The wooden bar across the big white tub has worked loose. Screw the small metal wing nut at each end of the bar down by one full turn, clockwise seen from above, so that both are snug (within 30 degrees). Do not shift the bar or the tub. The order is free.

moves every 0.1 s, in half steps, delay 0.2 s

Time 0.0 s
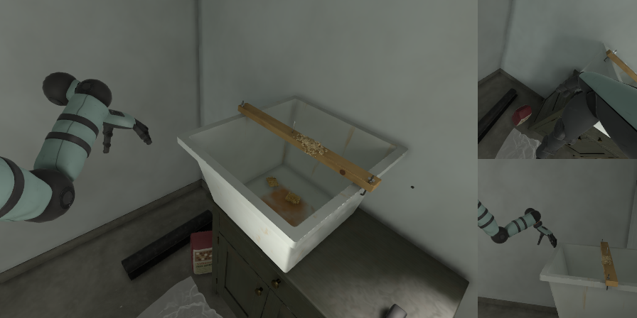C537 R421617413499600500576500565096t515488623i526605624m505606625r484606622l460602603e418590331

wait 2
Rr501490501l500498501
Rr504458494l505476507
Rr505437467l511447495
Rr503451447l512441467
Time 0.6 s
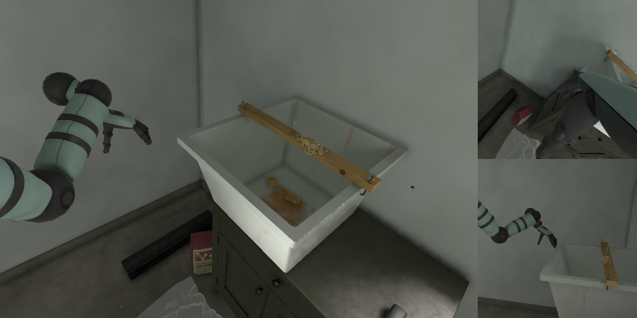C537 R421617413499600500576500565096t515488623i526605624m505606625r485599623l461600604e418590331

Rr501479455l507463454
Rl501491467
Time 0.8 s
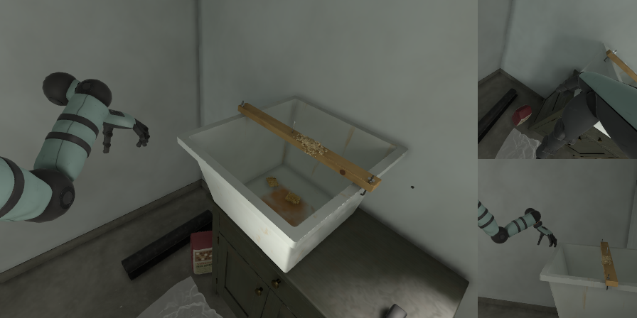C537 R421617413499600500576500565096t515488623i526605624m505606625r489549601l469559605e418590331

Rr500500493l499502485
Rl500501494
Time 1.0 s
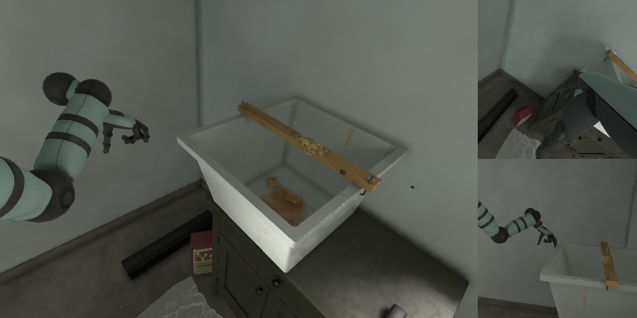C537 R421617413499600500576500565096t515488623i526605624m505606625r489540570l473536569e418590331

R502492501502498501500t500503501i500497501m500496500
R503480502503496502500t500507501i499493501m500493500
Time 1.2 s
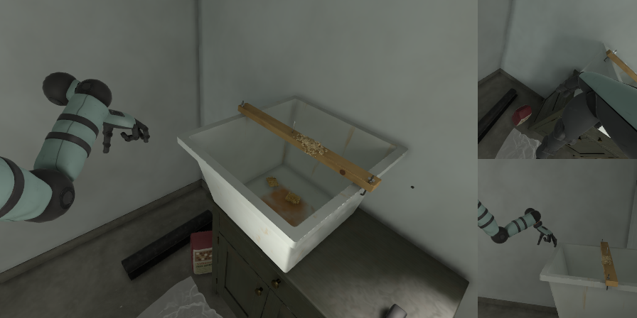C537 R421617413499600500576500565096t515488623i526605624m505606625r489540567l473538562e418590331

R509460502506494502500t500510501i499490501m500490500
R512438501509490502500t500511500i499490500m500490500
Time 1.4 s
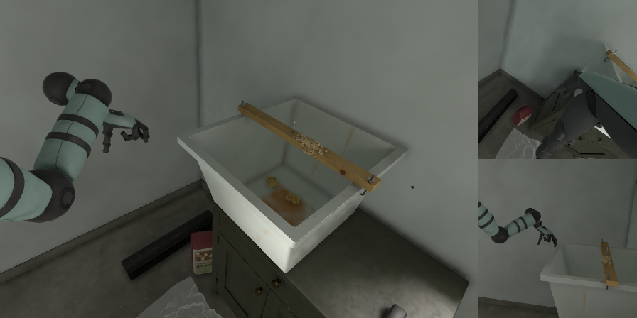C537 R421616414499600501575500566096t515489624i526604625m505604625r489540566l473538560e418590331

R521420499509486502500t500510500i499491500m500489500
R535408494510482500500t500510500i499490500m500489500
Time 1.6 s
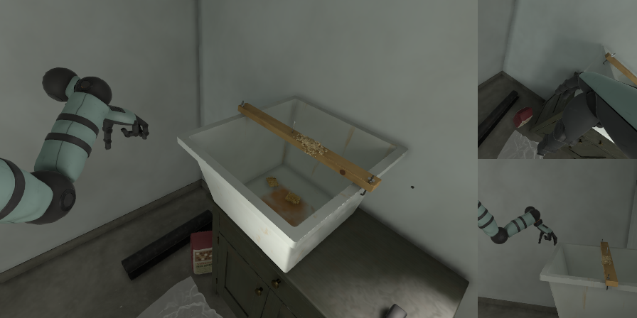C537 R422611414498600503573499568085t515497624i525596626m505597625r489540566l473537560e419591330

R549410489508482499500i499490500m500489500
R557420488502484497500t500506500i500497500m500495500
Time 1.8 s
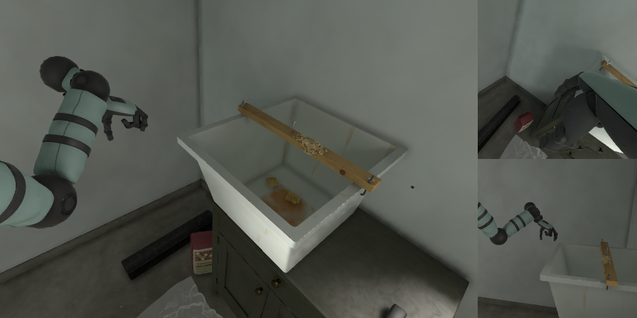C537 R425601414497600507569497572072t515503624i524590626m505590625r489540566l473537560e421592328

R566432493498484496500t500505500i500497500m500495500
R575444497492484497500t500504500i500497500
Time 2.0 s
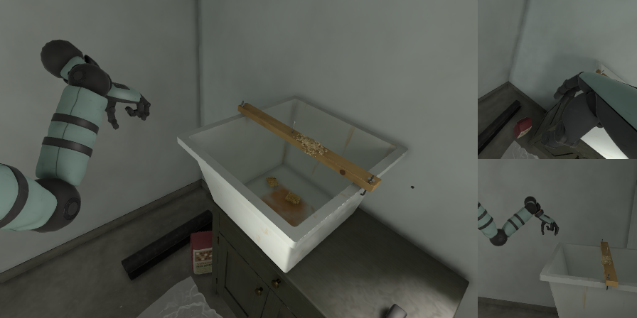C537 R431591413497600509564495576061t515508624i524583626m505584625r489540566l473537560e424592328

R588456507484484498500t500503500i500498500l500500499
R598464517479484501500t500514499i500493499m500493499r500501498l500500498
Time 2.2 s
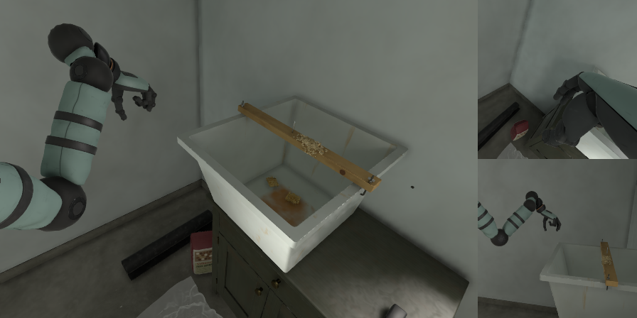C537 R439584412498600507559495580056t515511624i524583626m505582625r489540566l473537560e427590330

R605474527472484507500t500501500i500499500m500499500r500501500l500500499
R606484533469482511500m500502500l500500501
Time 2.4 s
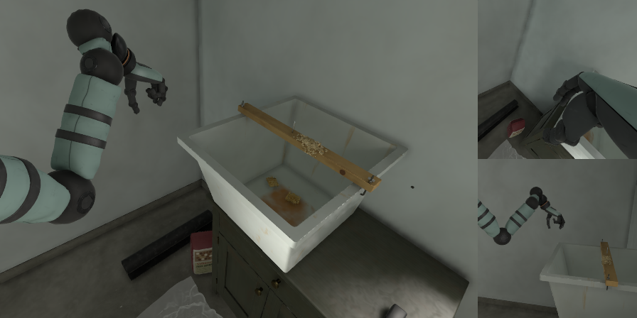C537 R449580413497600500554501584053t515513624i524581626m505580625r489540566l473537559e432585335

R602488535469484514500r500500501l500500501
R588494527472486517500
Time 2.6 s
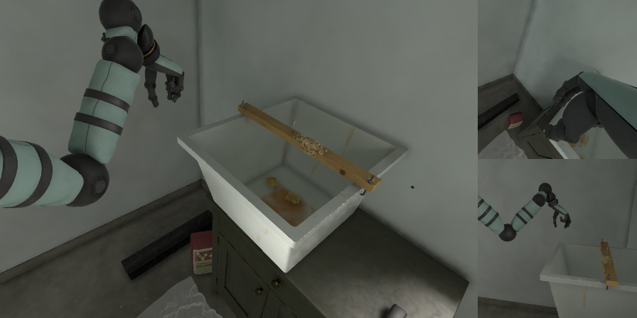C537 R463577417493599486547516587048t515516624i523579626m505579625r489541566l473537559e439577341

R577496521474488518500
R569496512475490519500
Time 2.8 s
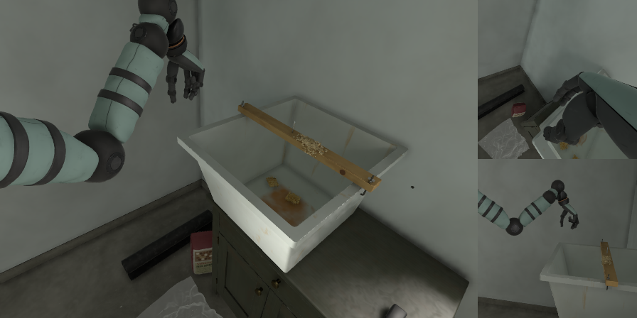C537 R473576420487596474541529587052t515513624i523580626m505580625r489541566l473537560e445567347

R560492503478492519500
R555492494478494519500
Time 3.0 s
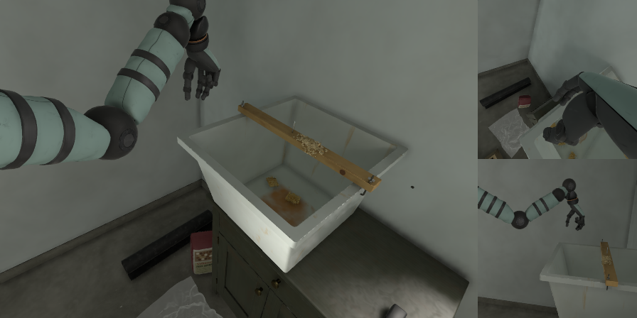C537 R479576421482593466536538585052t515513624i523580626m505581625r489541566l473537560e451557351

R548490486481494518500
R540488480484496518500
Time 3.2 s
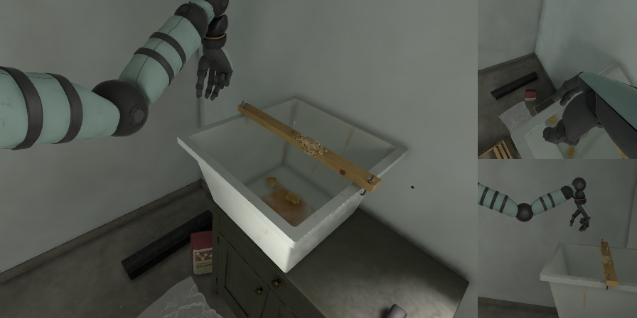C537 R485574420476588458531548582052t515513624i523580626m505581625r489541566l473537560e456546354

R527492481487498513500
R517494485492498507500
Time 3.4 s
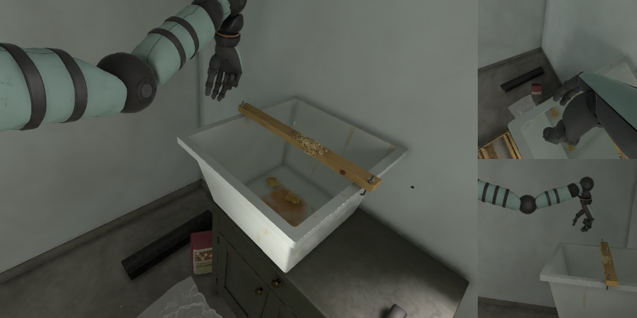C537 R490573418471583452525555579052t515513624i523580626m505581625r489541566l473537560e459536355

R507498490
R502500497499500502500
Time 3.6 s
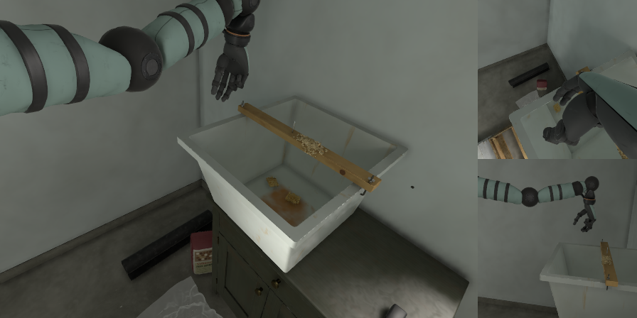C537 R493572416468579448522560577052t515513624i523580626m505581625r489541566l473537560e461531355

hold
hold
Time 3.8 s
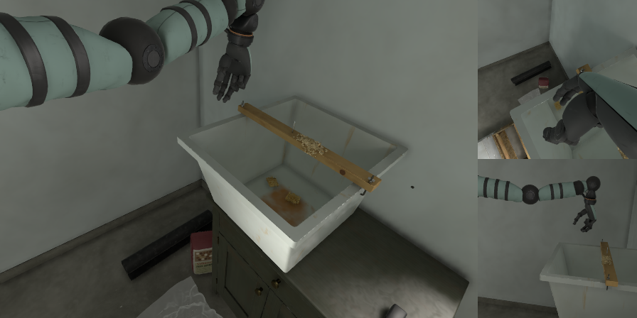C537 R493572415467578447521561577052t515513624i523580626m505581625r489541566l473537560e461530355

hold
B508503500
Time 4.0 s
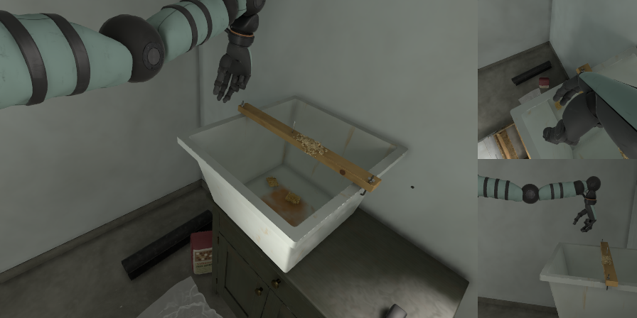C537 R493572415467578447521561576052t515513624i523580626m505581625r489541566l473537560e461530355

B521509500
B535515500
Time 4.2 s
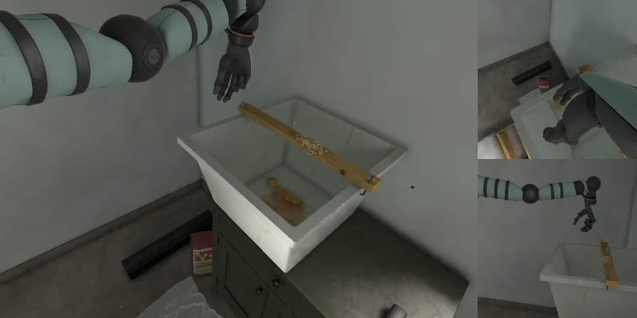C537 R493572415467578447521561576052t515513624i523580626m505581625r489541566l473537560e462530357

R502498501 B544518500
B546518500
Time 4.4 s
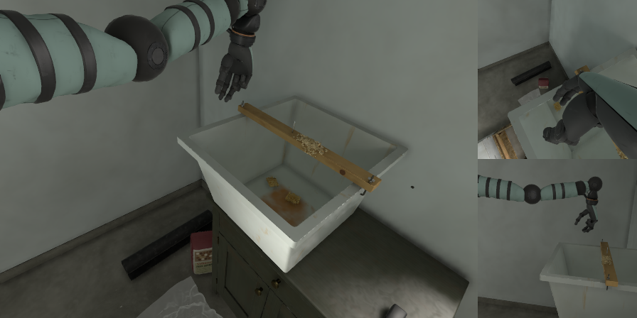C537 R497572423467578447521561577052t515513624i523580626m505581625r489541566l473537560e465530364

B541516500
B529512500
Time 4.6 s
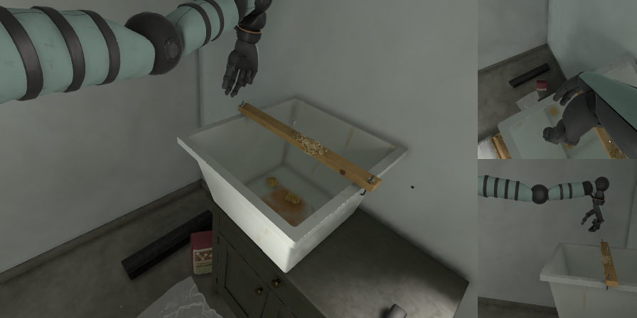C537 R501572431467578447521561577052t515513624i523580626m505581625r489541566l473537560e471530373

B514506500
hold
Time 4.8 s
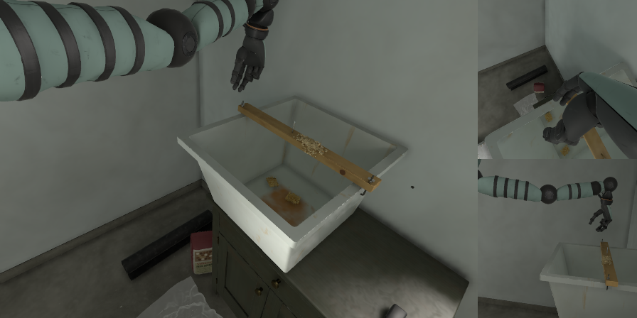C537 R506571439467578447521561577052t515513624i523580626m505581625r489541566l473537560e474530380

hold
hold
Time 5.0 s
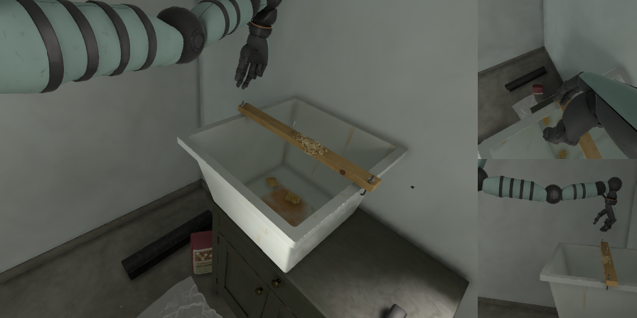C537 R507571441467578447521561576052t515513624i523580626m505581625r489541566l473537560e475530381

hold
hold
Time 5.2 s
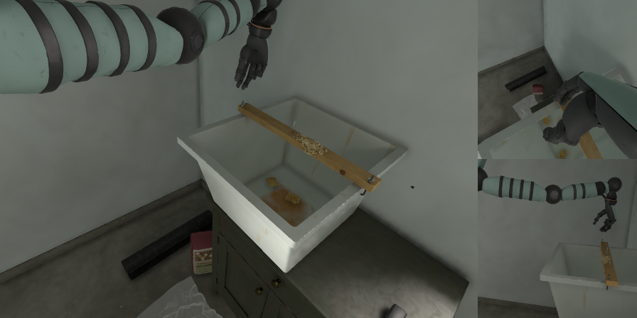C537 R506572441467578447521561576052t515513624i523580626m505581625r489541566l473537560e475530381

hold
R500500503
R501504508502498497500
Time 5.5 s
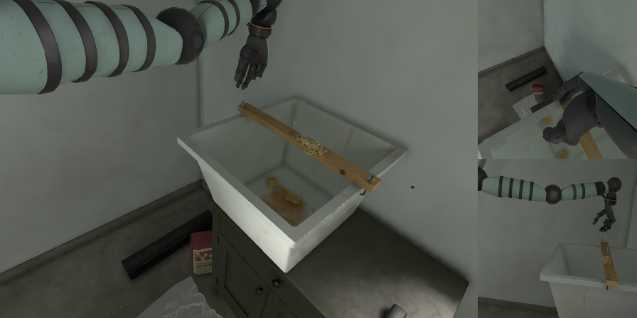C537 R506572440467578447521561576052t515513624i523580626m505581625r489541566l473537560e474530381

R501510516505494494500
R503516520506490492500e490470513
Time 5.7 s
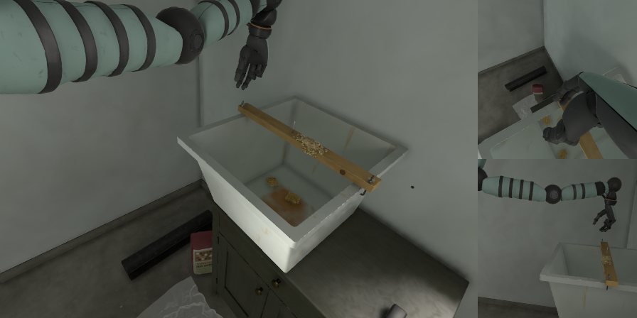C537 R507572441467578447521561577052t515513624i523580626m505581625r489541566l473537560e474529381

R506516522506488489500e485450516
R507516518504488485500
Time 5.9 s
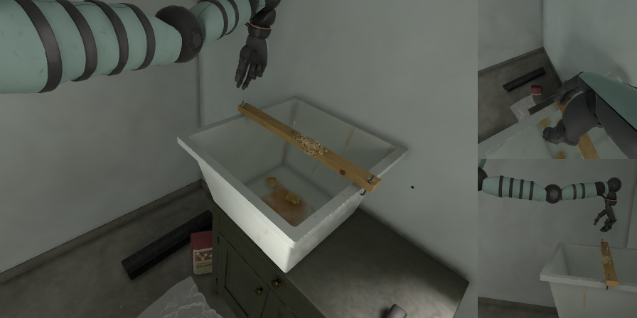C537 R507573443471580448520558578052t515513624i523580626m505581625r489541566l473537560e473526382

R508518509502490484500
R509510504501490486500
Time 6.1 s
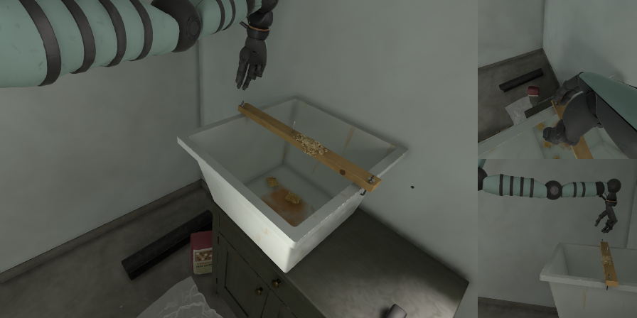C537 R508575445477582448519556581052t515513624i523580626m505581625r489541566l473537560e471521384

R507510498499492489500
R504504498499496492500
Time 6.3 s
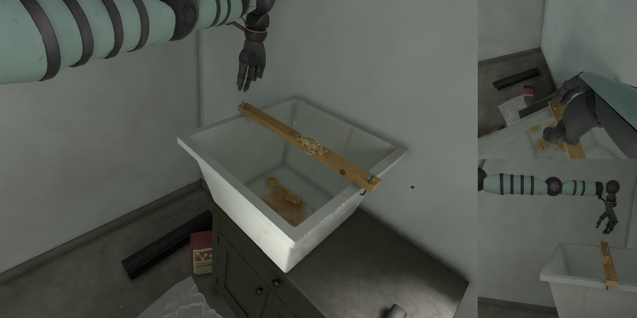C537 R509577446484584448519554582052t515513624i523580626m505581625r489541566l473537560e470518385

hold
hold
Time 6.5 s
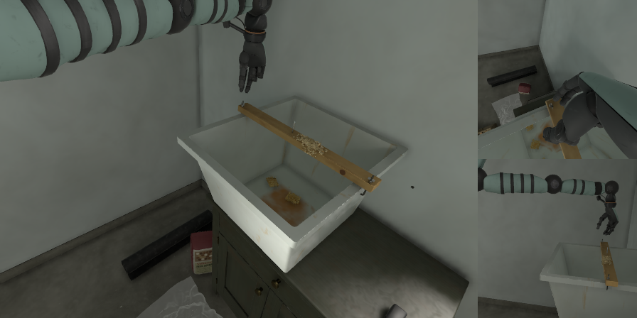C537 R510578445488584447519554582052t515513624i523580626m505581625r489541566l473537560e469516386

R500500500500496500500
R500506497497476500500
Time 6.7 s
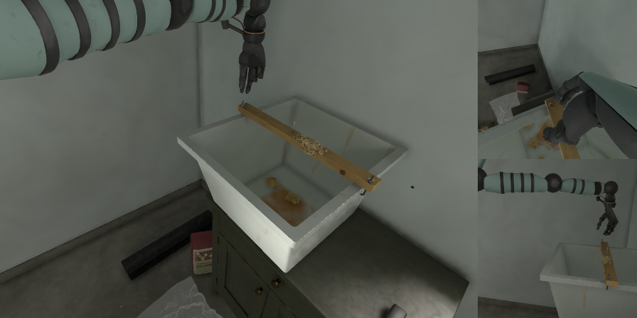C537 R510578445489584447520554582052t515513624i523580626m505581625r489541566l473537560e468515386

R500512493496452499500
R503516490494436498500
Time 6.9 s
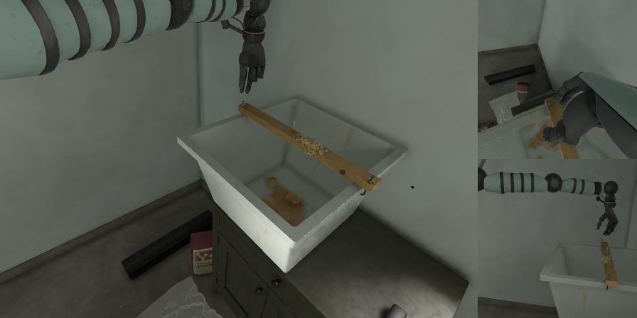C537 R510578445491584446516554582052t515513624i523580626m505581625r489541566l473537560e468516386

R504518488493428500500
R506520489494438501500
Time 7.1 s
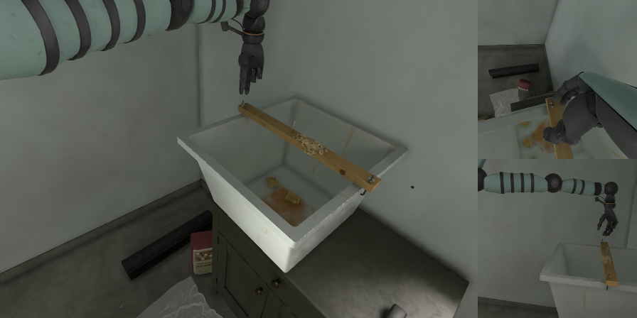C537 R511579444503583444499556583052t515513624i523580626m505581625r489541566l473537560e468516386

R507522490496456502500
R507522490497476500500
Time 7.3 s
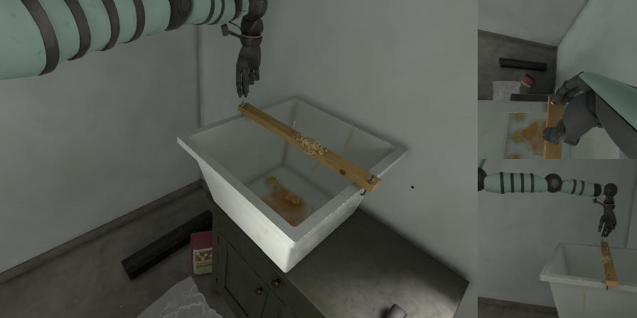C537 R512581443519581445477558578052t515513624i523580626m505581625r489541566l473537560e468516386

R507518490
R502514494
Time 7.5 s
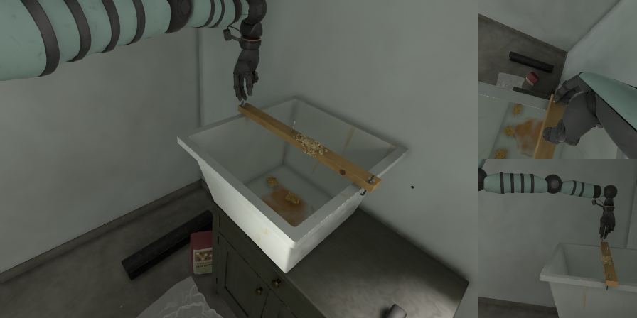C537 R513584442526581447466559573052t515513624i523580626m505581625r489541566l473537560e468518386

R501510496499502502500
R498506499499514502500
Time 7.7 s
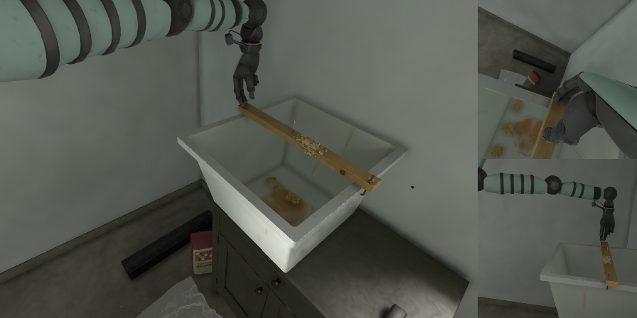C537 R514586441527580447465559572052t515513624i523580626m505581625r489541566l473537560e468519386

R497502498500528500500
R494500498500544500500
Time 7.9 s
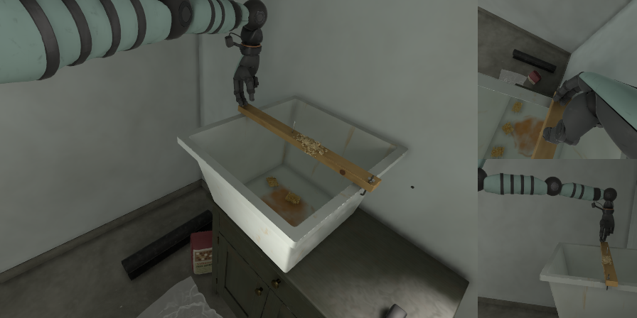C537 R513587441525580446466560573052t515513624i523580626m505581625r489541566l473537560e469520385

R491500498500560500500
R488500499500574500500
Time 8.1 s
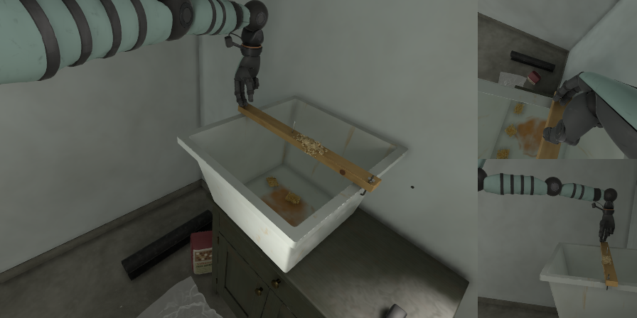C537 R512587441515580442480560578052t515513624i523580626m505581625r489541566l473537560e469520385

R486502502500584500500m500499500
R486502505500588500500
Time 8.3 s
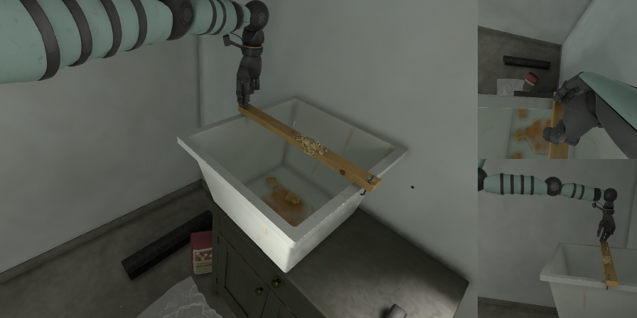C537 R511587440503580441496559580052t515513624i523579626m505581625r489541566l473537560e469520385

R486500505499588502500i500502499m500498500
R487500507499588502500
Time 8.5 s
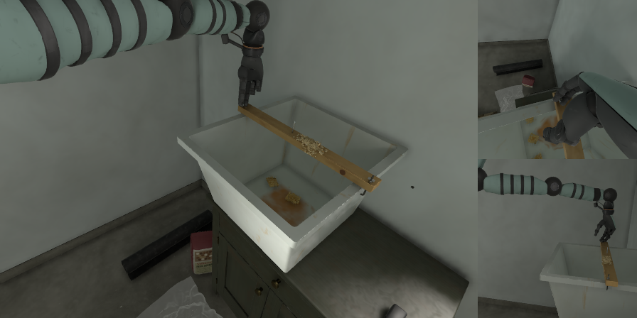C537 R509587441483581443523559577052t515513624i523579626m505581625r489541566l473537560e469520385

R490500510497588500500
R491500511497588500500i500503500
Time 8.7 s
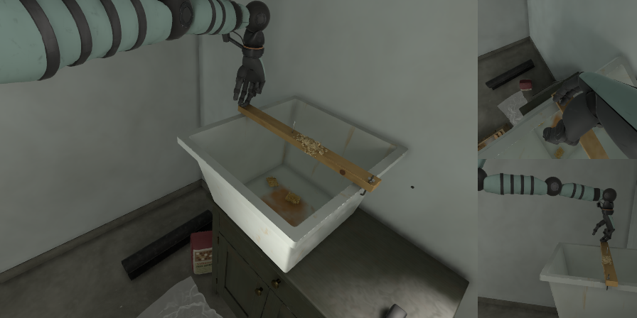C537 R507587442465580452547560565052t515513624i523579625m505581625r489541566l473537560e469520386

R493500512500588500500
R495500514500588500500m500498500
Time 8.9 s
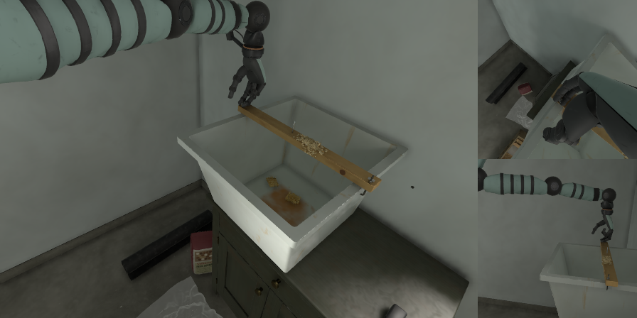C537 R505587444448580470569560539052t515513624i523579625m505581625r489541566l473537560e468519386

R497502513497588500500i500503501
R499500514497588500500i500503501
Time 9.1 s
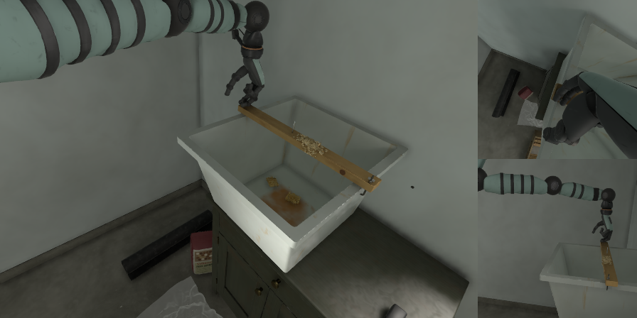C537 R504587446441580489579560514052t515513624i523580625m505581625r489541566l473537560e467519386

R502500514500590500500
R505502514500590500500
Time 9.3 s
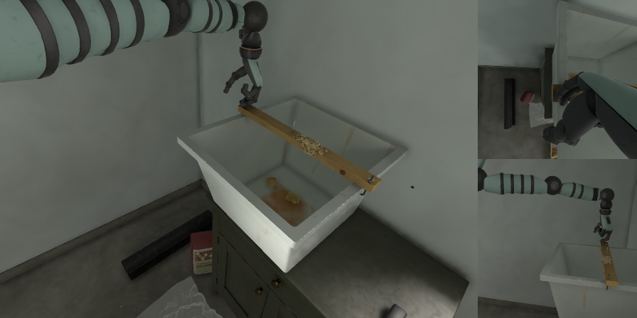C537 R504587448440580504580560493052t515513624i524580625m505581625r489541566l473537560e467518387

R506502512498588499500
R507500510498588499500
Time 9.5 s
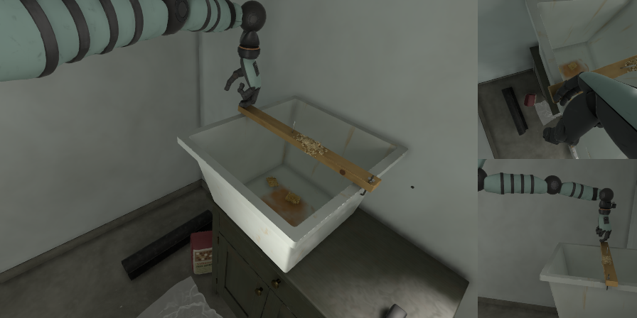C537 R505587450445580524572560466053t515513624i524581626m505581625r489541566l473537560e466518387

R511500509500590500500
R512500507500588500500
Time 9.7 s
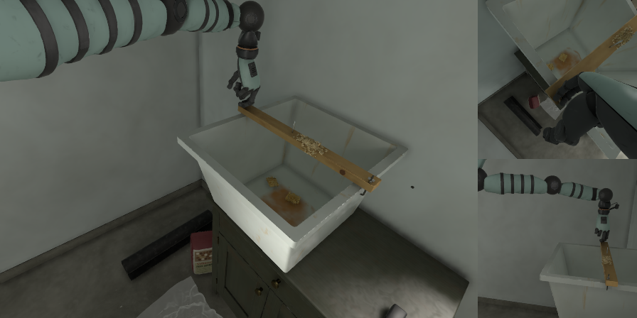C537 R506587452460580544553559439053t515513624i524582626m505580625r489541566l473537560e465518387

R512500504501588498500i500500499
R513500503501590498500
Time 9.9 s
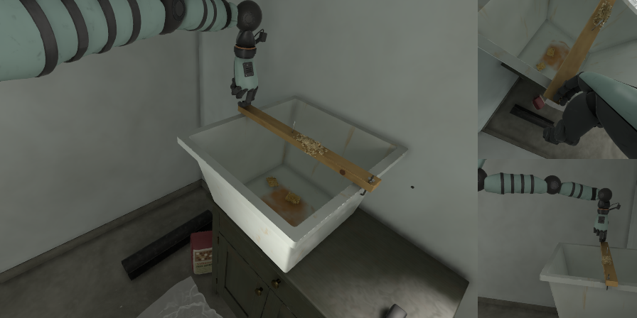C537 R508587453473580553535560428053t515513624i524581626m505580625r489541566l473537560e464518387

R513500500501588498500
R511500499501580498500
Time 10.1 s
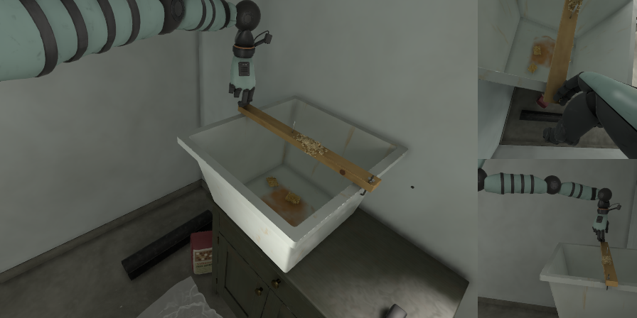C537 R510587454492580559510560420053t515513624i524581625m505580625r489541566l473537560e464519388

R510500497500568500500
R508500496500552500500m500498500
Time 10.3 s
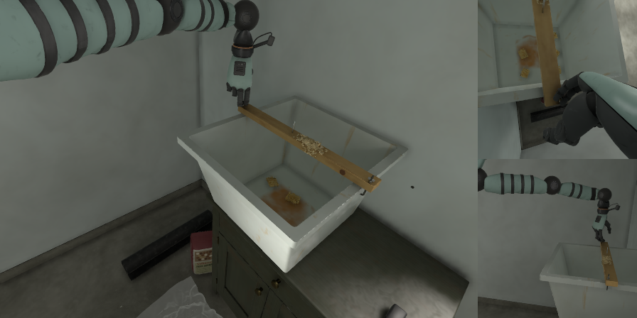C537 R512587454512580559484560422053t515513624i524581625m505580625r489541566l473537560e463519388

R505500496501534498500i500501501
R503496500503510500500
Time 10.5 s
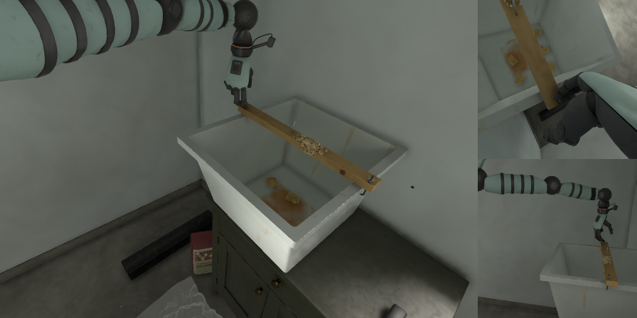C537 R514587453526580554466560427052t515513624i524580625m505581625r489541566l473537560e464518388

R499490502502488501500
R498484503499464502500
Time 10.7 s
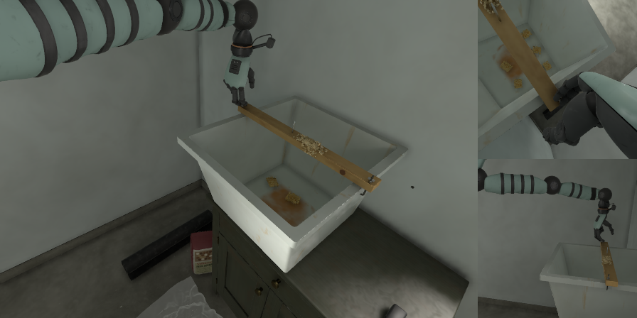C537 R514587453531580552460560431052t515513624i524581625m505580626r489541566l473537560e463519388

R494480505499444502500i500499500
R490482503499428502500m500501500
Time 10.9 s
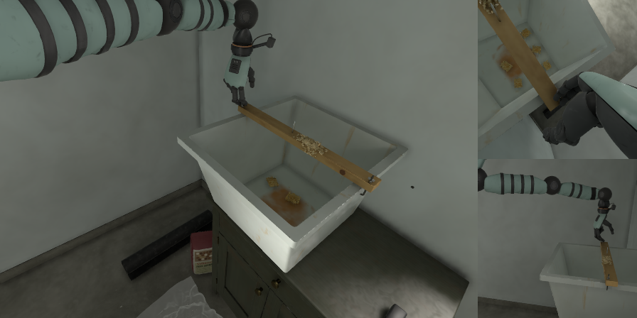C537 R514585453527580554465560428052t515513624i524582626m505579625r489541566l473537560e464517388

R487486500499416502500
R490488497500412503500
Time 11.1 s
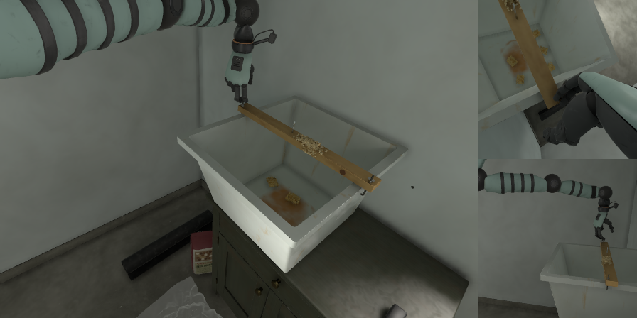C537 R512583454512580559483560422052t515513624i524581626m505579625r489541566l473537560e464514388

R489492494500408503500m500501500
R492494491500406503500
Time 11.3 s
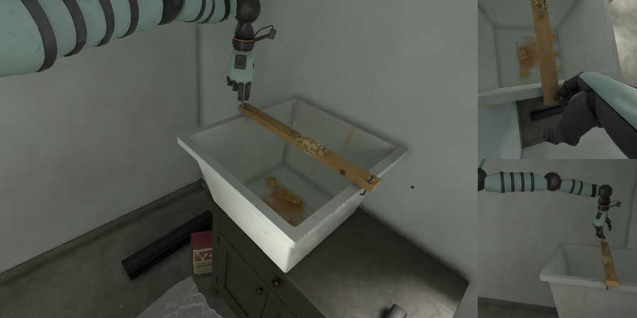C537 R510581454492580559509560420052t515513624i524581626m505580625r489541566l473537560e465513388

R493498490502404501500
R497500488503402500500
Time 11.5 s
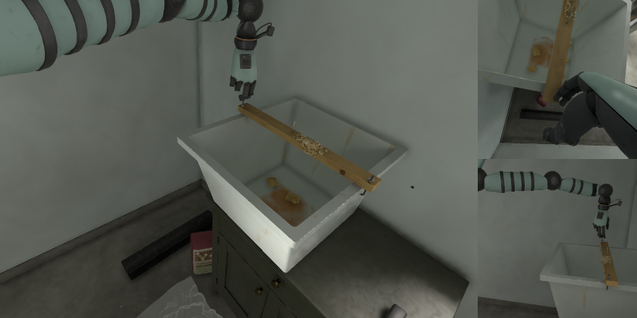C537 R508581453471580553535560428052t515513624i524581626m505580625r489541566l473537560e466512387

R499500489503402500500
R502500491503402500500
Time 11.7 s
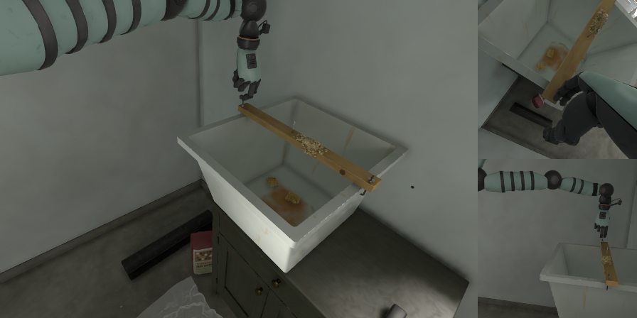C537 R507581450450579535563561452053t515513624i524581626m505580625r489541566l473537560e467512386

R504500491504402498500
R505500494504404495500
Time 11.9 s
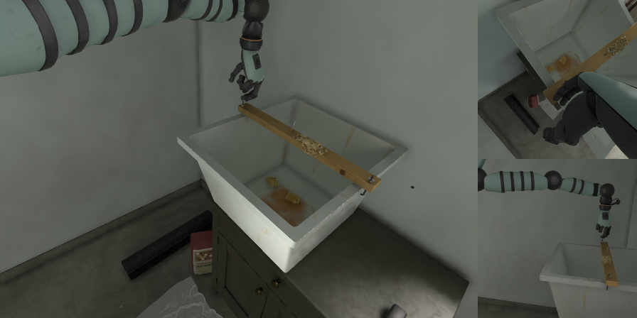C537 R507581449443579520574561472053t515513624i524581626m505580625r489541566l473537560e468512386

R505500496505404494500
R506502499505402494500
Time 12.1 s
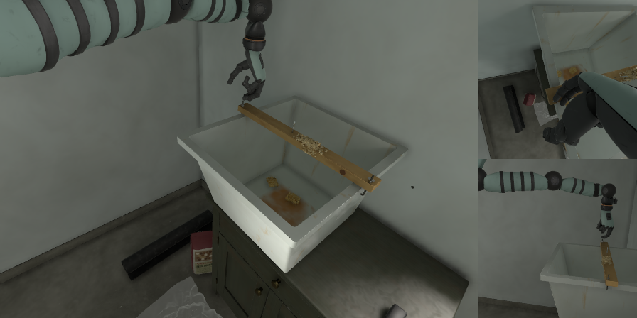C537 R507581447440580499580560502053t515513624i524581626m505580625r489541566l473537560e469513385

R504502501502404494500
R503500502502408494500
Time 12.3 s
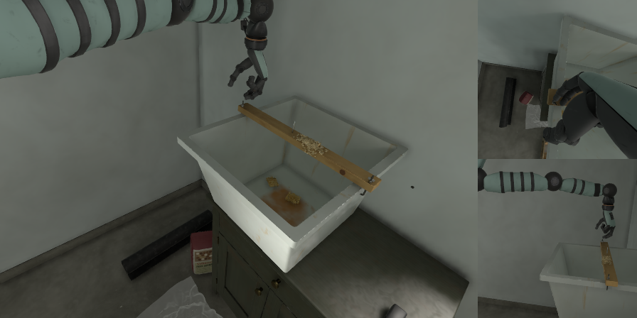C537 R508581446449582474572557539053t515513624i524581626m505580625r489541566l473537560e469515385

R502500504501416496500
R500502503500434497500
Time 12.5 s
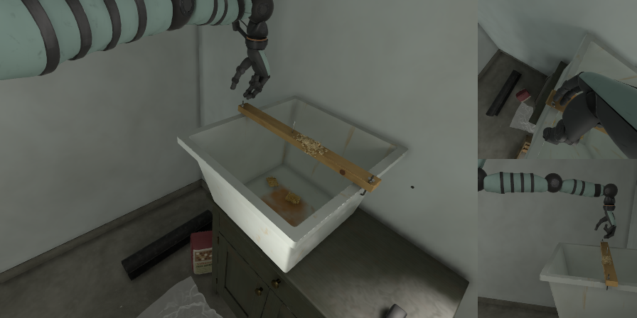C537 R509581446459583461560556557053t515513624i524581626m505580625r489541566l473537560e469516385

R500500503500452500500
R500500500502474501500
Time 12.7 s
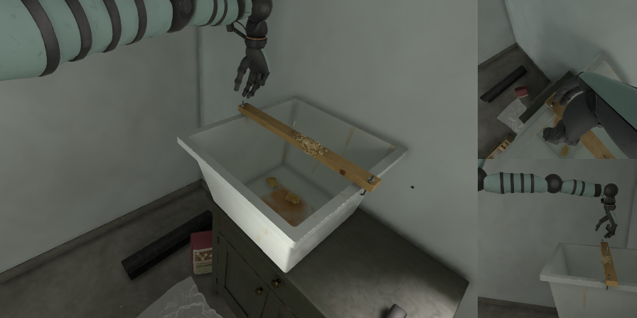C537 R510581446474583451540555573053t515513624i524581626m505580625r489541566l473537560e469517385

hold
R500500500500500500500
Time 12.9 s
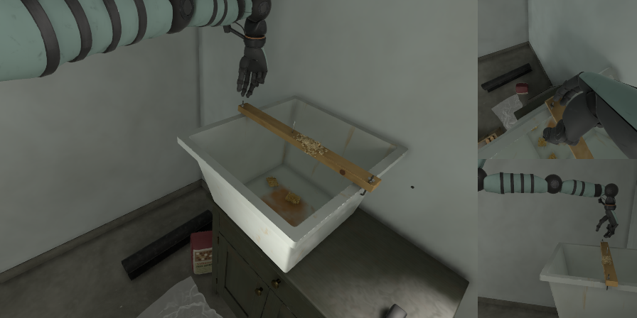C537 R510581445482583448528555579053t515513624i524581626m505580625r489541566l473537560e469518385

hold
R500500500500500500500
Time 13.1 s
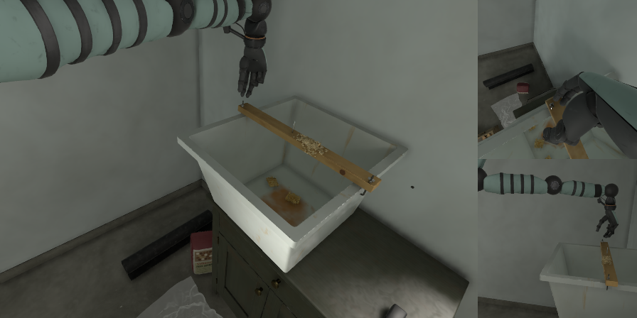C537 R510581445482583448527555579053t515513624i524581626m505580625r489541566l473537560e469518385

hold
hold
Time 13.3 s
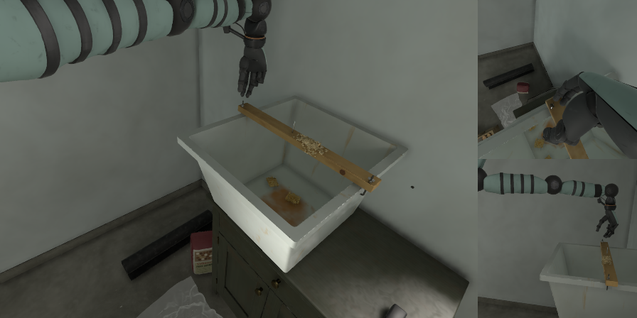C537 R510581445482583448527555579053t515513624i524581626m505580625r489541566l473537560e469518385

R498504496499500502500
R496512489496498502500
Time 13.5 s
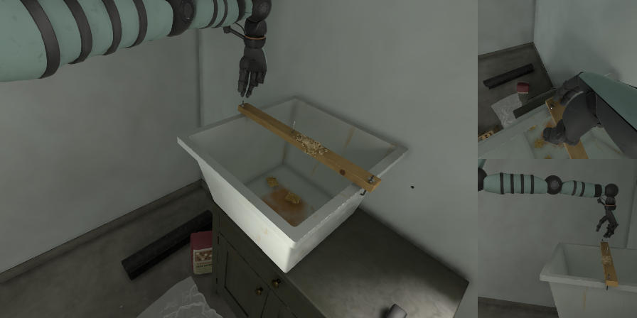C537 R510581445482583448527555579053t515513624i524581626m505580625r489541566l473537560e469518385

R497520485494498501500
R495520484496498502500
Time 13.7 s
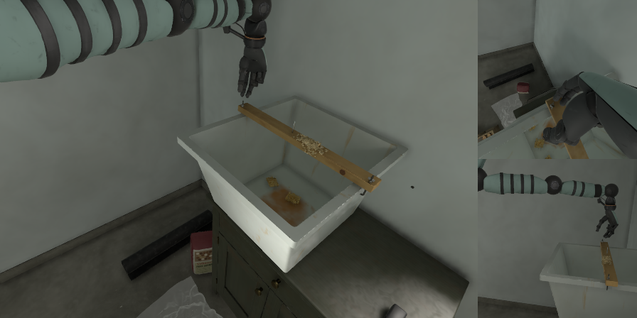C537 R510582445482583447527556578053t515513624i524581626m505580625r489541566l473537560e469518385

R494518485496498502500
R496516489496500502500
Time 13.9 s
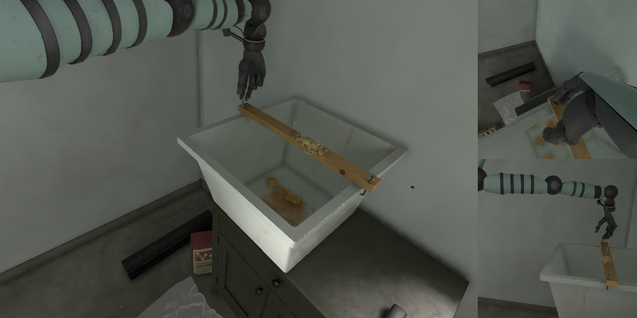C537 R509585442482582445526558577053t515513624i524581626m505580625r489541566l473537560e469519385

R496510495497510500500
R497506498500522500500
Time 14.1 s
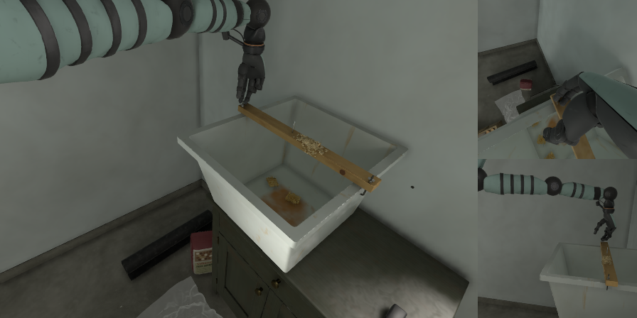C537 R509586441482581444525559577053t515513624i524581626m505580625r489541566l473537560e469519385

R493502502500540500500
R492502504500556500500
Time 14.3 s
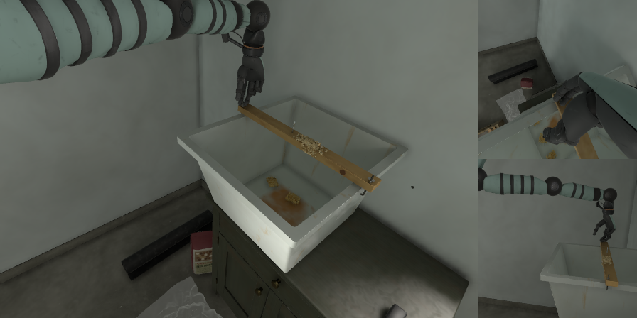C537 R508587441479580444529560575053t515513624i524581626m505580625r489541566l473537560e469520385

R491500508500570500500
R490500510499582502500
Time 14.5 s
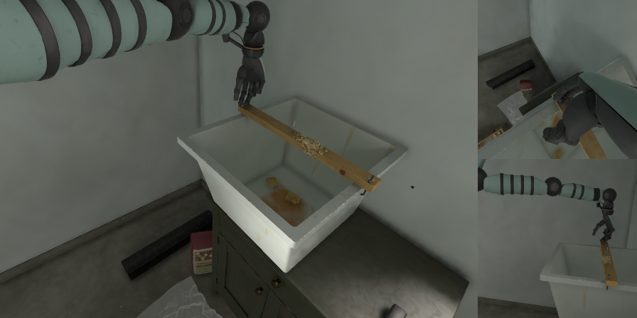C537 R507587441469580449542559569052t515513624i523580626m505580625r489541566l473537560e468520386

R491500511499588502500
R493500512499590502500i500501499
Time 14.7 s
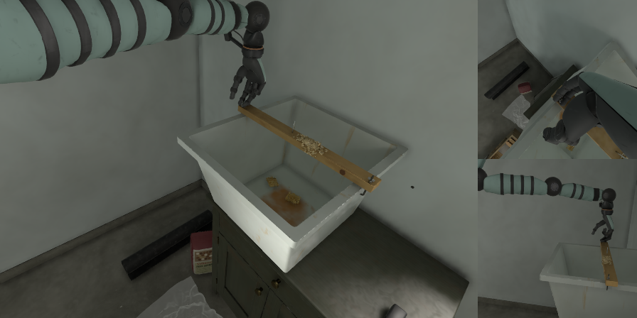C537 R506587443456580460560559554052t515513624i523579626m505580625r489541566l473537560e468520386

R496502515499590502500
R499502514499590502500
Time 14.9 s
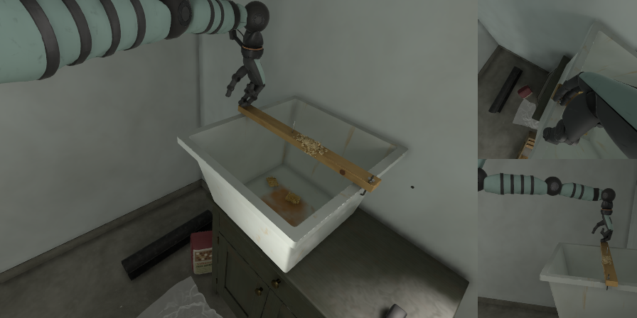C537 R505587445445580477574560530052t515513624i523580626m505581625r489541566l473537560e468519386

R499500514499590502500i500502500
R502500514498590499500
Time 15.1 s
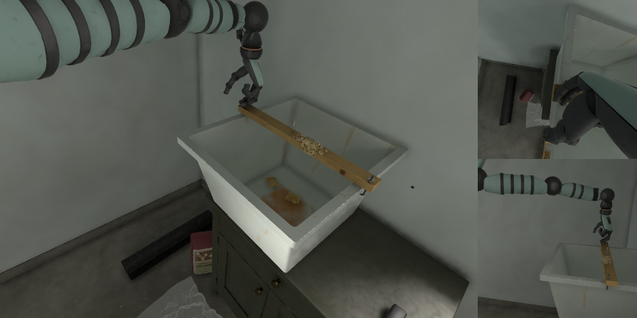C537 R504587447440580498580560503051t515513624i523579625m505580625r489541566l473537560e467519386

R505502514498590499500i500502501
R507502513500590500500i500502501
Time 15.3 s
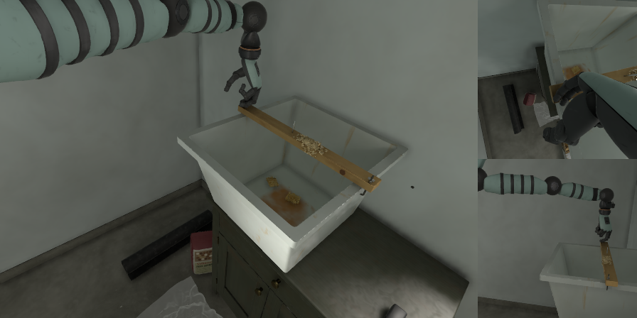C537 R505587449442580518576560475052t515513624i523579625m505581625r489541566l473537560e466519387

R509500512500590500500
R511500509500590500500i500502500
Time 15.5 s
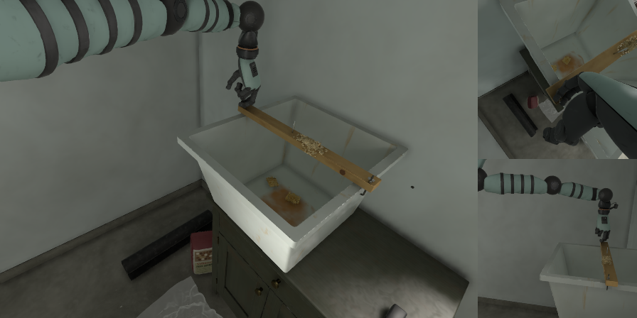C537 R506587451452580536563560451052t515513624i523580625m505580625r489541566l473537560e465518387

R511500506501578498500
R509500504501564498500
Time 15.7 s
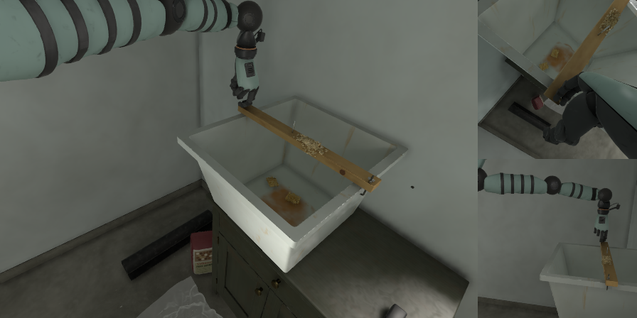C537 R507587453468580550543559432053t515513624i524581626m505581625r489541566l473537560e464518387

R506500502502546501500
R504502501502530501500m500499500
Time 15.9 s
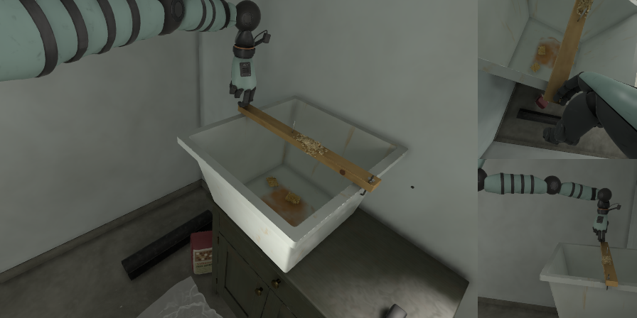C537 R509587454483580557523560423053t515513624i524581626m505581625r489541566l473537560e464518388

R503502500500516500500
R502502501500506500500
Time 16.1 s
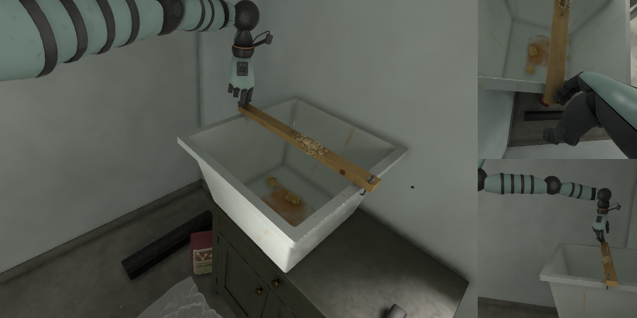C537 R510587454492580560510560421053t515513624i524580625m505582625r489541566l473537560e464519388

Rm500498500
Rm500497500
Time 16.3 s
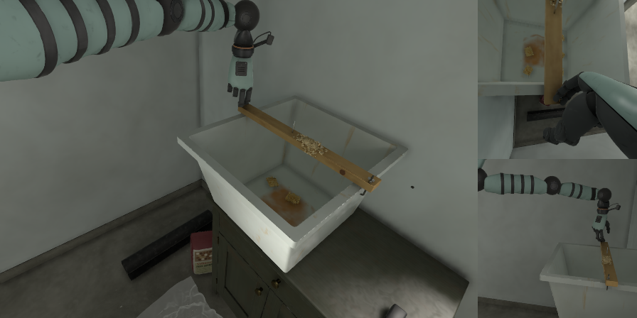C537 R510587454495580560506560420053t515513624i523579625m505582625r489541566l473537560e464519388

hold
R500498500500492500500
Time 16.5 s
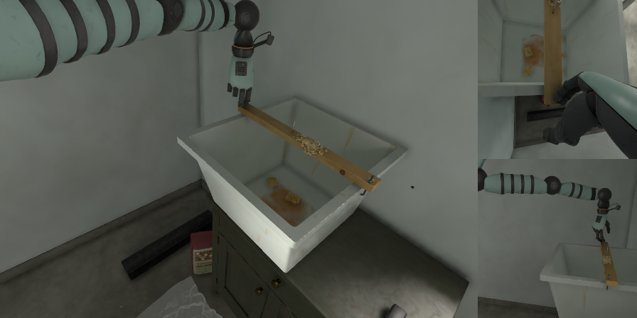C537 R510587454495580560506560420053t515513624i523579625m505582625r489541566l473537560e464519388

R497494500500480500500i500503500m500496500
R497486500500468500500
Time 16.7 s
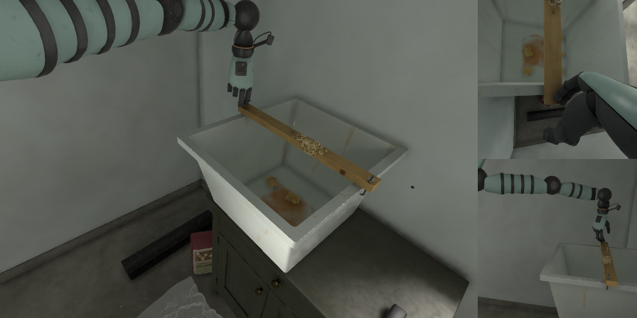C537 R510587454494580559508560420052t515513624i523579625m505582626r489541566l473537560e464518388

R496478499502462501500i500502500m500497499
R498472496502452501500m500500499
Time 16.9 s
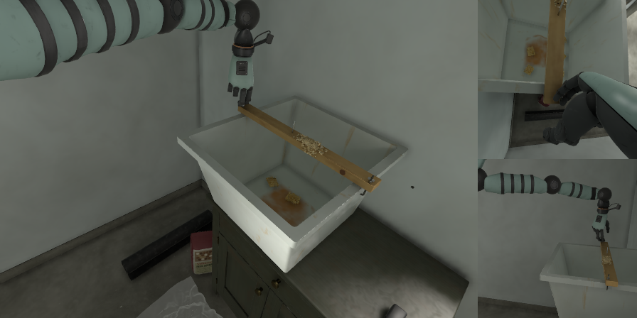C537 R509585454487580558517559421052t515513624i524582625m505579626r489541566l473537560e464517388

R499472492502442501500i500499500m500502500
R513470483503432500500i500498500
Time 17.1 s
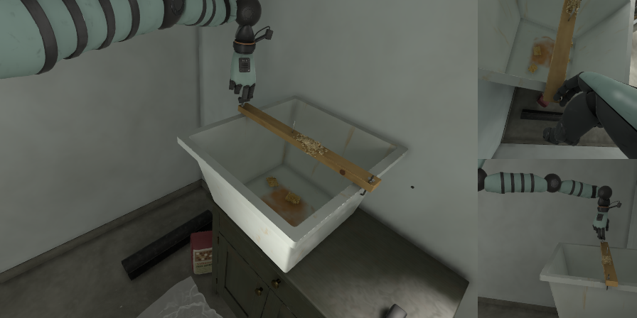C537 R509582453476580555530560426052t515513624i524582625m505578625r489541566l473537560e465514387

R529474469504424501500
R547474455504420501500
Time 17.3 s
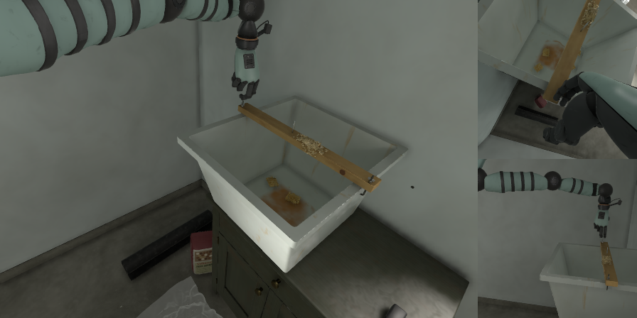C537 R509579451463579548548561437052t515513624i524581625m505580625r489541566l473537560e466512387

R562478442504420498500
R573480430502420497500
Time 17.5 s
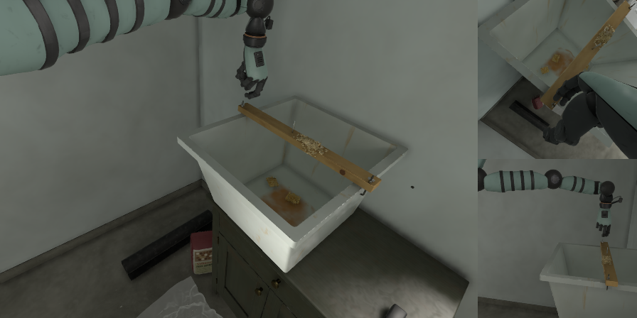C537 R514576446450578536564562455052t515513624i524581625m505580625r489541566l473537560e471510384

R584482420504418495500
R588484411502414494500
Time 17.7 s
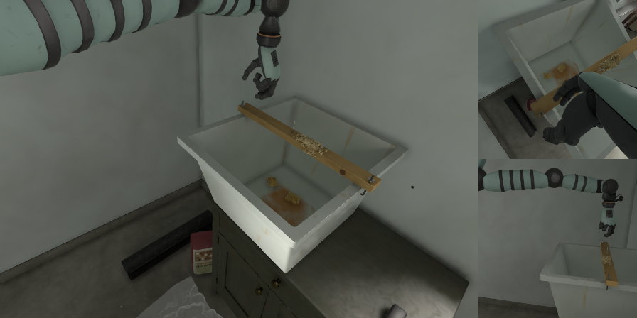C537 R524573436441579516577561483052t515513624i524581625m505580625r489541566l473537560e477508381

R589490404500414493500
R587492403500414493500
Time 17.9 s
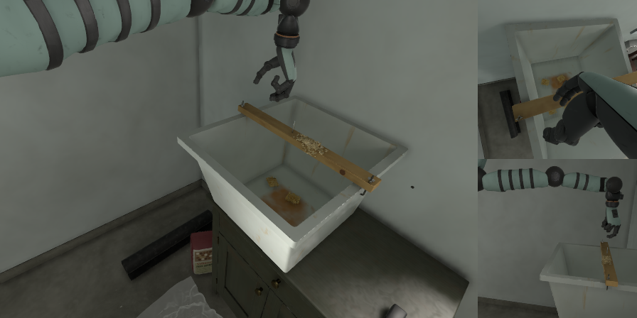C537 R531572427440580502580560503052t515513624i524581625m505580625r489541566l473537560e483507376

R587496400499414492500
R586500397498414493500
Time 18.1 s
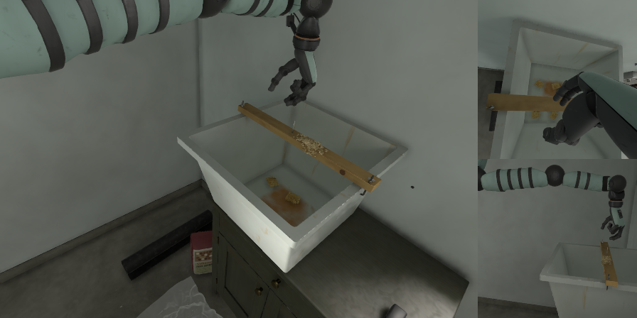C537 R541571416445582483576558529052t515513624i524581625m505580625r489541566l473537560e489507371

R583504395495414494500
R581506394495414494500
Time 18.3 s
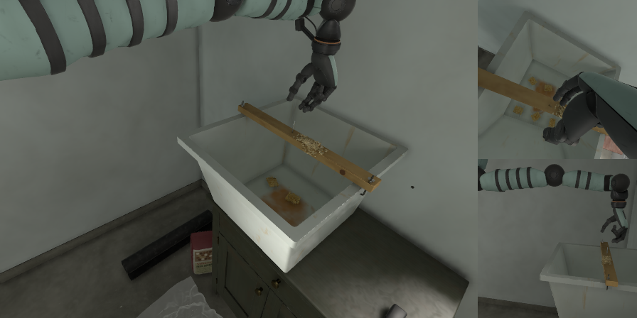C537 R551571404455583466564556552052t515513624i524581625m505580625r489541566l473537560e495507366

R579508394496414495500
R576512394495414496500
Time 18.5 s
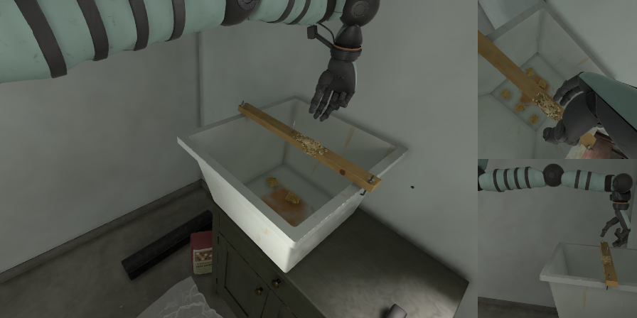C537 R561572391471583452545556569052t515513624i524581625m505580625r489541566l473537560e500508361

R569516399494414498500
R561516411496418499500
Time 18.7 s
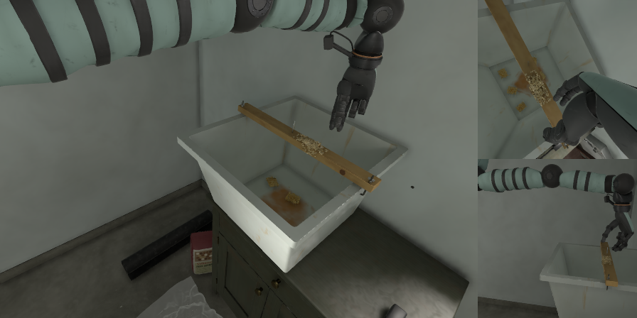C537 R570573379489582444521557580052t515513624i524581625m505580625r489541566l473537560e504509355

R550518425496424499500
R538522444496436499500
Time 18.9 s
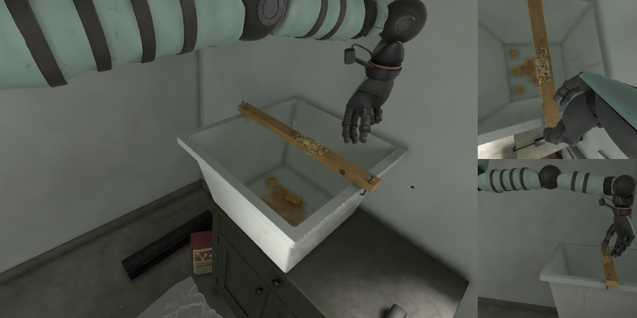C537 R578575369508581442496558581052t515513624i524581625m505580625r489541566l473537560e508511350

R525524461496456502500
R514518478498474503500
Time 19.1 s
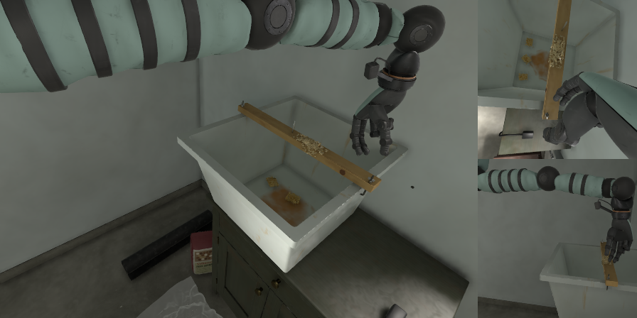C537 R583577362522580445476559577052t515513624i524581625m505580625r489541566l473537560e509512347

R506510492
hold
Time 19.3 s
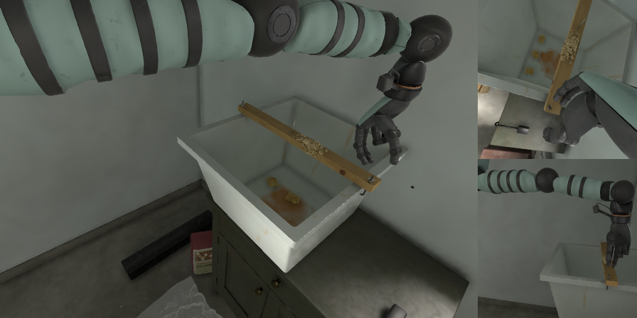C537 R585579360527580447467560573052t515513624i524581625m505580625r489541566l473537560e510514345

hold
hold
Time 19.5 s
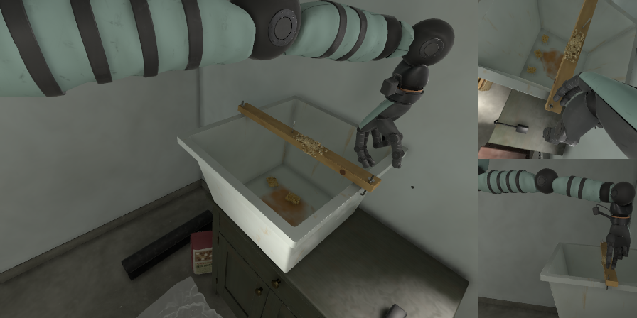C537 R585580360527580447466560573052t515513624i524581625m505580625r489541566l473537560e511514345

R506508489500502500500
R510518480
R513524477498502499500
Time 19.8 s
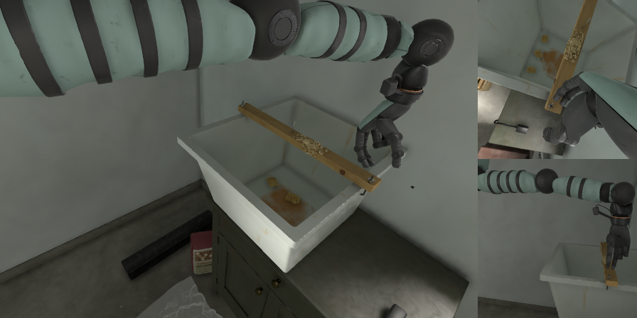C537 R586580359527580447467560573052t515513624i524581625m505580625r489541566l473537560e511515344

R512524481498502499500
R507522485499502502500
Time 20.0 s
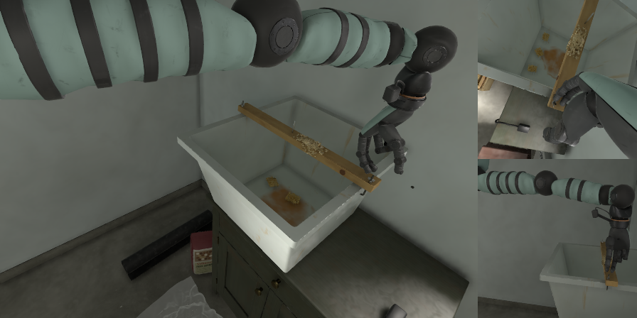C537 R587583356527580446468560573052t515513624i524581625m505580625r489541566l473537560e512517343

R503516490
R501508496500512500500
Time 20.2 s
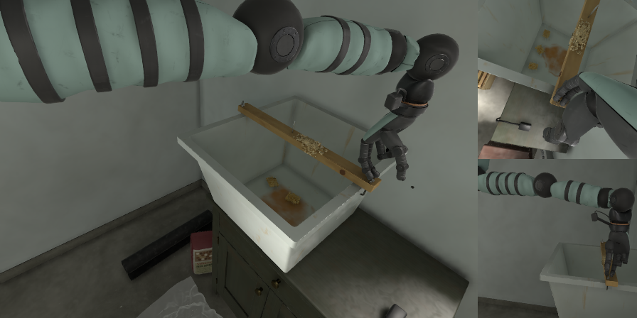C537 R588586354526580445468561573052t515513624i524581625m505580625r489541566l473537560e512519342

R497504498500528500500
R494502498502546501500
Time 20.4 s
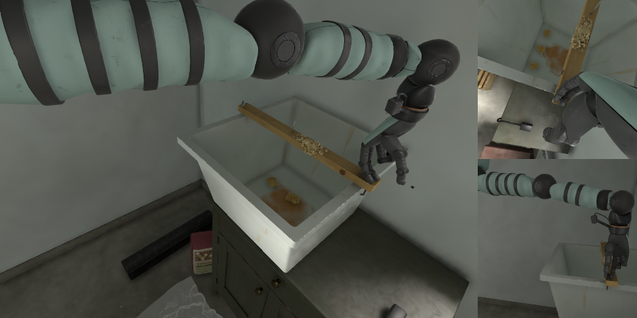C537 R588587354524580444471561574052t515513624i524581625m505580625r489541566l473537560e512520341

R491500498503560500500
R488502499501574498500
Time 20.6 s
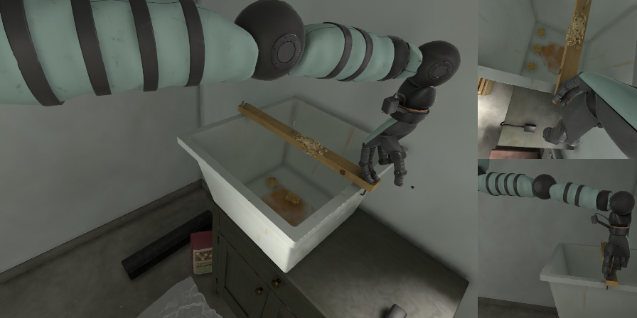C537 R587587354514580442483560578052t515513624i523580625m505580625r489541566l473537560e513520340

R486502502500584500500
R488502503502588501500
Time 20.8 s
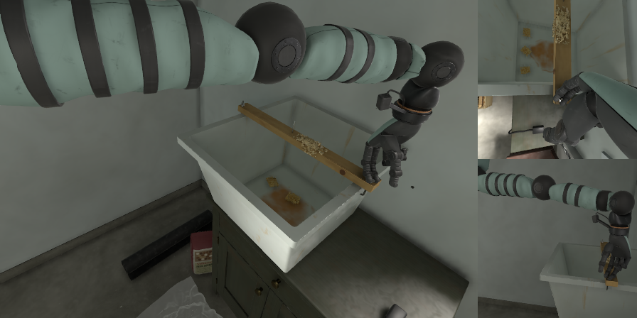C537 R585587353498580441506559580052t515513624i523579625m505581625r489541566l473537560e513520340

R486502505502590501500
R487502507502590501500i500502500
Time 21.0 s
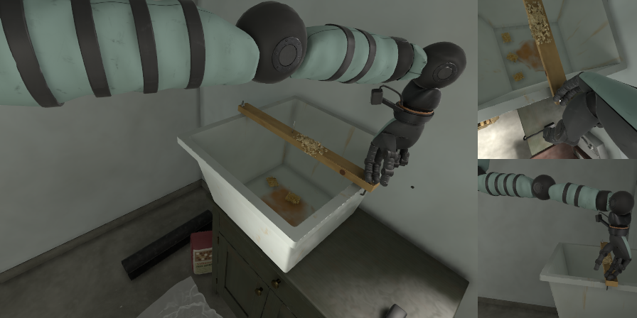C537 R582587354474581447538559571052t515513624i523579625m505581625r489541566l473537560e513520339

R490502510500590500500
R491500511499590502500
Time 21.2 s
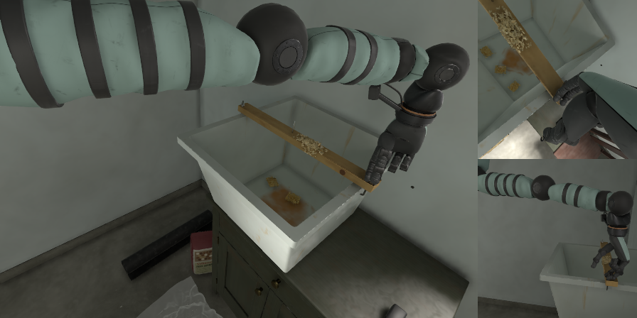C537 R581587355461581456555559560052t515513624i523579625m505581625r489541566l473537560e513521339

R493500512500588503500i500503500
R496500515502588501500
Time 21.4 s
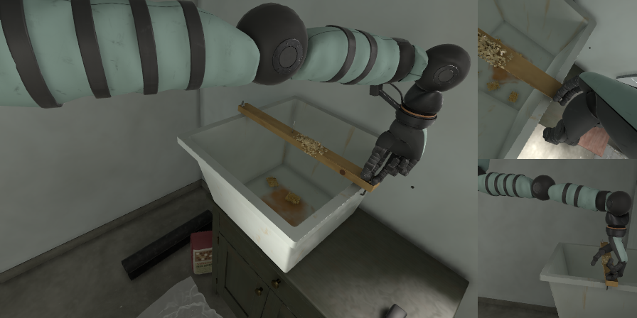C537 R579587357448581472572559537052t515513624i523579625m505581625r489541566l473537560e513520339

R499502514500590500500i500503500
R502502514499590502500
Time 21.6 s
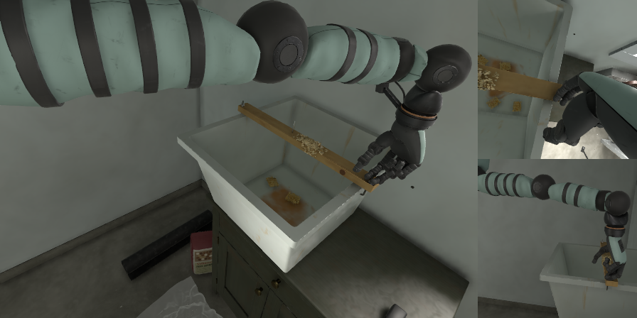C537 R579587360441581497580559505052t515513624i523579625m505581625r489541566l473537560e513520339

R502500514499590502500i500504500
R505500514499588502500
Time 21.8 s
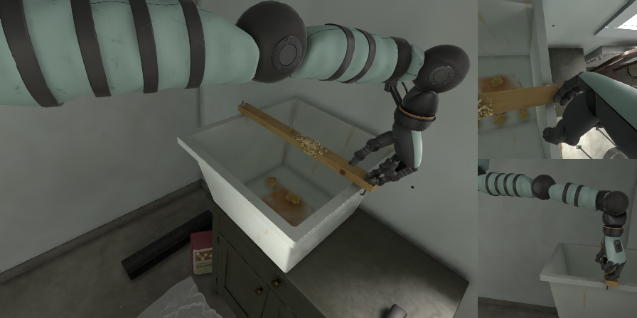C537 R579587362442580512579559484052t515513624i523579625m505580625r489541566l473537560e513520340

R507502513502588501500
R510502510502590501500
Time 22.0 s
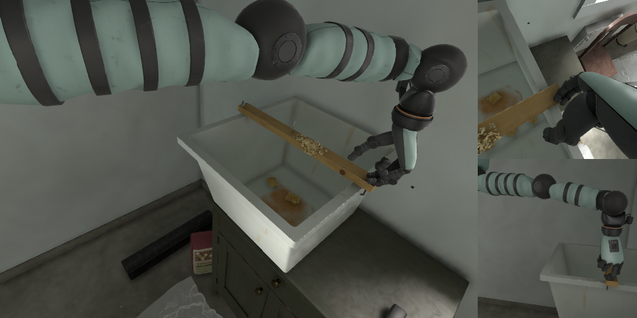C537 R580587364452580535565560453053t515513624i524581625m505581625r489541566l473537560e512519341

R510500507499588502500
R511500506499588502500
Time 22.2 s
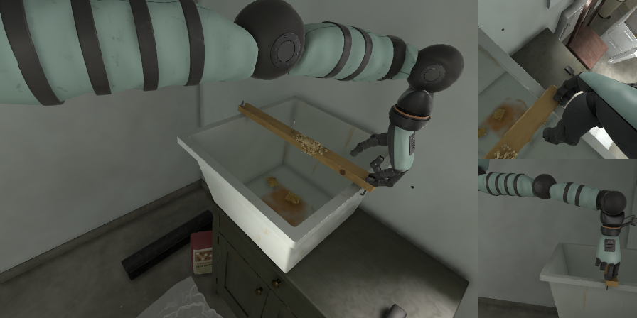C537 R581587365463580547550560438053t515513624i524581625m505580625r489541566l473537560e512519341

R512500504500590500500
R513500503500590500500i500501500
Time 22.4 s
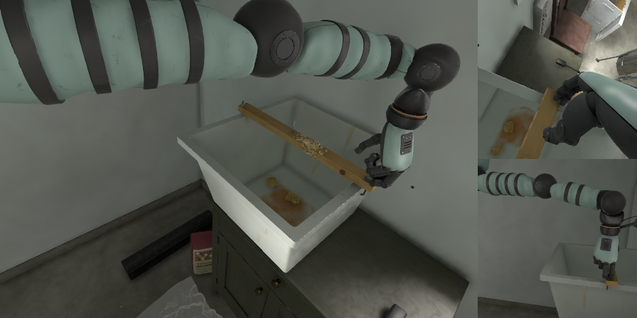C537 R583587367480580557526560424053t515513624i524582625m505580625r489541566l473537560e512519342

R513502500500588500500
R512502497500578500500
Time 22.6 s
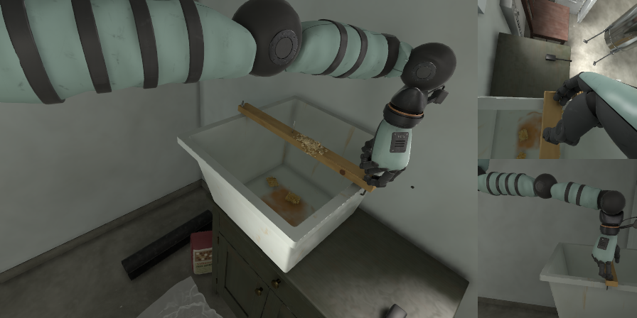C537 R586587367500580560499560420053t515513624i524582625m505581625r489541566l473537560e511519343

R510500497500566500500i500499500
R507500498498552499500
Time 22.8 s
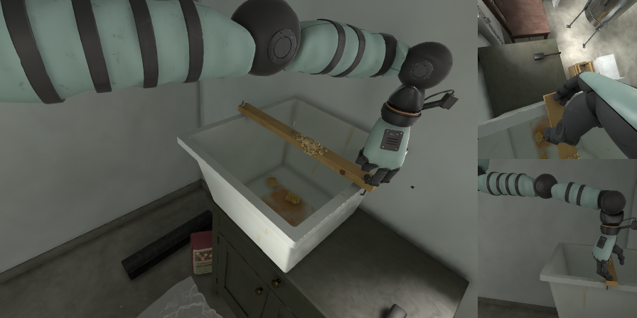C537 R588587366519580557475560424053t515513624i524582625m505580625r489541566l473537560e511519344

R504500498500534497500
R503494500500510500500
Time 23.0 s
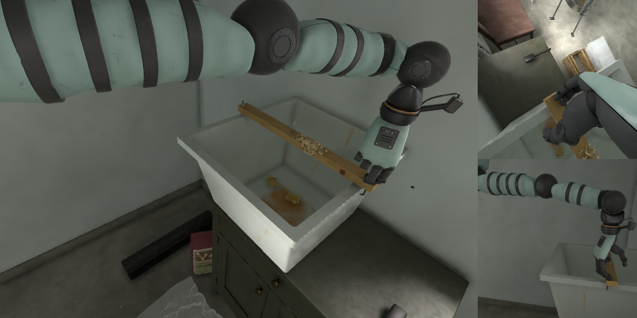C537 R589587366530580551460560430053t515513624i524581625m505581625r489541566l473537560e511519344

R500490500502488501500
R496482502502464501500
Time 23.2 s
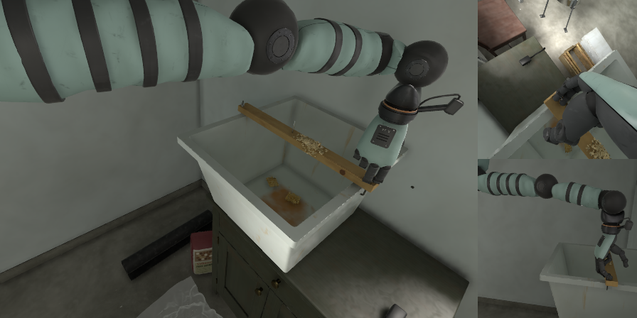C537 R589587366533580550457560432053t515513624i524581625m505581625r489541566l473537560e511518344

R493480502500444503500
R490482503500424503500
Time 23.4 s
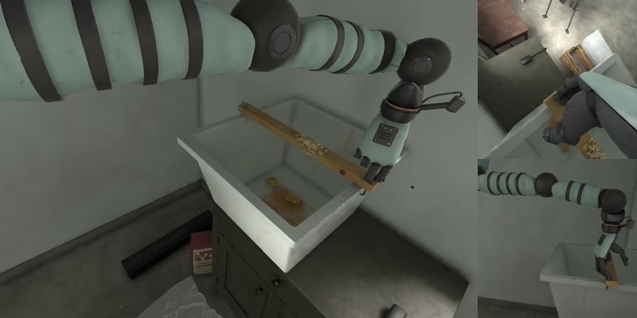C537 R588585366526580554465560428053t515513624i524581625m505580625r489541566l473537560e511517344

R487484500502410501500
R487488497503402500500
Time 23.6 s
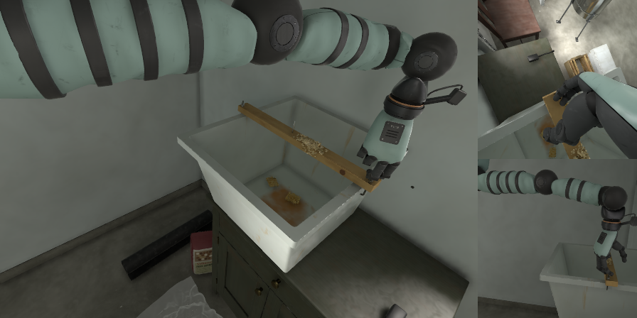C537 R587583367509580559486560421052t515513624i524581625m505580625r489541566l473537560e511514343

R488492493503402500500
R490496490501402498500
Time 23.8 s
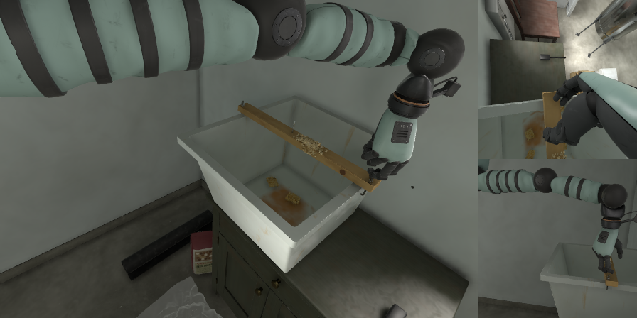C537 R584581366487580559516561422052t515513624i524581625m505580625r489541566l473537560e512513342

R493498490500402497500
R496500489501402496500
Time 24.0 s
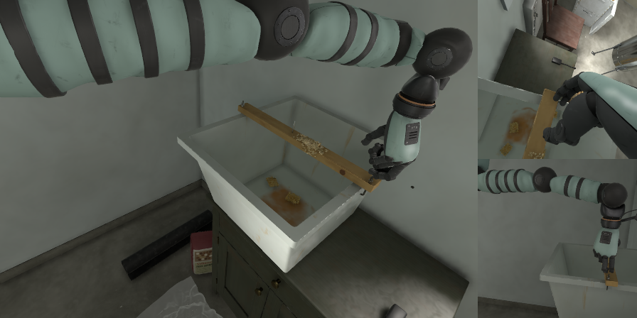C537 R582581365466579551543561433052t515513624i524581625m505580625r489541566l473537560e513513341

R499500489501402496500
R503502490499402494500
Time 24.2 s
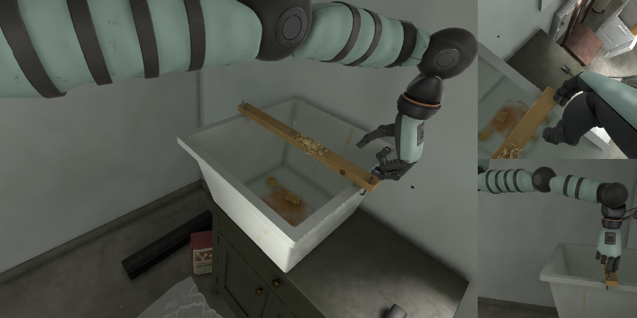C537 R581580363451580535566560454052t515513624i524581625m505580625r489541566l473537560e513513340

R505502494499402492500
R504502495499404492500
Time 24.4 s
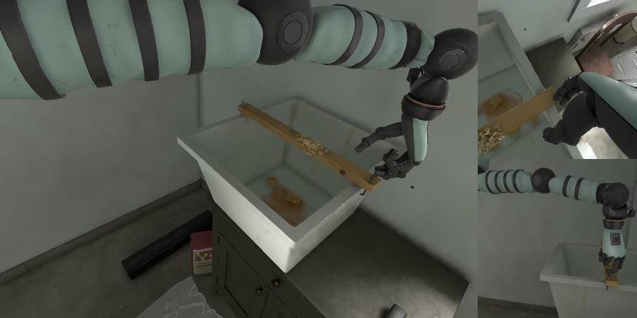C537 R581581361443581514579558482052t515513624i524581625m505580625r489541566l473537560e513514339

R504502498498404493500
R504500501496402495500
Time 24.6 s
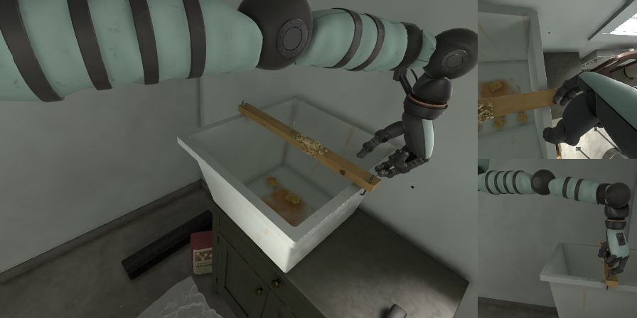C537 R582581360445583493582556512052t515513624i524581625m505580625r489541566l473537560e513516339

R505502504495404496500
R505500504495410496500
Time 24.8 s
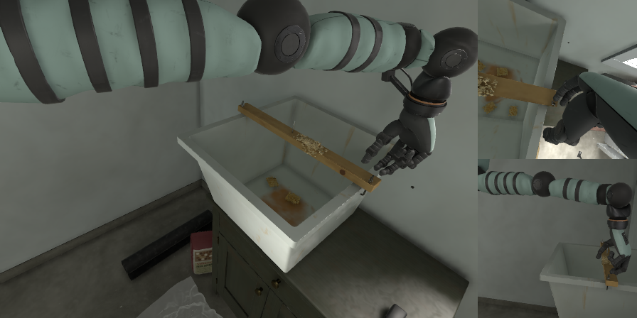C537 R582581359453584472573555541052t515513624i524581625m505580625r489541566l473537560e513517340

R503500502497420498500
R500498503497438500500
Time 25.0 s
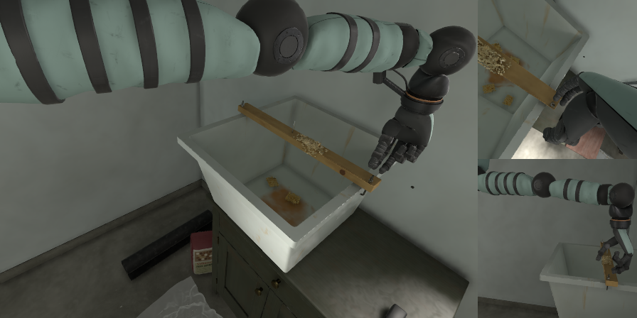C537 R584581359467584456556555562052t515513624i524581625m505580625r489541566l473537560e513518341

R500500500499458502500
R502498501499480502500
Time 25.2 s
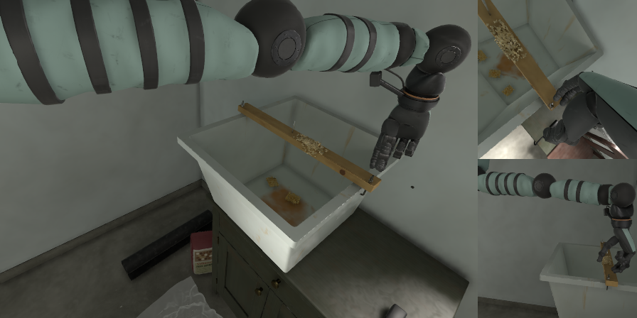C537 R584581359479583448539556574052t515513624i524581625m505580625r489541566l473537560e512518341

R500500500499494502500
hold
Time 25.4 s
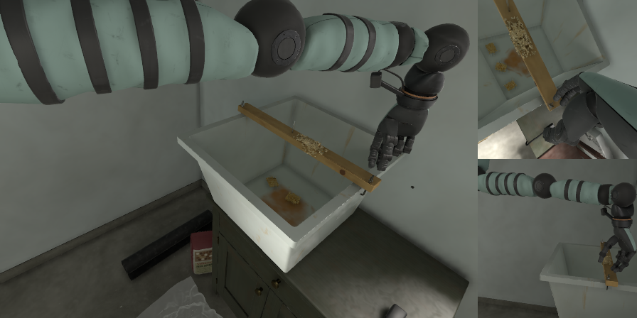C537 R584581359483583446531556577052t515513624i524581625m505580625r489541566l473537560e512518341

R500502497
hold
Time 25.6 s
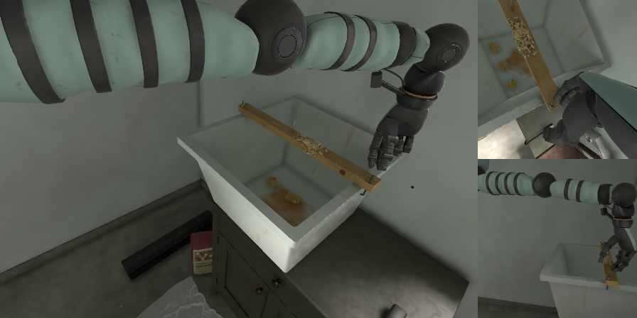C537 R584581359484583446531556577052t515513624i524581625m505580625r489541566l473537560e512518341

R500500500
R500500500
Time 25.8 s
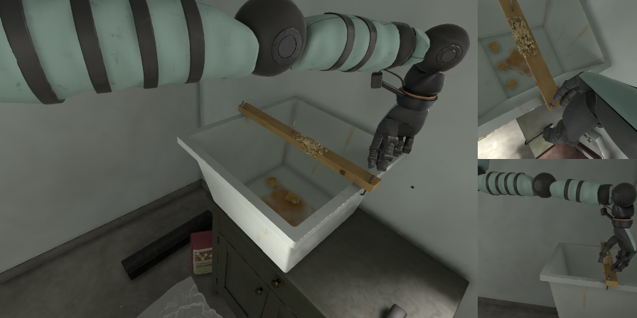C537 R584581359483583446531556577052t515513624i524581625m505580625r489541566l473537560e512518341

R498508493499502502500
R495516486499502504500
R495520481499502504500
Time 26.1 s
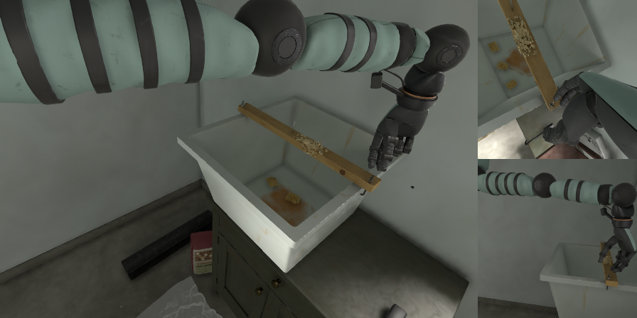C537 R584582358483582446531557576052t515513624i524581625m505580625r489541566l473537560e512518341

R495520481499502504500
R495520486498500503500
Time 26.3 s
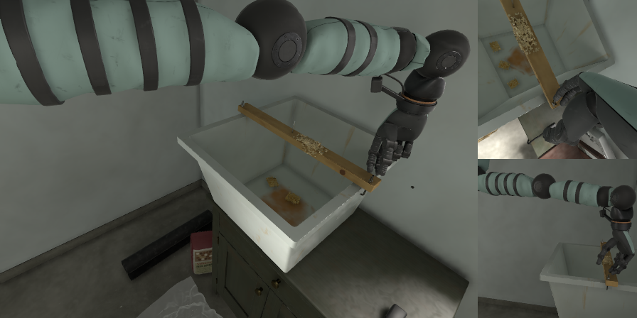C537 R584584356481582446531557576052t515513624i524581625m505580625r489541566l473537560e513520340

R494516491499502502500
R495508496499514502500
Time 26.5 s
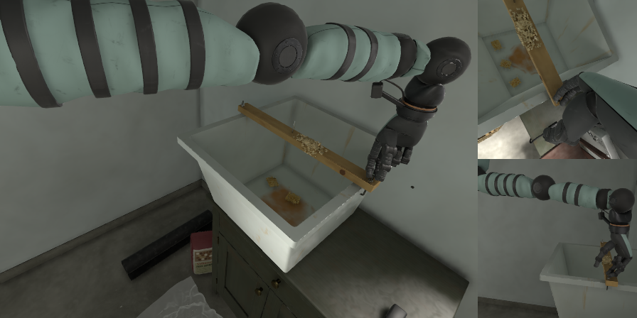C537 R583586354480581445530558575052t515513624i524581625m505580625r489541566l473537560e513521339

R496504502500526500500
R495500504500544500500
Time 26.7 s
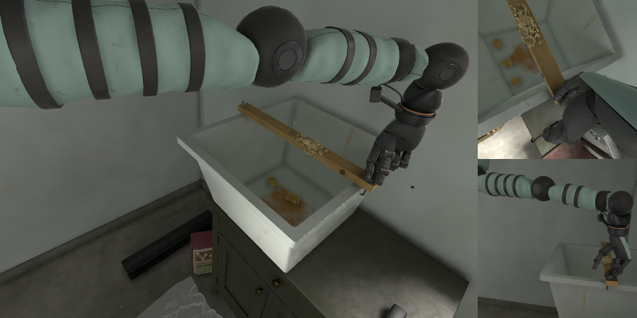C537 R582587354477581446533559574052t515513624i524581625m505580625r489541566l473537560e513521339

R491500506500560500500
R491500508502574501500
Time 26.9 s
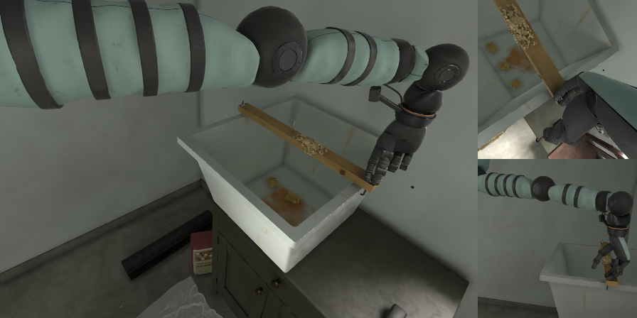C537 R581587354469581451545559568052t515513624i523580625m505580625r489541566l473537560e513521339

R491502511500584503500
R493502512500588503500
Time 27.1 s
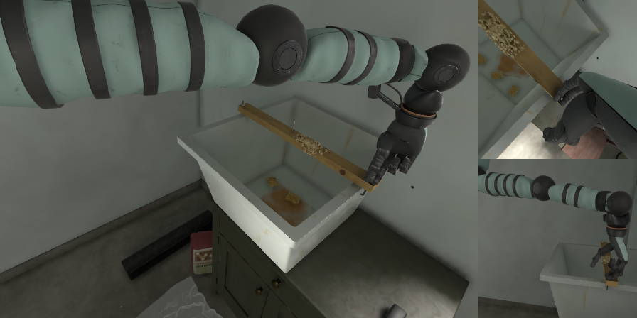C537 R580587356456581462561558553052t515513624i523580625m505581625r489541566l473537560e513521339

R496500512500588503500
R497500513499588502500
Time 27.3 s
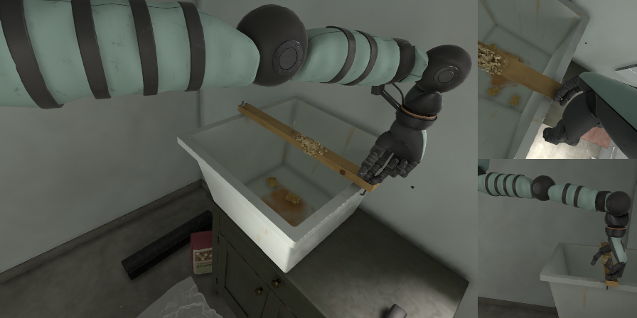C537 R579587358445581479575559530052t515513624i523580625m505580625r489541566l473537560e513521339

R499500514499588502500
R503502512499588502500
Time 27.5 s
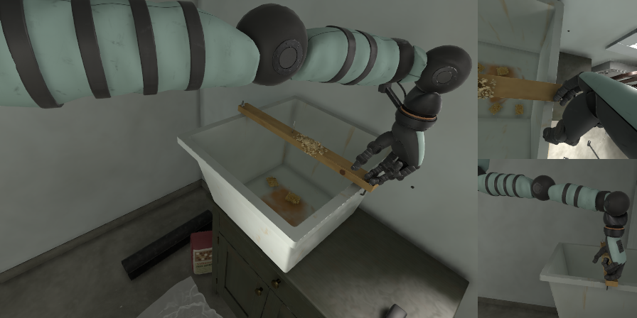C537 R579587360440580498580560503052t515513624i523579625m505580625r489541566l473537560e513520340

R505502514500588503500
R506500512500590503500i500502500
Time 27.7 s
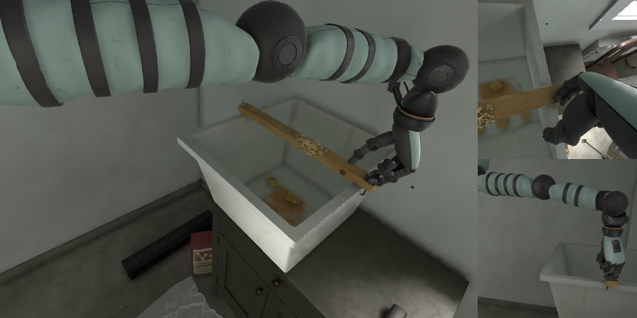C537 R579587362443580518576560476052t515513624i523579625m505580625r489541566l473537560e513520340

R509500512499590502500
R511502509499588502500i500503500
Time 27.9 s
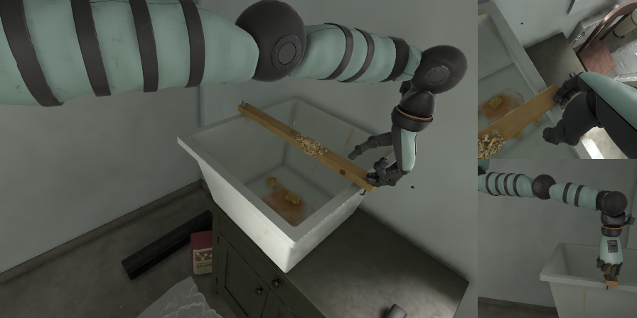C537 R580587364452580537563561452052t515513624i523579625m505581625r489541566l473537560e512519341

R511502506500584500500
R509502504500574500500
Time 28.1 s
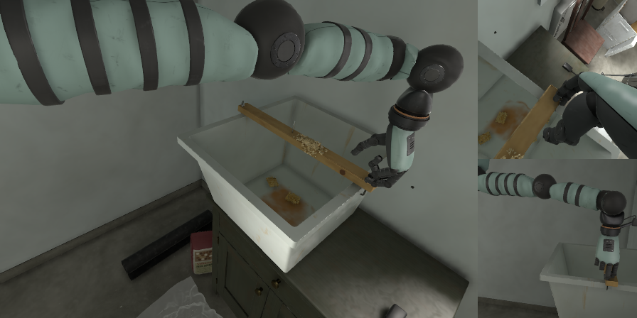C537 R582587366467580551544561433052t515513624i523579625m505580625r489541566l473537560e512519341

R508502503500558500500
R506502502500540500500
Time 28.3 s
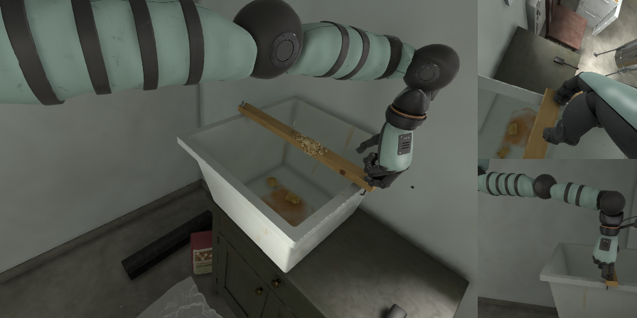C537 R584587367483580558523561424052t515513624i523579625m505580625r489541566l473537560e512519342

R504502501500524500500
R503502500500512500500i500504500
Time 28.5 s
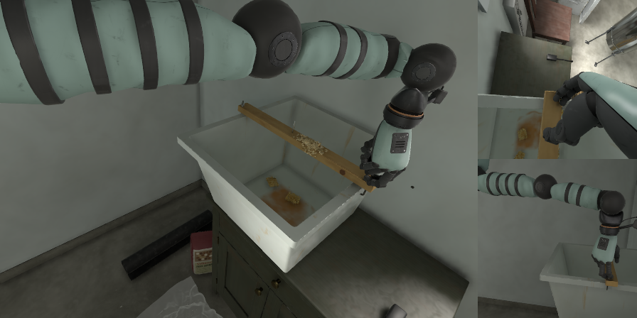C537 R585587367493580560510560421052t515513624i523579625m505581625r489541566l473537560e511519343

R500502500
hold
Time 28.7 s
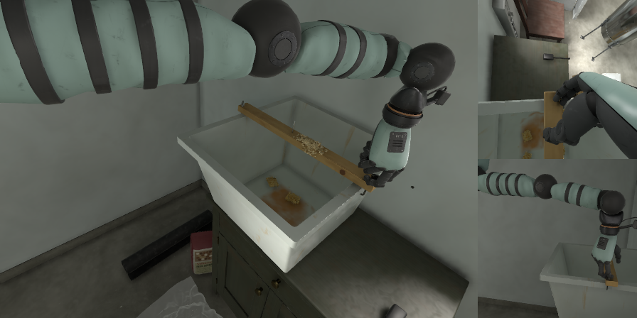C537 R585587367496580560505560420052t515513624i523579625m505581625r489541566l473537560e511519343

Ri500505500
R500502500500496500500t500499500i501507500m500500501
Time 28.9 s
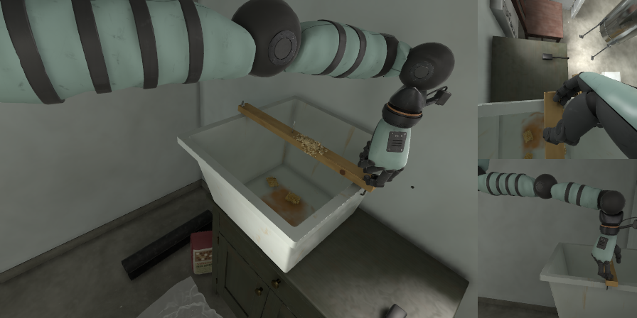C537 R585587367496580560505560420052t515513624i523579625m505582625r489541566l473537560e511519343

R498496499500486500500t500495500i501512500m500504500
R497488500500476500500t500492500i502517500m500508500
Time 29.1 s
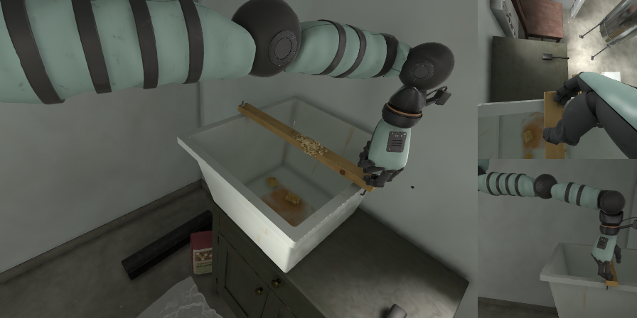C537 R585587367496580560506560420053t515513624i523579625m505582625r489541566l473537560e511519343

R496478499502470501500t500489500i502520499m500512500
R494472498502466501500t500489500i502520497m500515499
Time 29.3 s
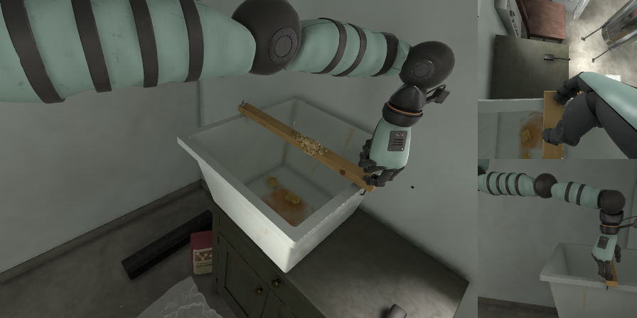C537 R584585367491580559513560421063t515509624i524587626m505586626r489541566l473537560e511518343

R495468496503464500500t500489500i502519496
R496462495504468501500t500491500i501505500m500506500
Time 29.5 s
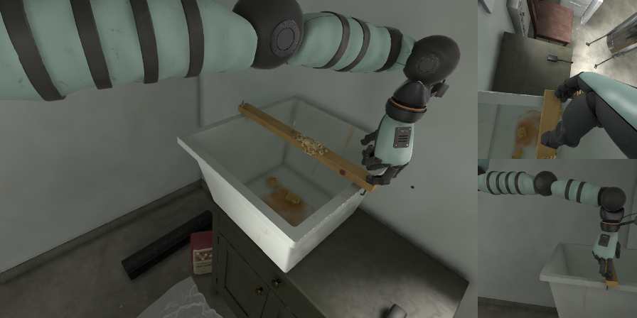C537 R583583367483580558522560424081t515501624i525601624m505595626r489541566l473537560e512515343

R498462493509478502500i499495502
R499460494512486504500i499491503
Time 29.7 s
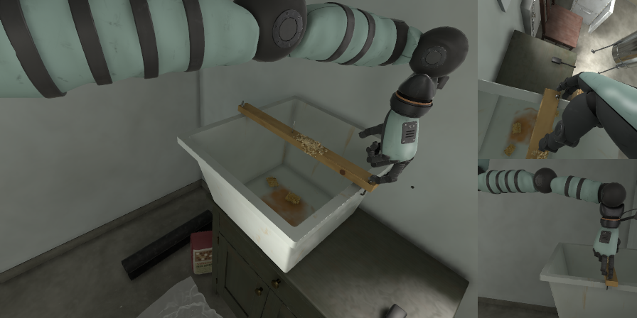C537 R583578366476579557532562428096t515494624i526610623m505601625r489541566l473537560e512512342

R500458493514488505500
R500454490516486505500
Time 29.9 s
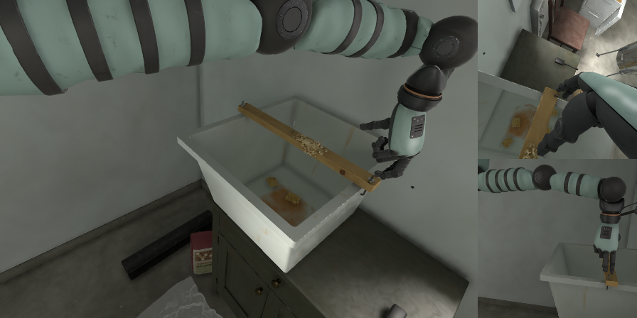C537 R582574366471576559535565433095t515492624i526603625m505601626r489541566l473537560e513510340

R500454490518486503500
R500454490518488503500
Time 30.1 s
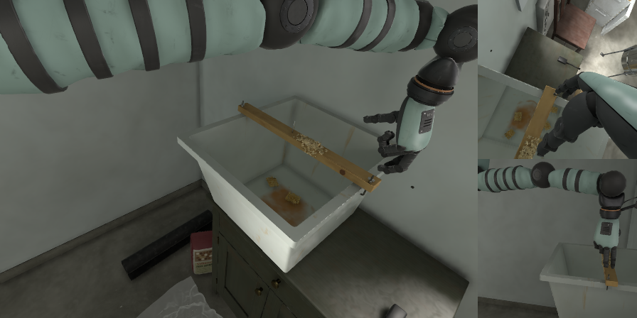C537 R582569365467572561537570439094t515492624i526601625m505601626r489541566l473537560e514508338

R499458492515490504500
R497464490513490503500
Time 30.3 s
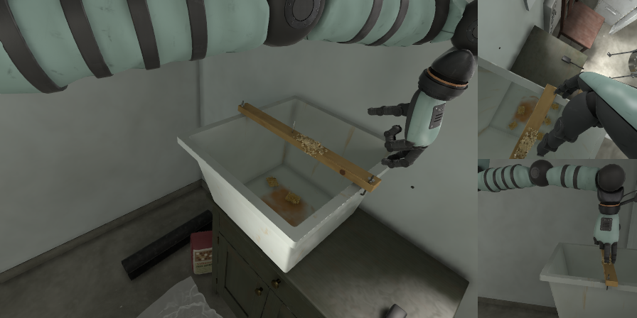C537 R582563364463567564539574445094t515492624i526601625m505601626r489541566l473537560e515506335

R498470493512492501500
R498478496509494502500
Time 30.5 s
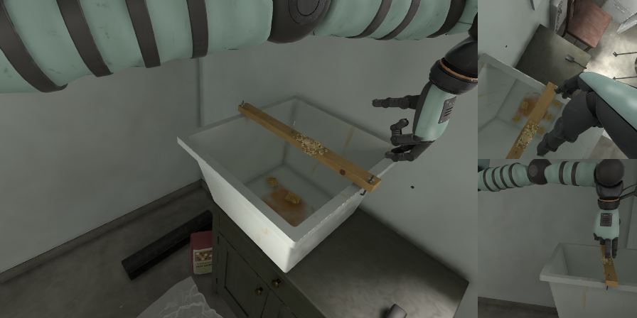C537 R582559363460563566540577450094t515492624i526601625m505601626r489541566l473537560e515505333

R500488497
hold
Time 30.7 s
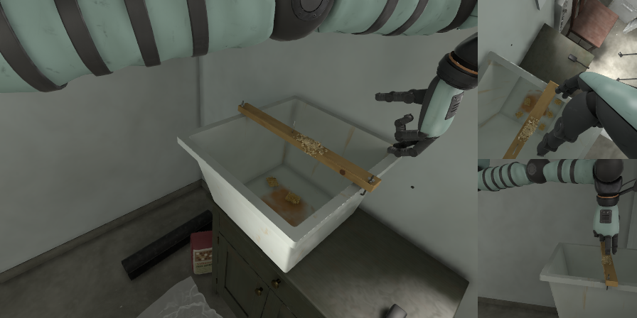C537 R581556363458561567541579454094t515492624i526601625m505601626r489541566l473537560e516504332

hold
hold
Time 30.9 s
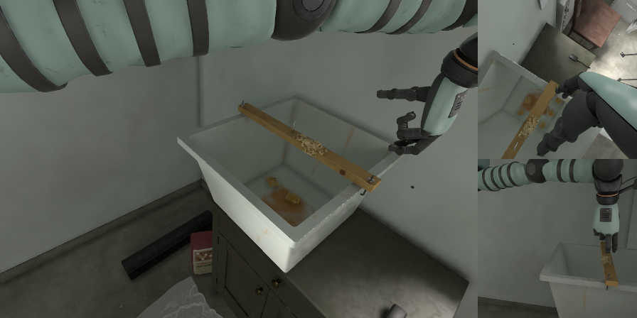C537 R581556362458561567541579455094t515492624i526601625m505601626r489541566l473537560e516504331

hold
hold
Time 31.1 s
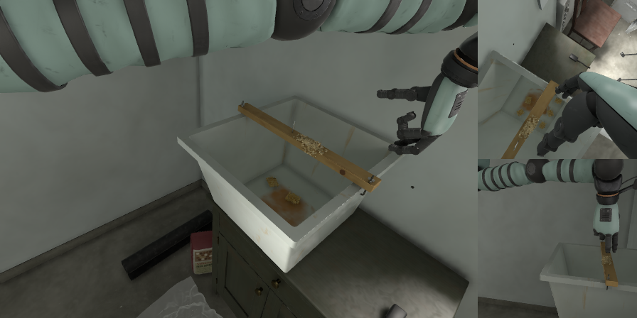C537 R581556362458561567541579455094t515492624i526601625m505601626r489541566l473537560e516504331

hold
hold
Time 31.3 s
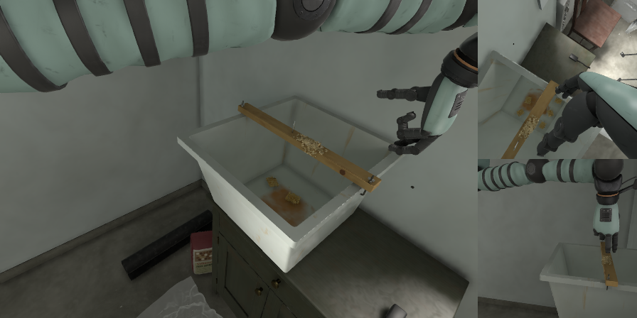C537 R581556362458561567541579455094t515492624i526601625m505601626r489541566l473537560e516504331

hold
hold
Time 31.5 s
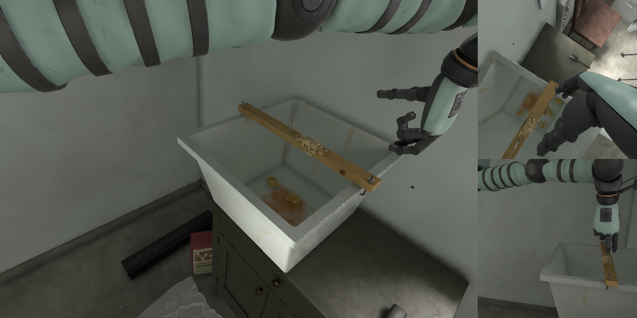C537 R581556362458561567541579454094t515492624i526601625m505601626r489541566l473537560e516504332

hold
hold
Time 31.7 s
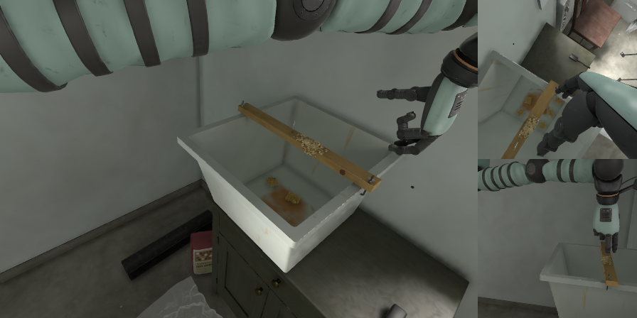C537 R581556362458561567541579454094t515492624i526601625m505601626r489541566l473537560e516504332

done
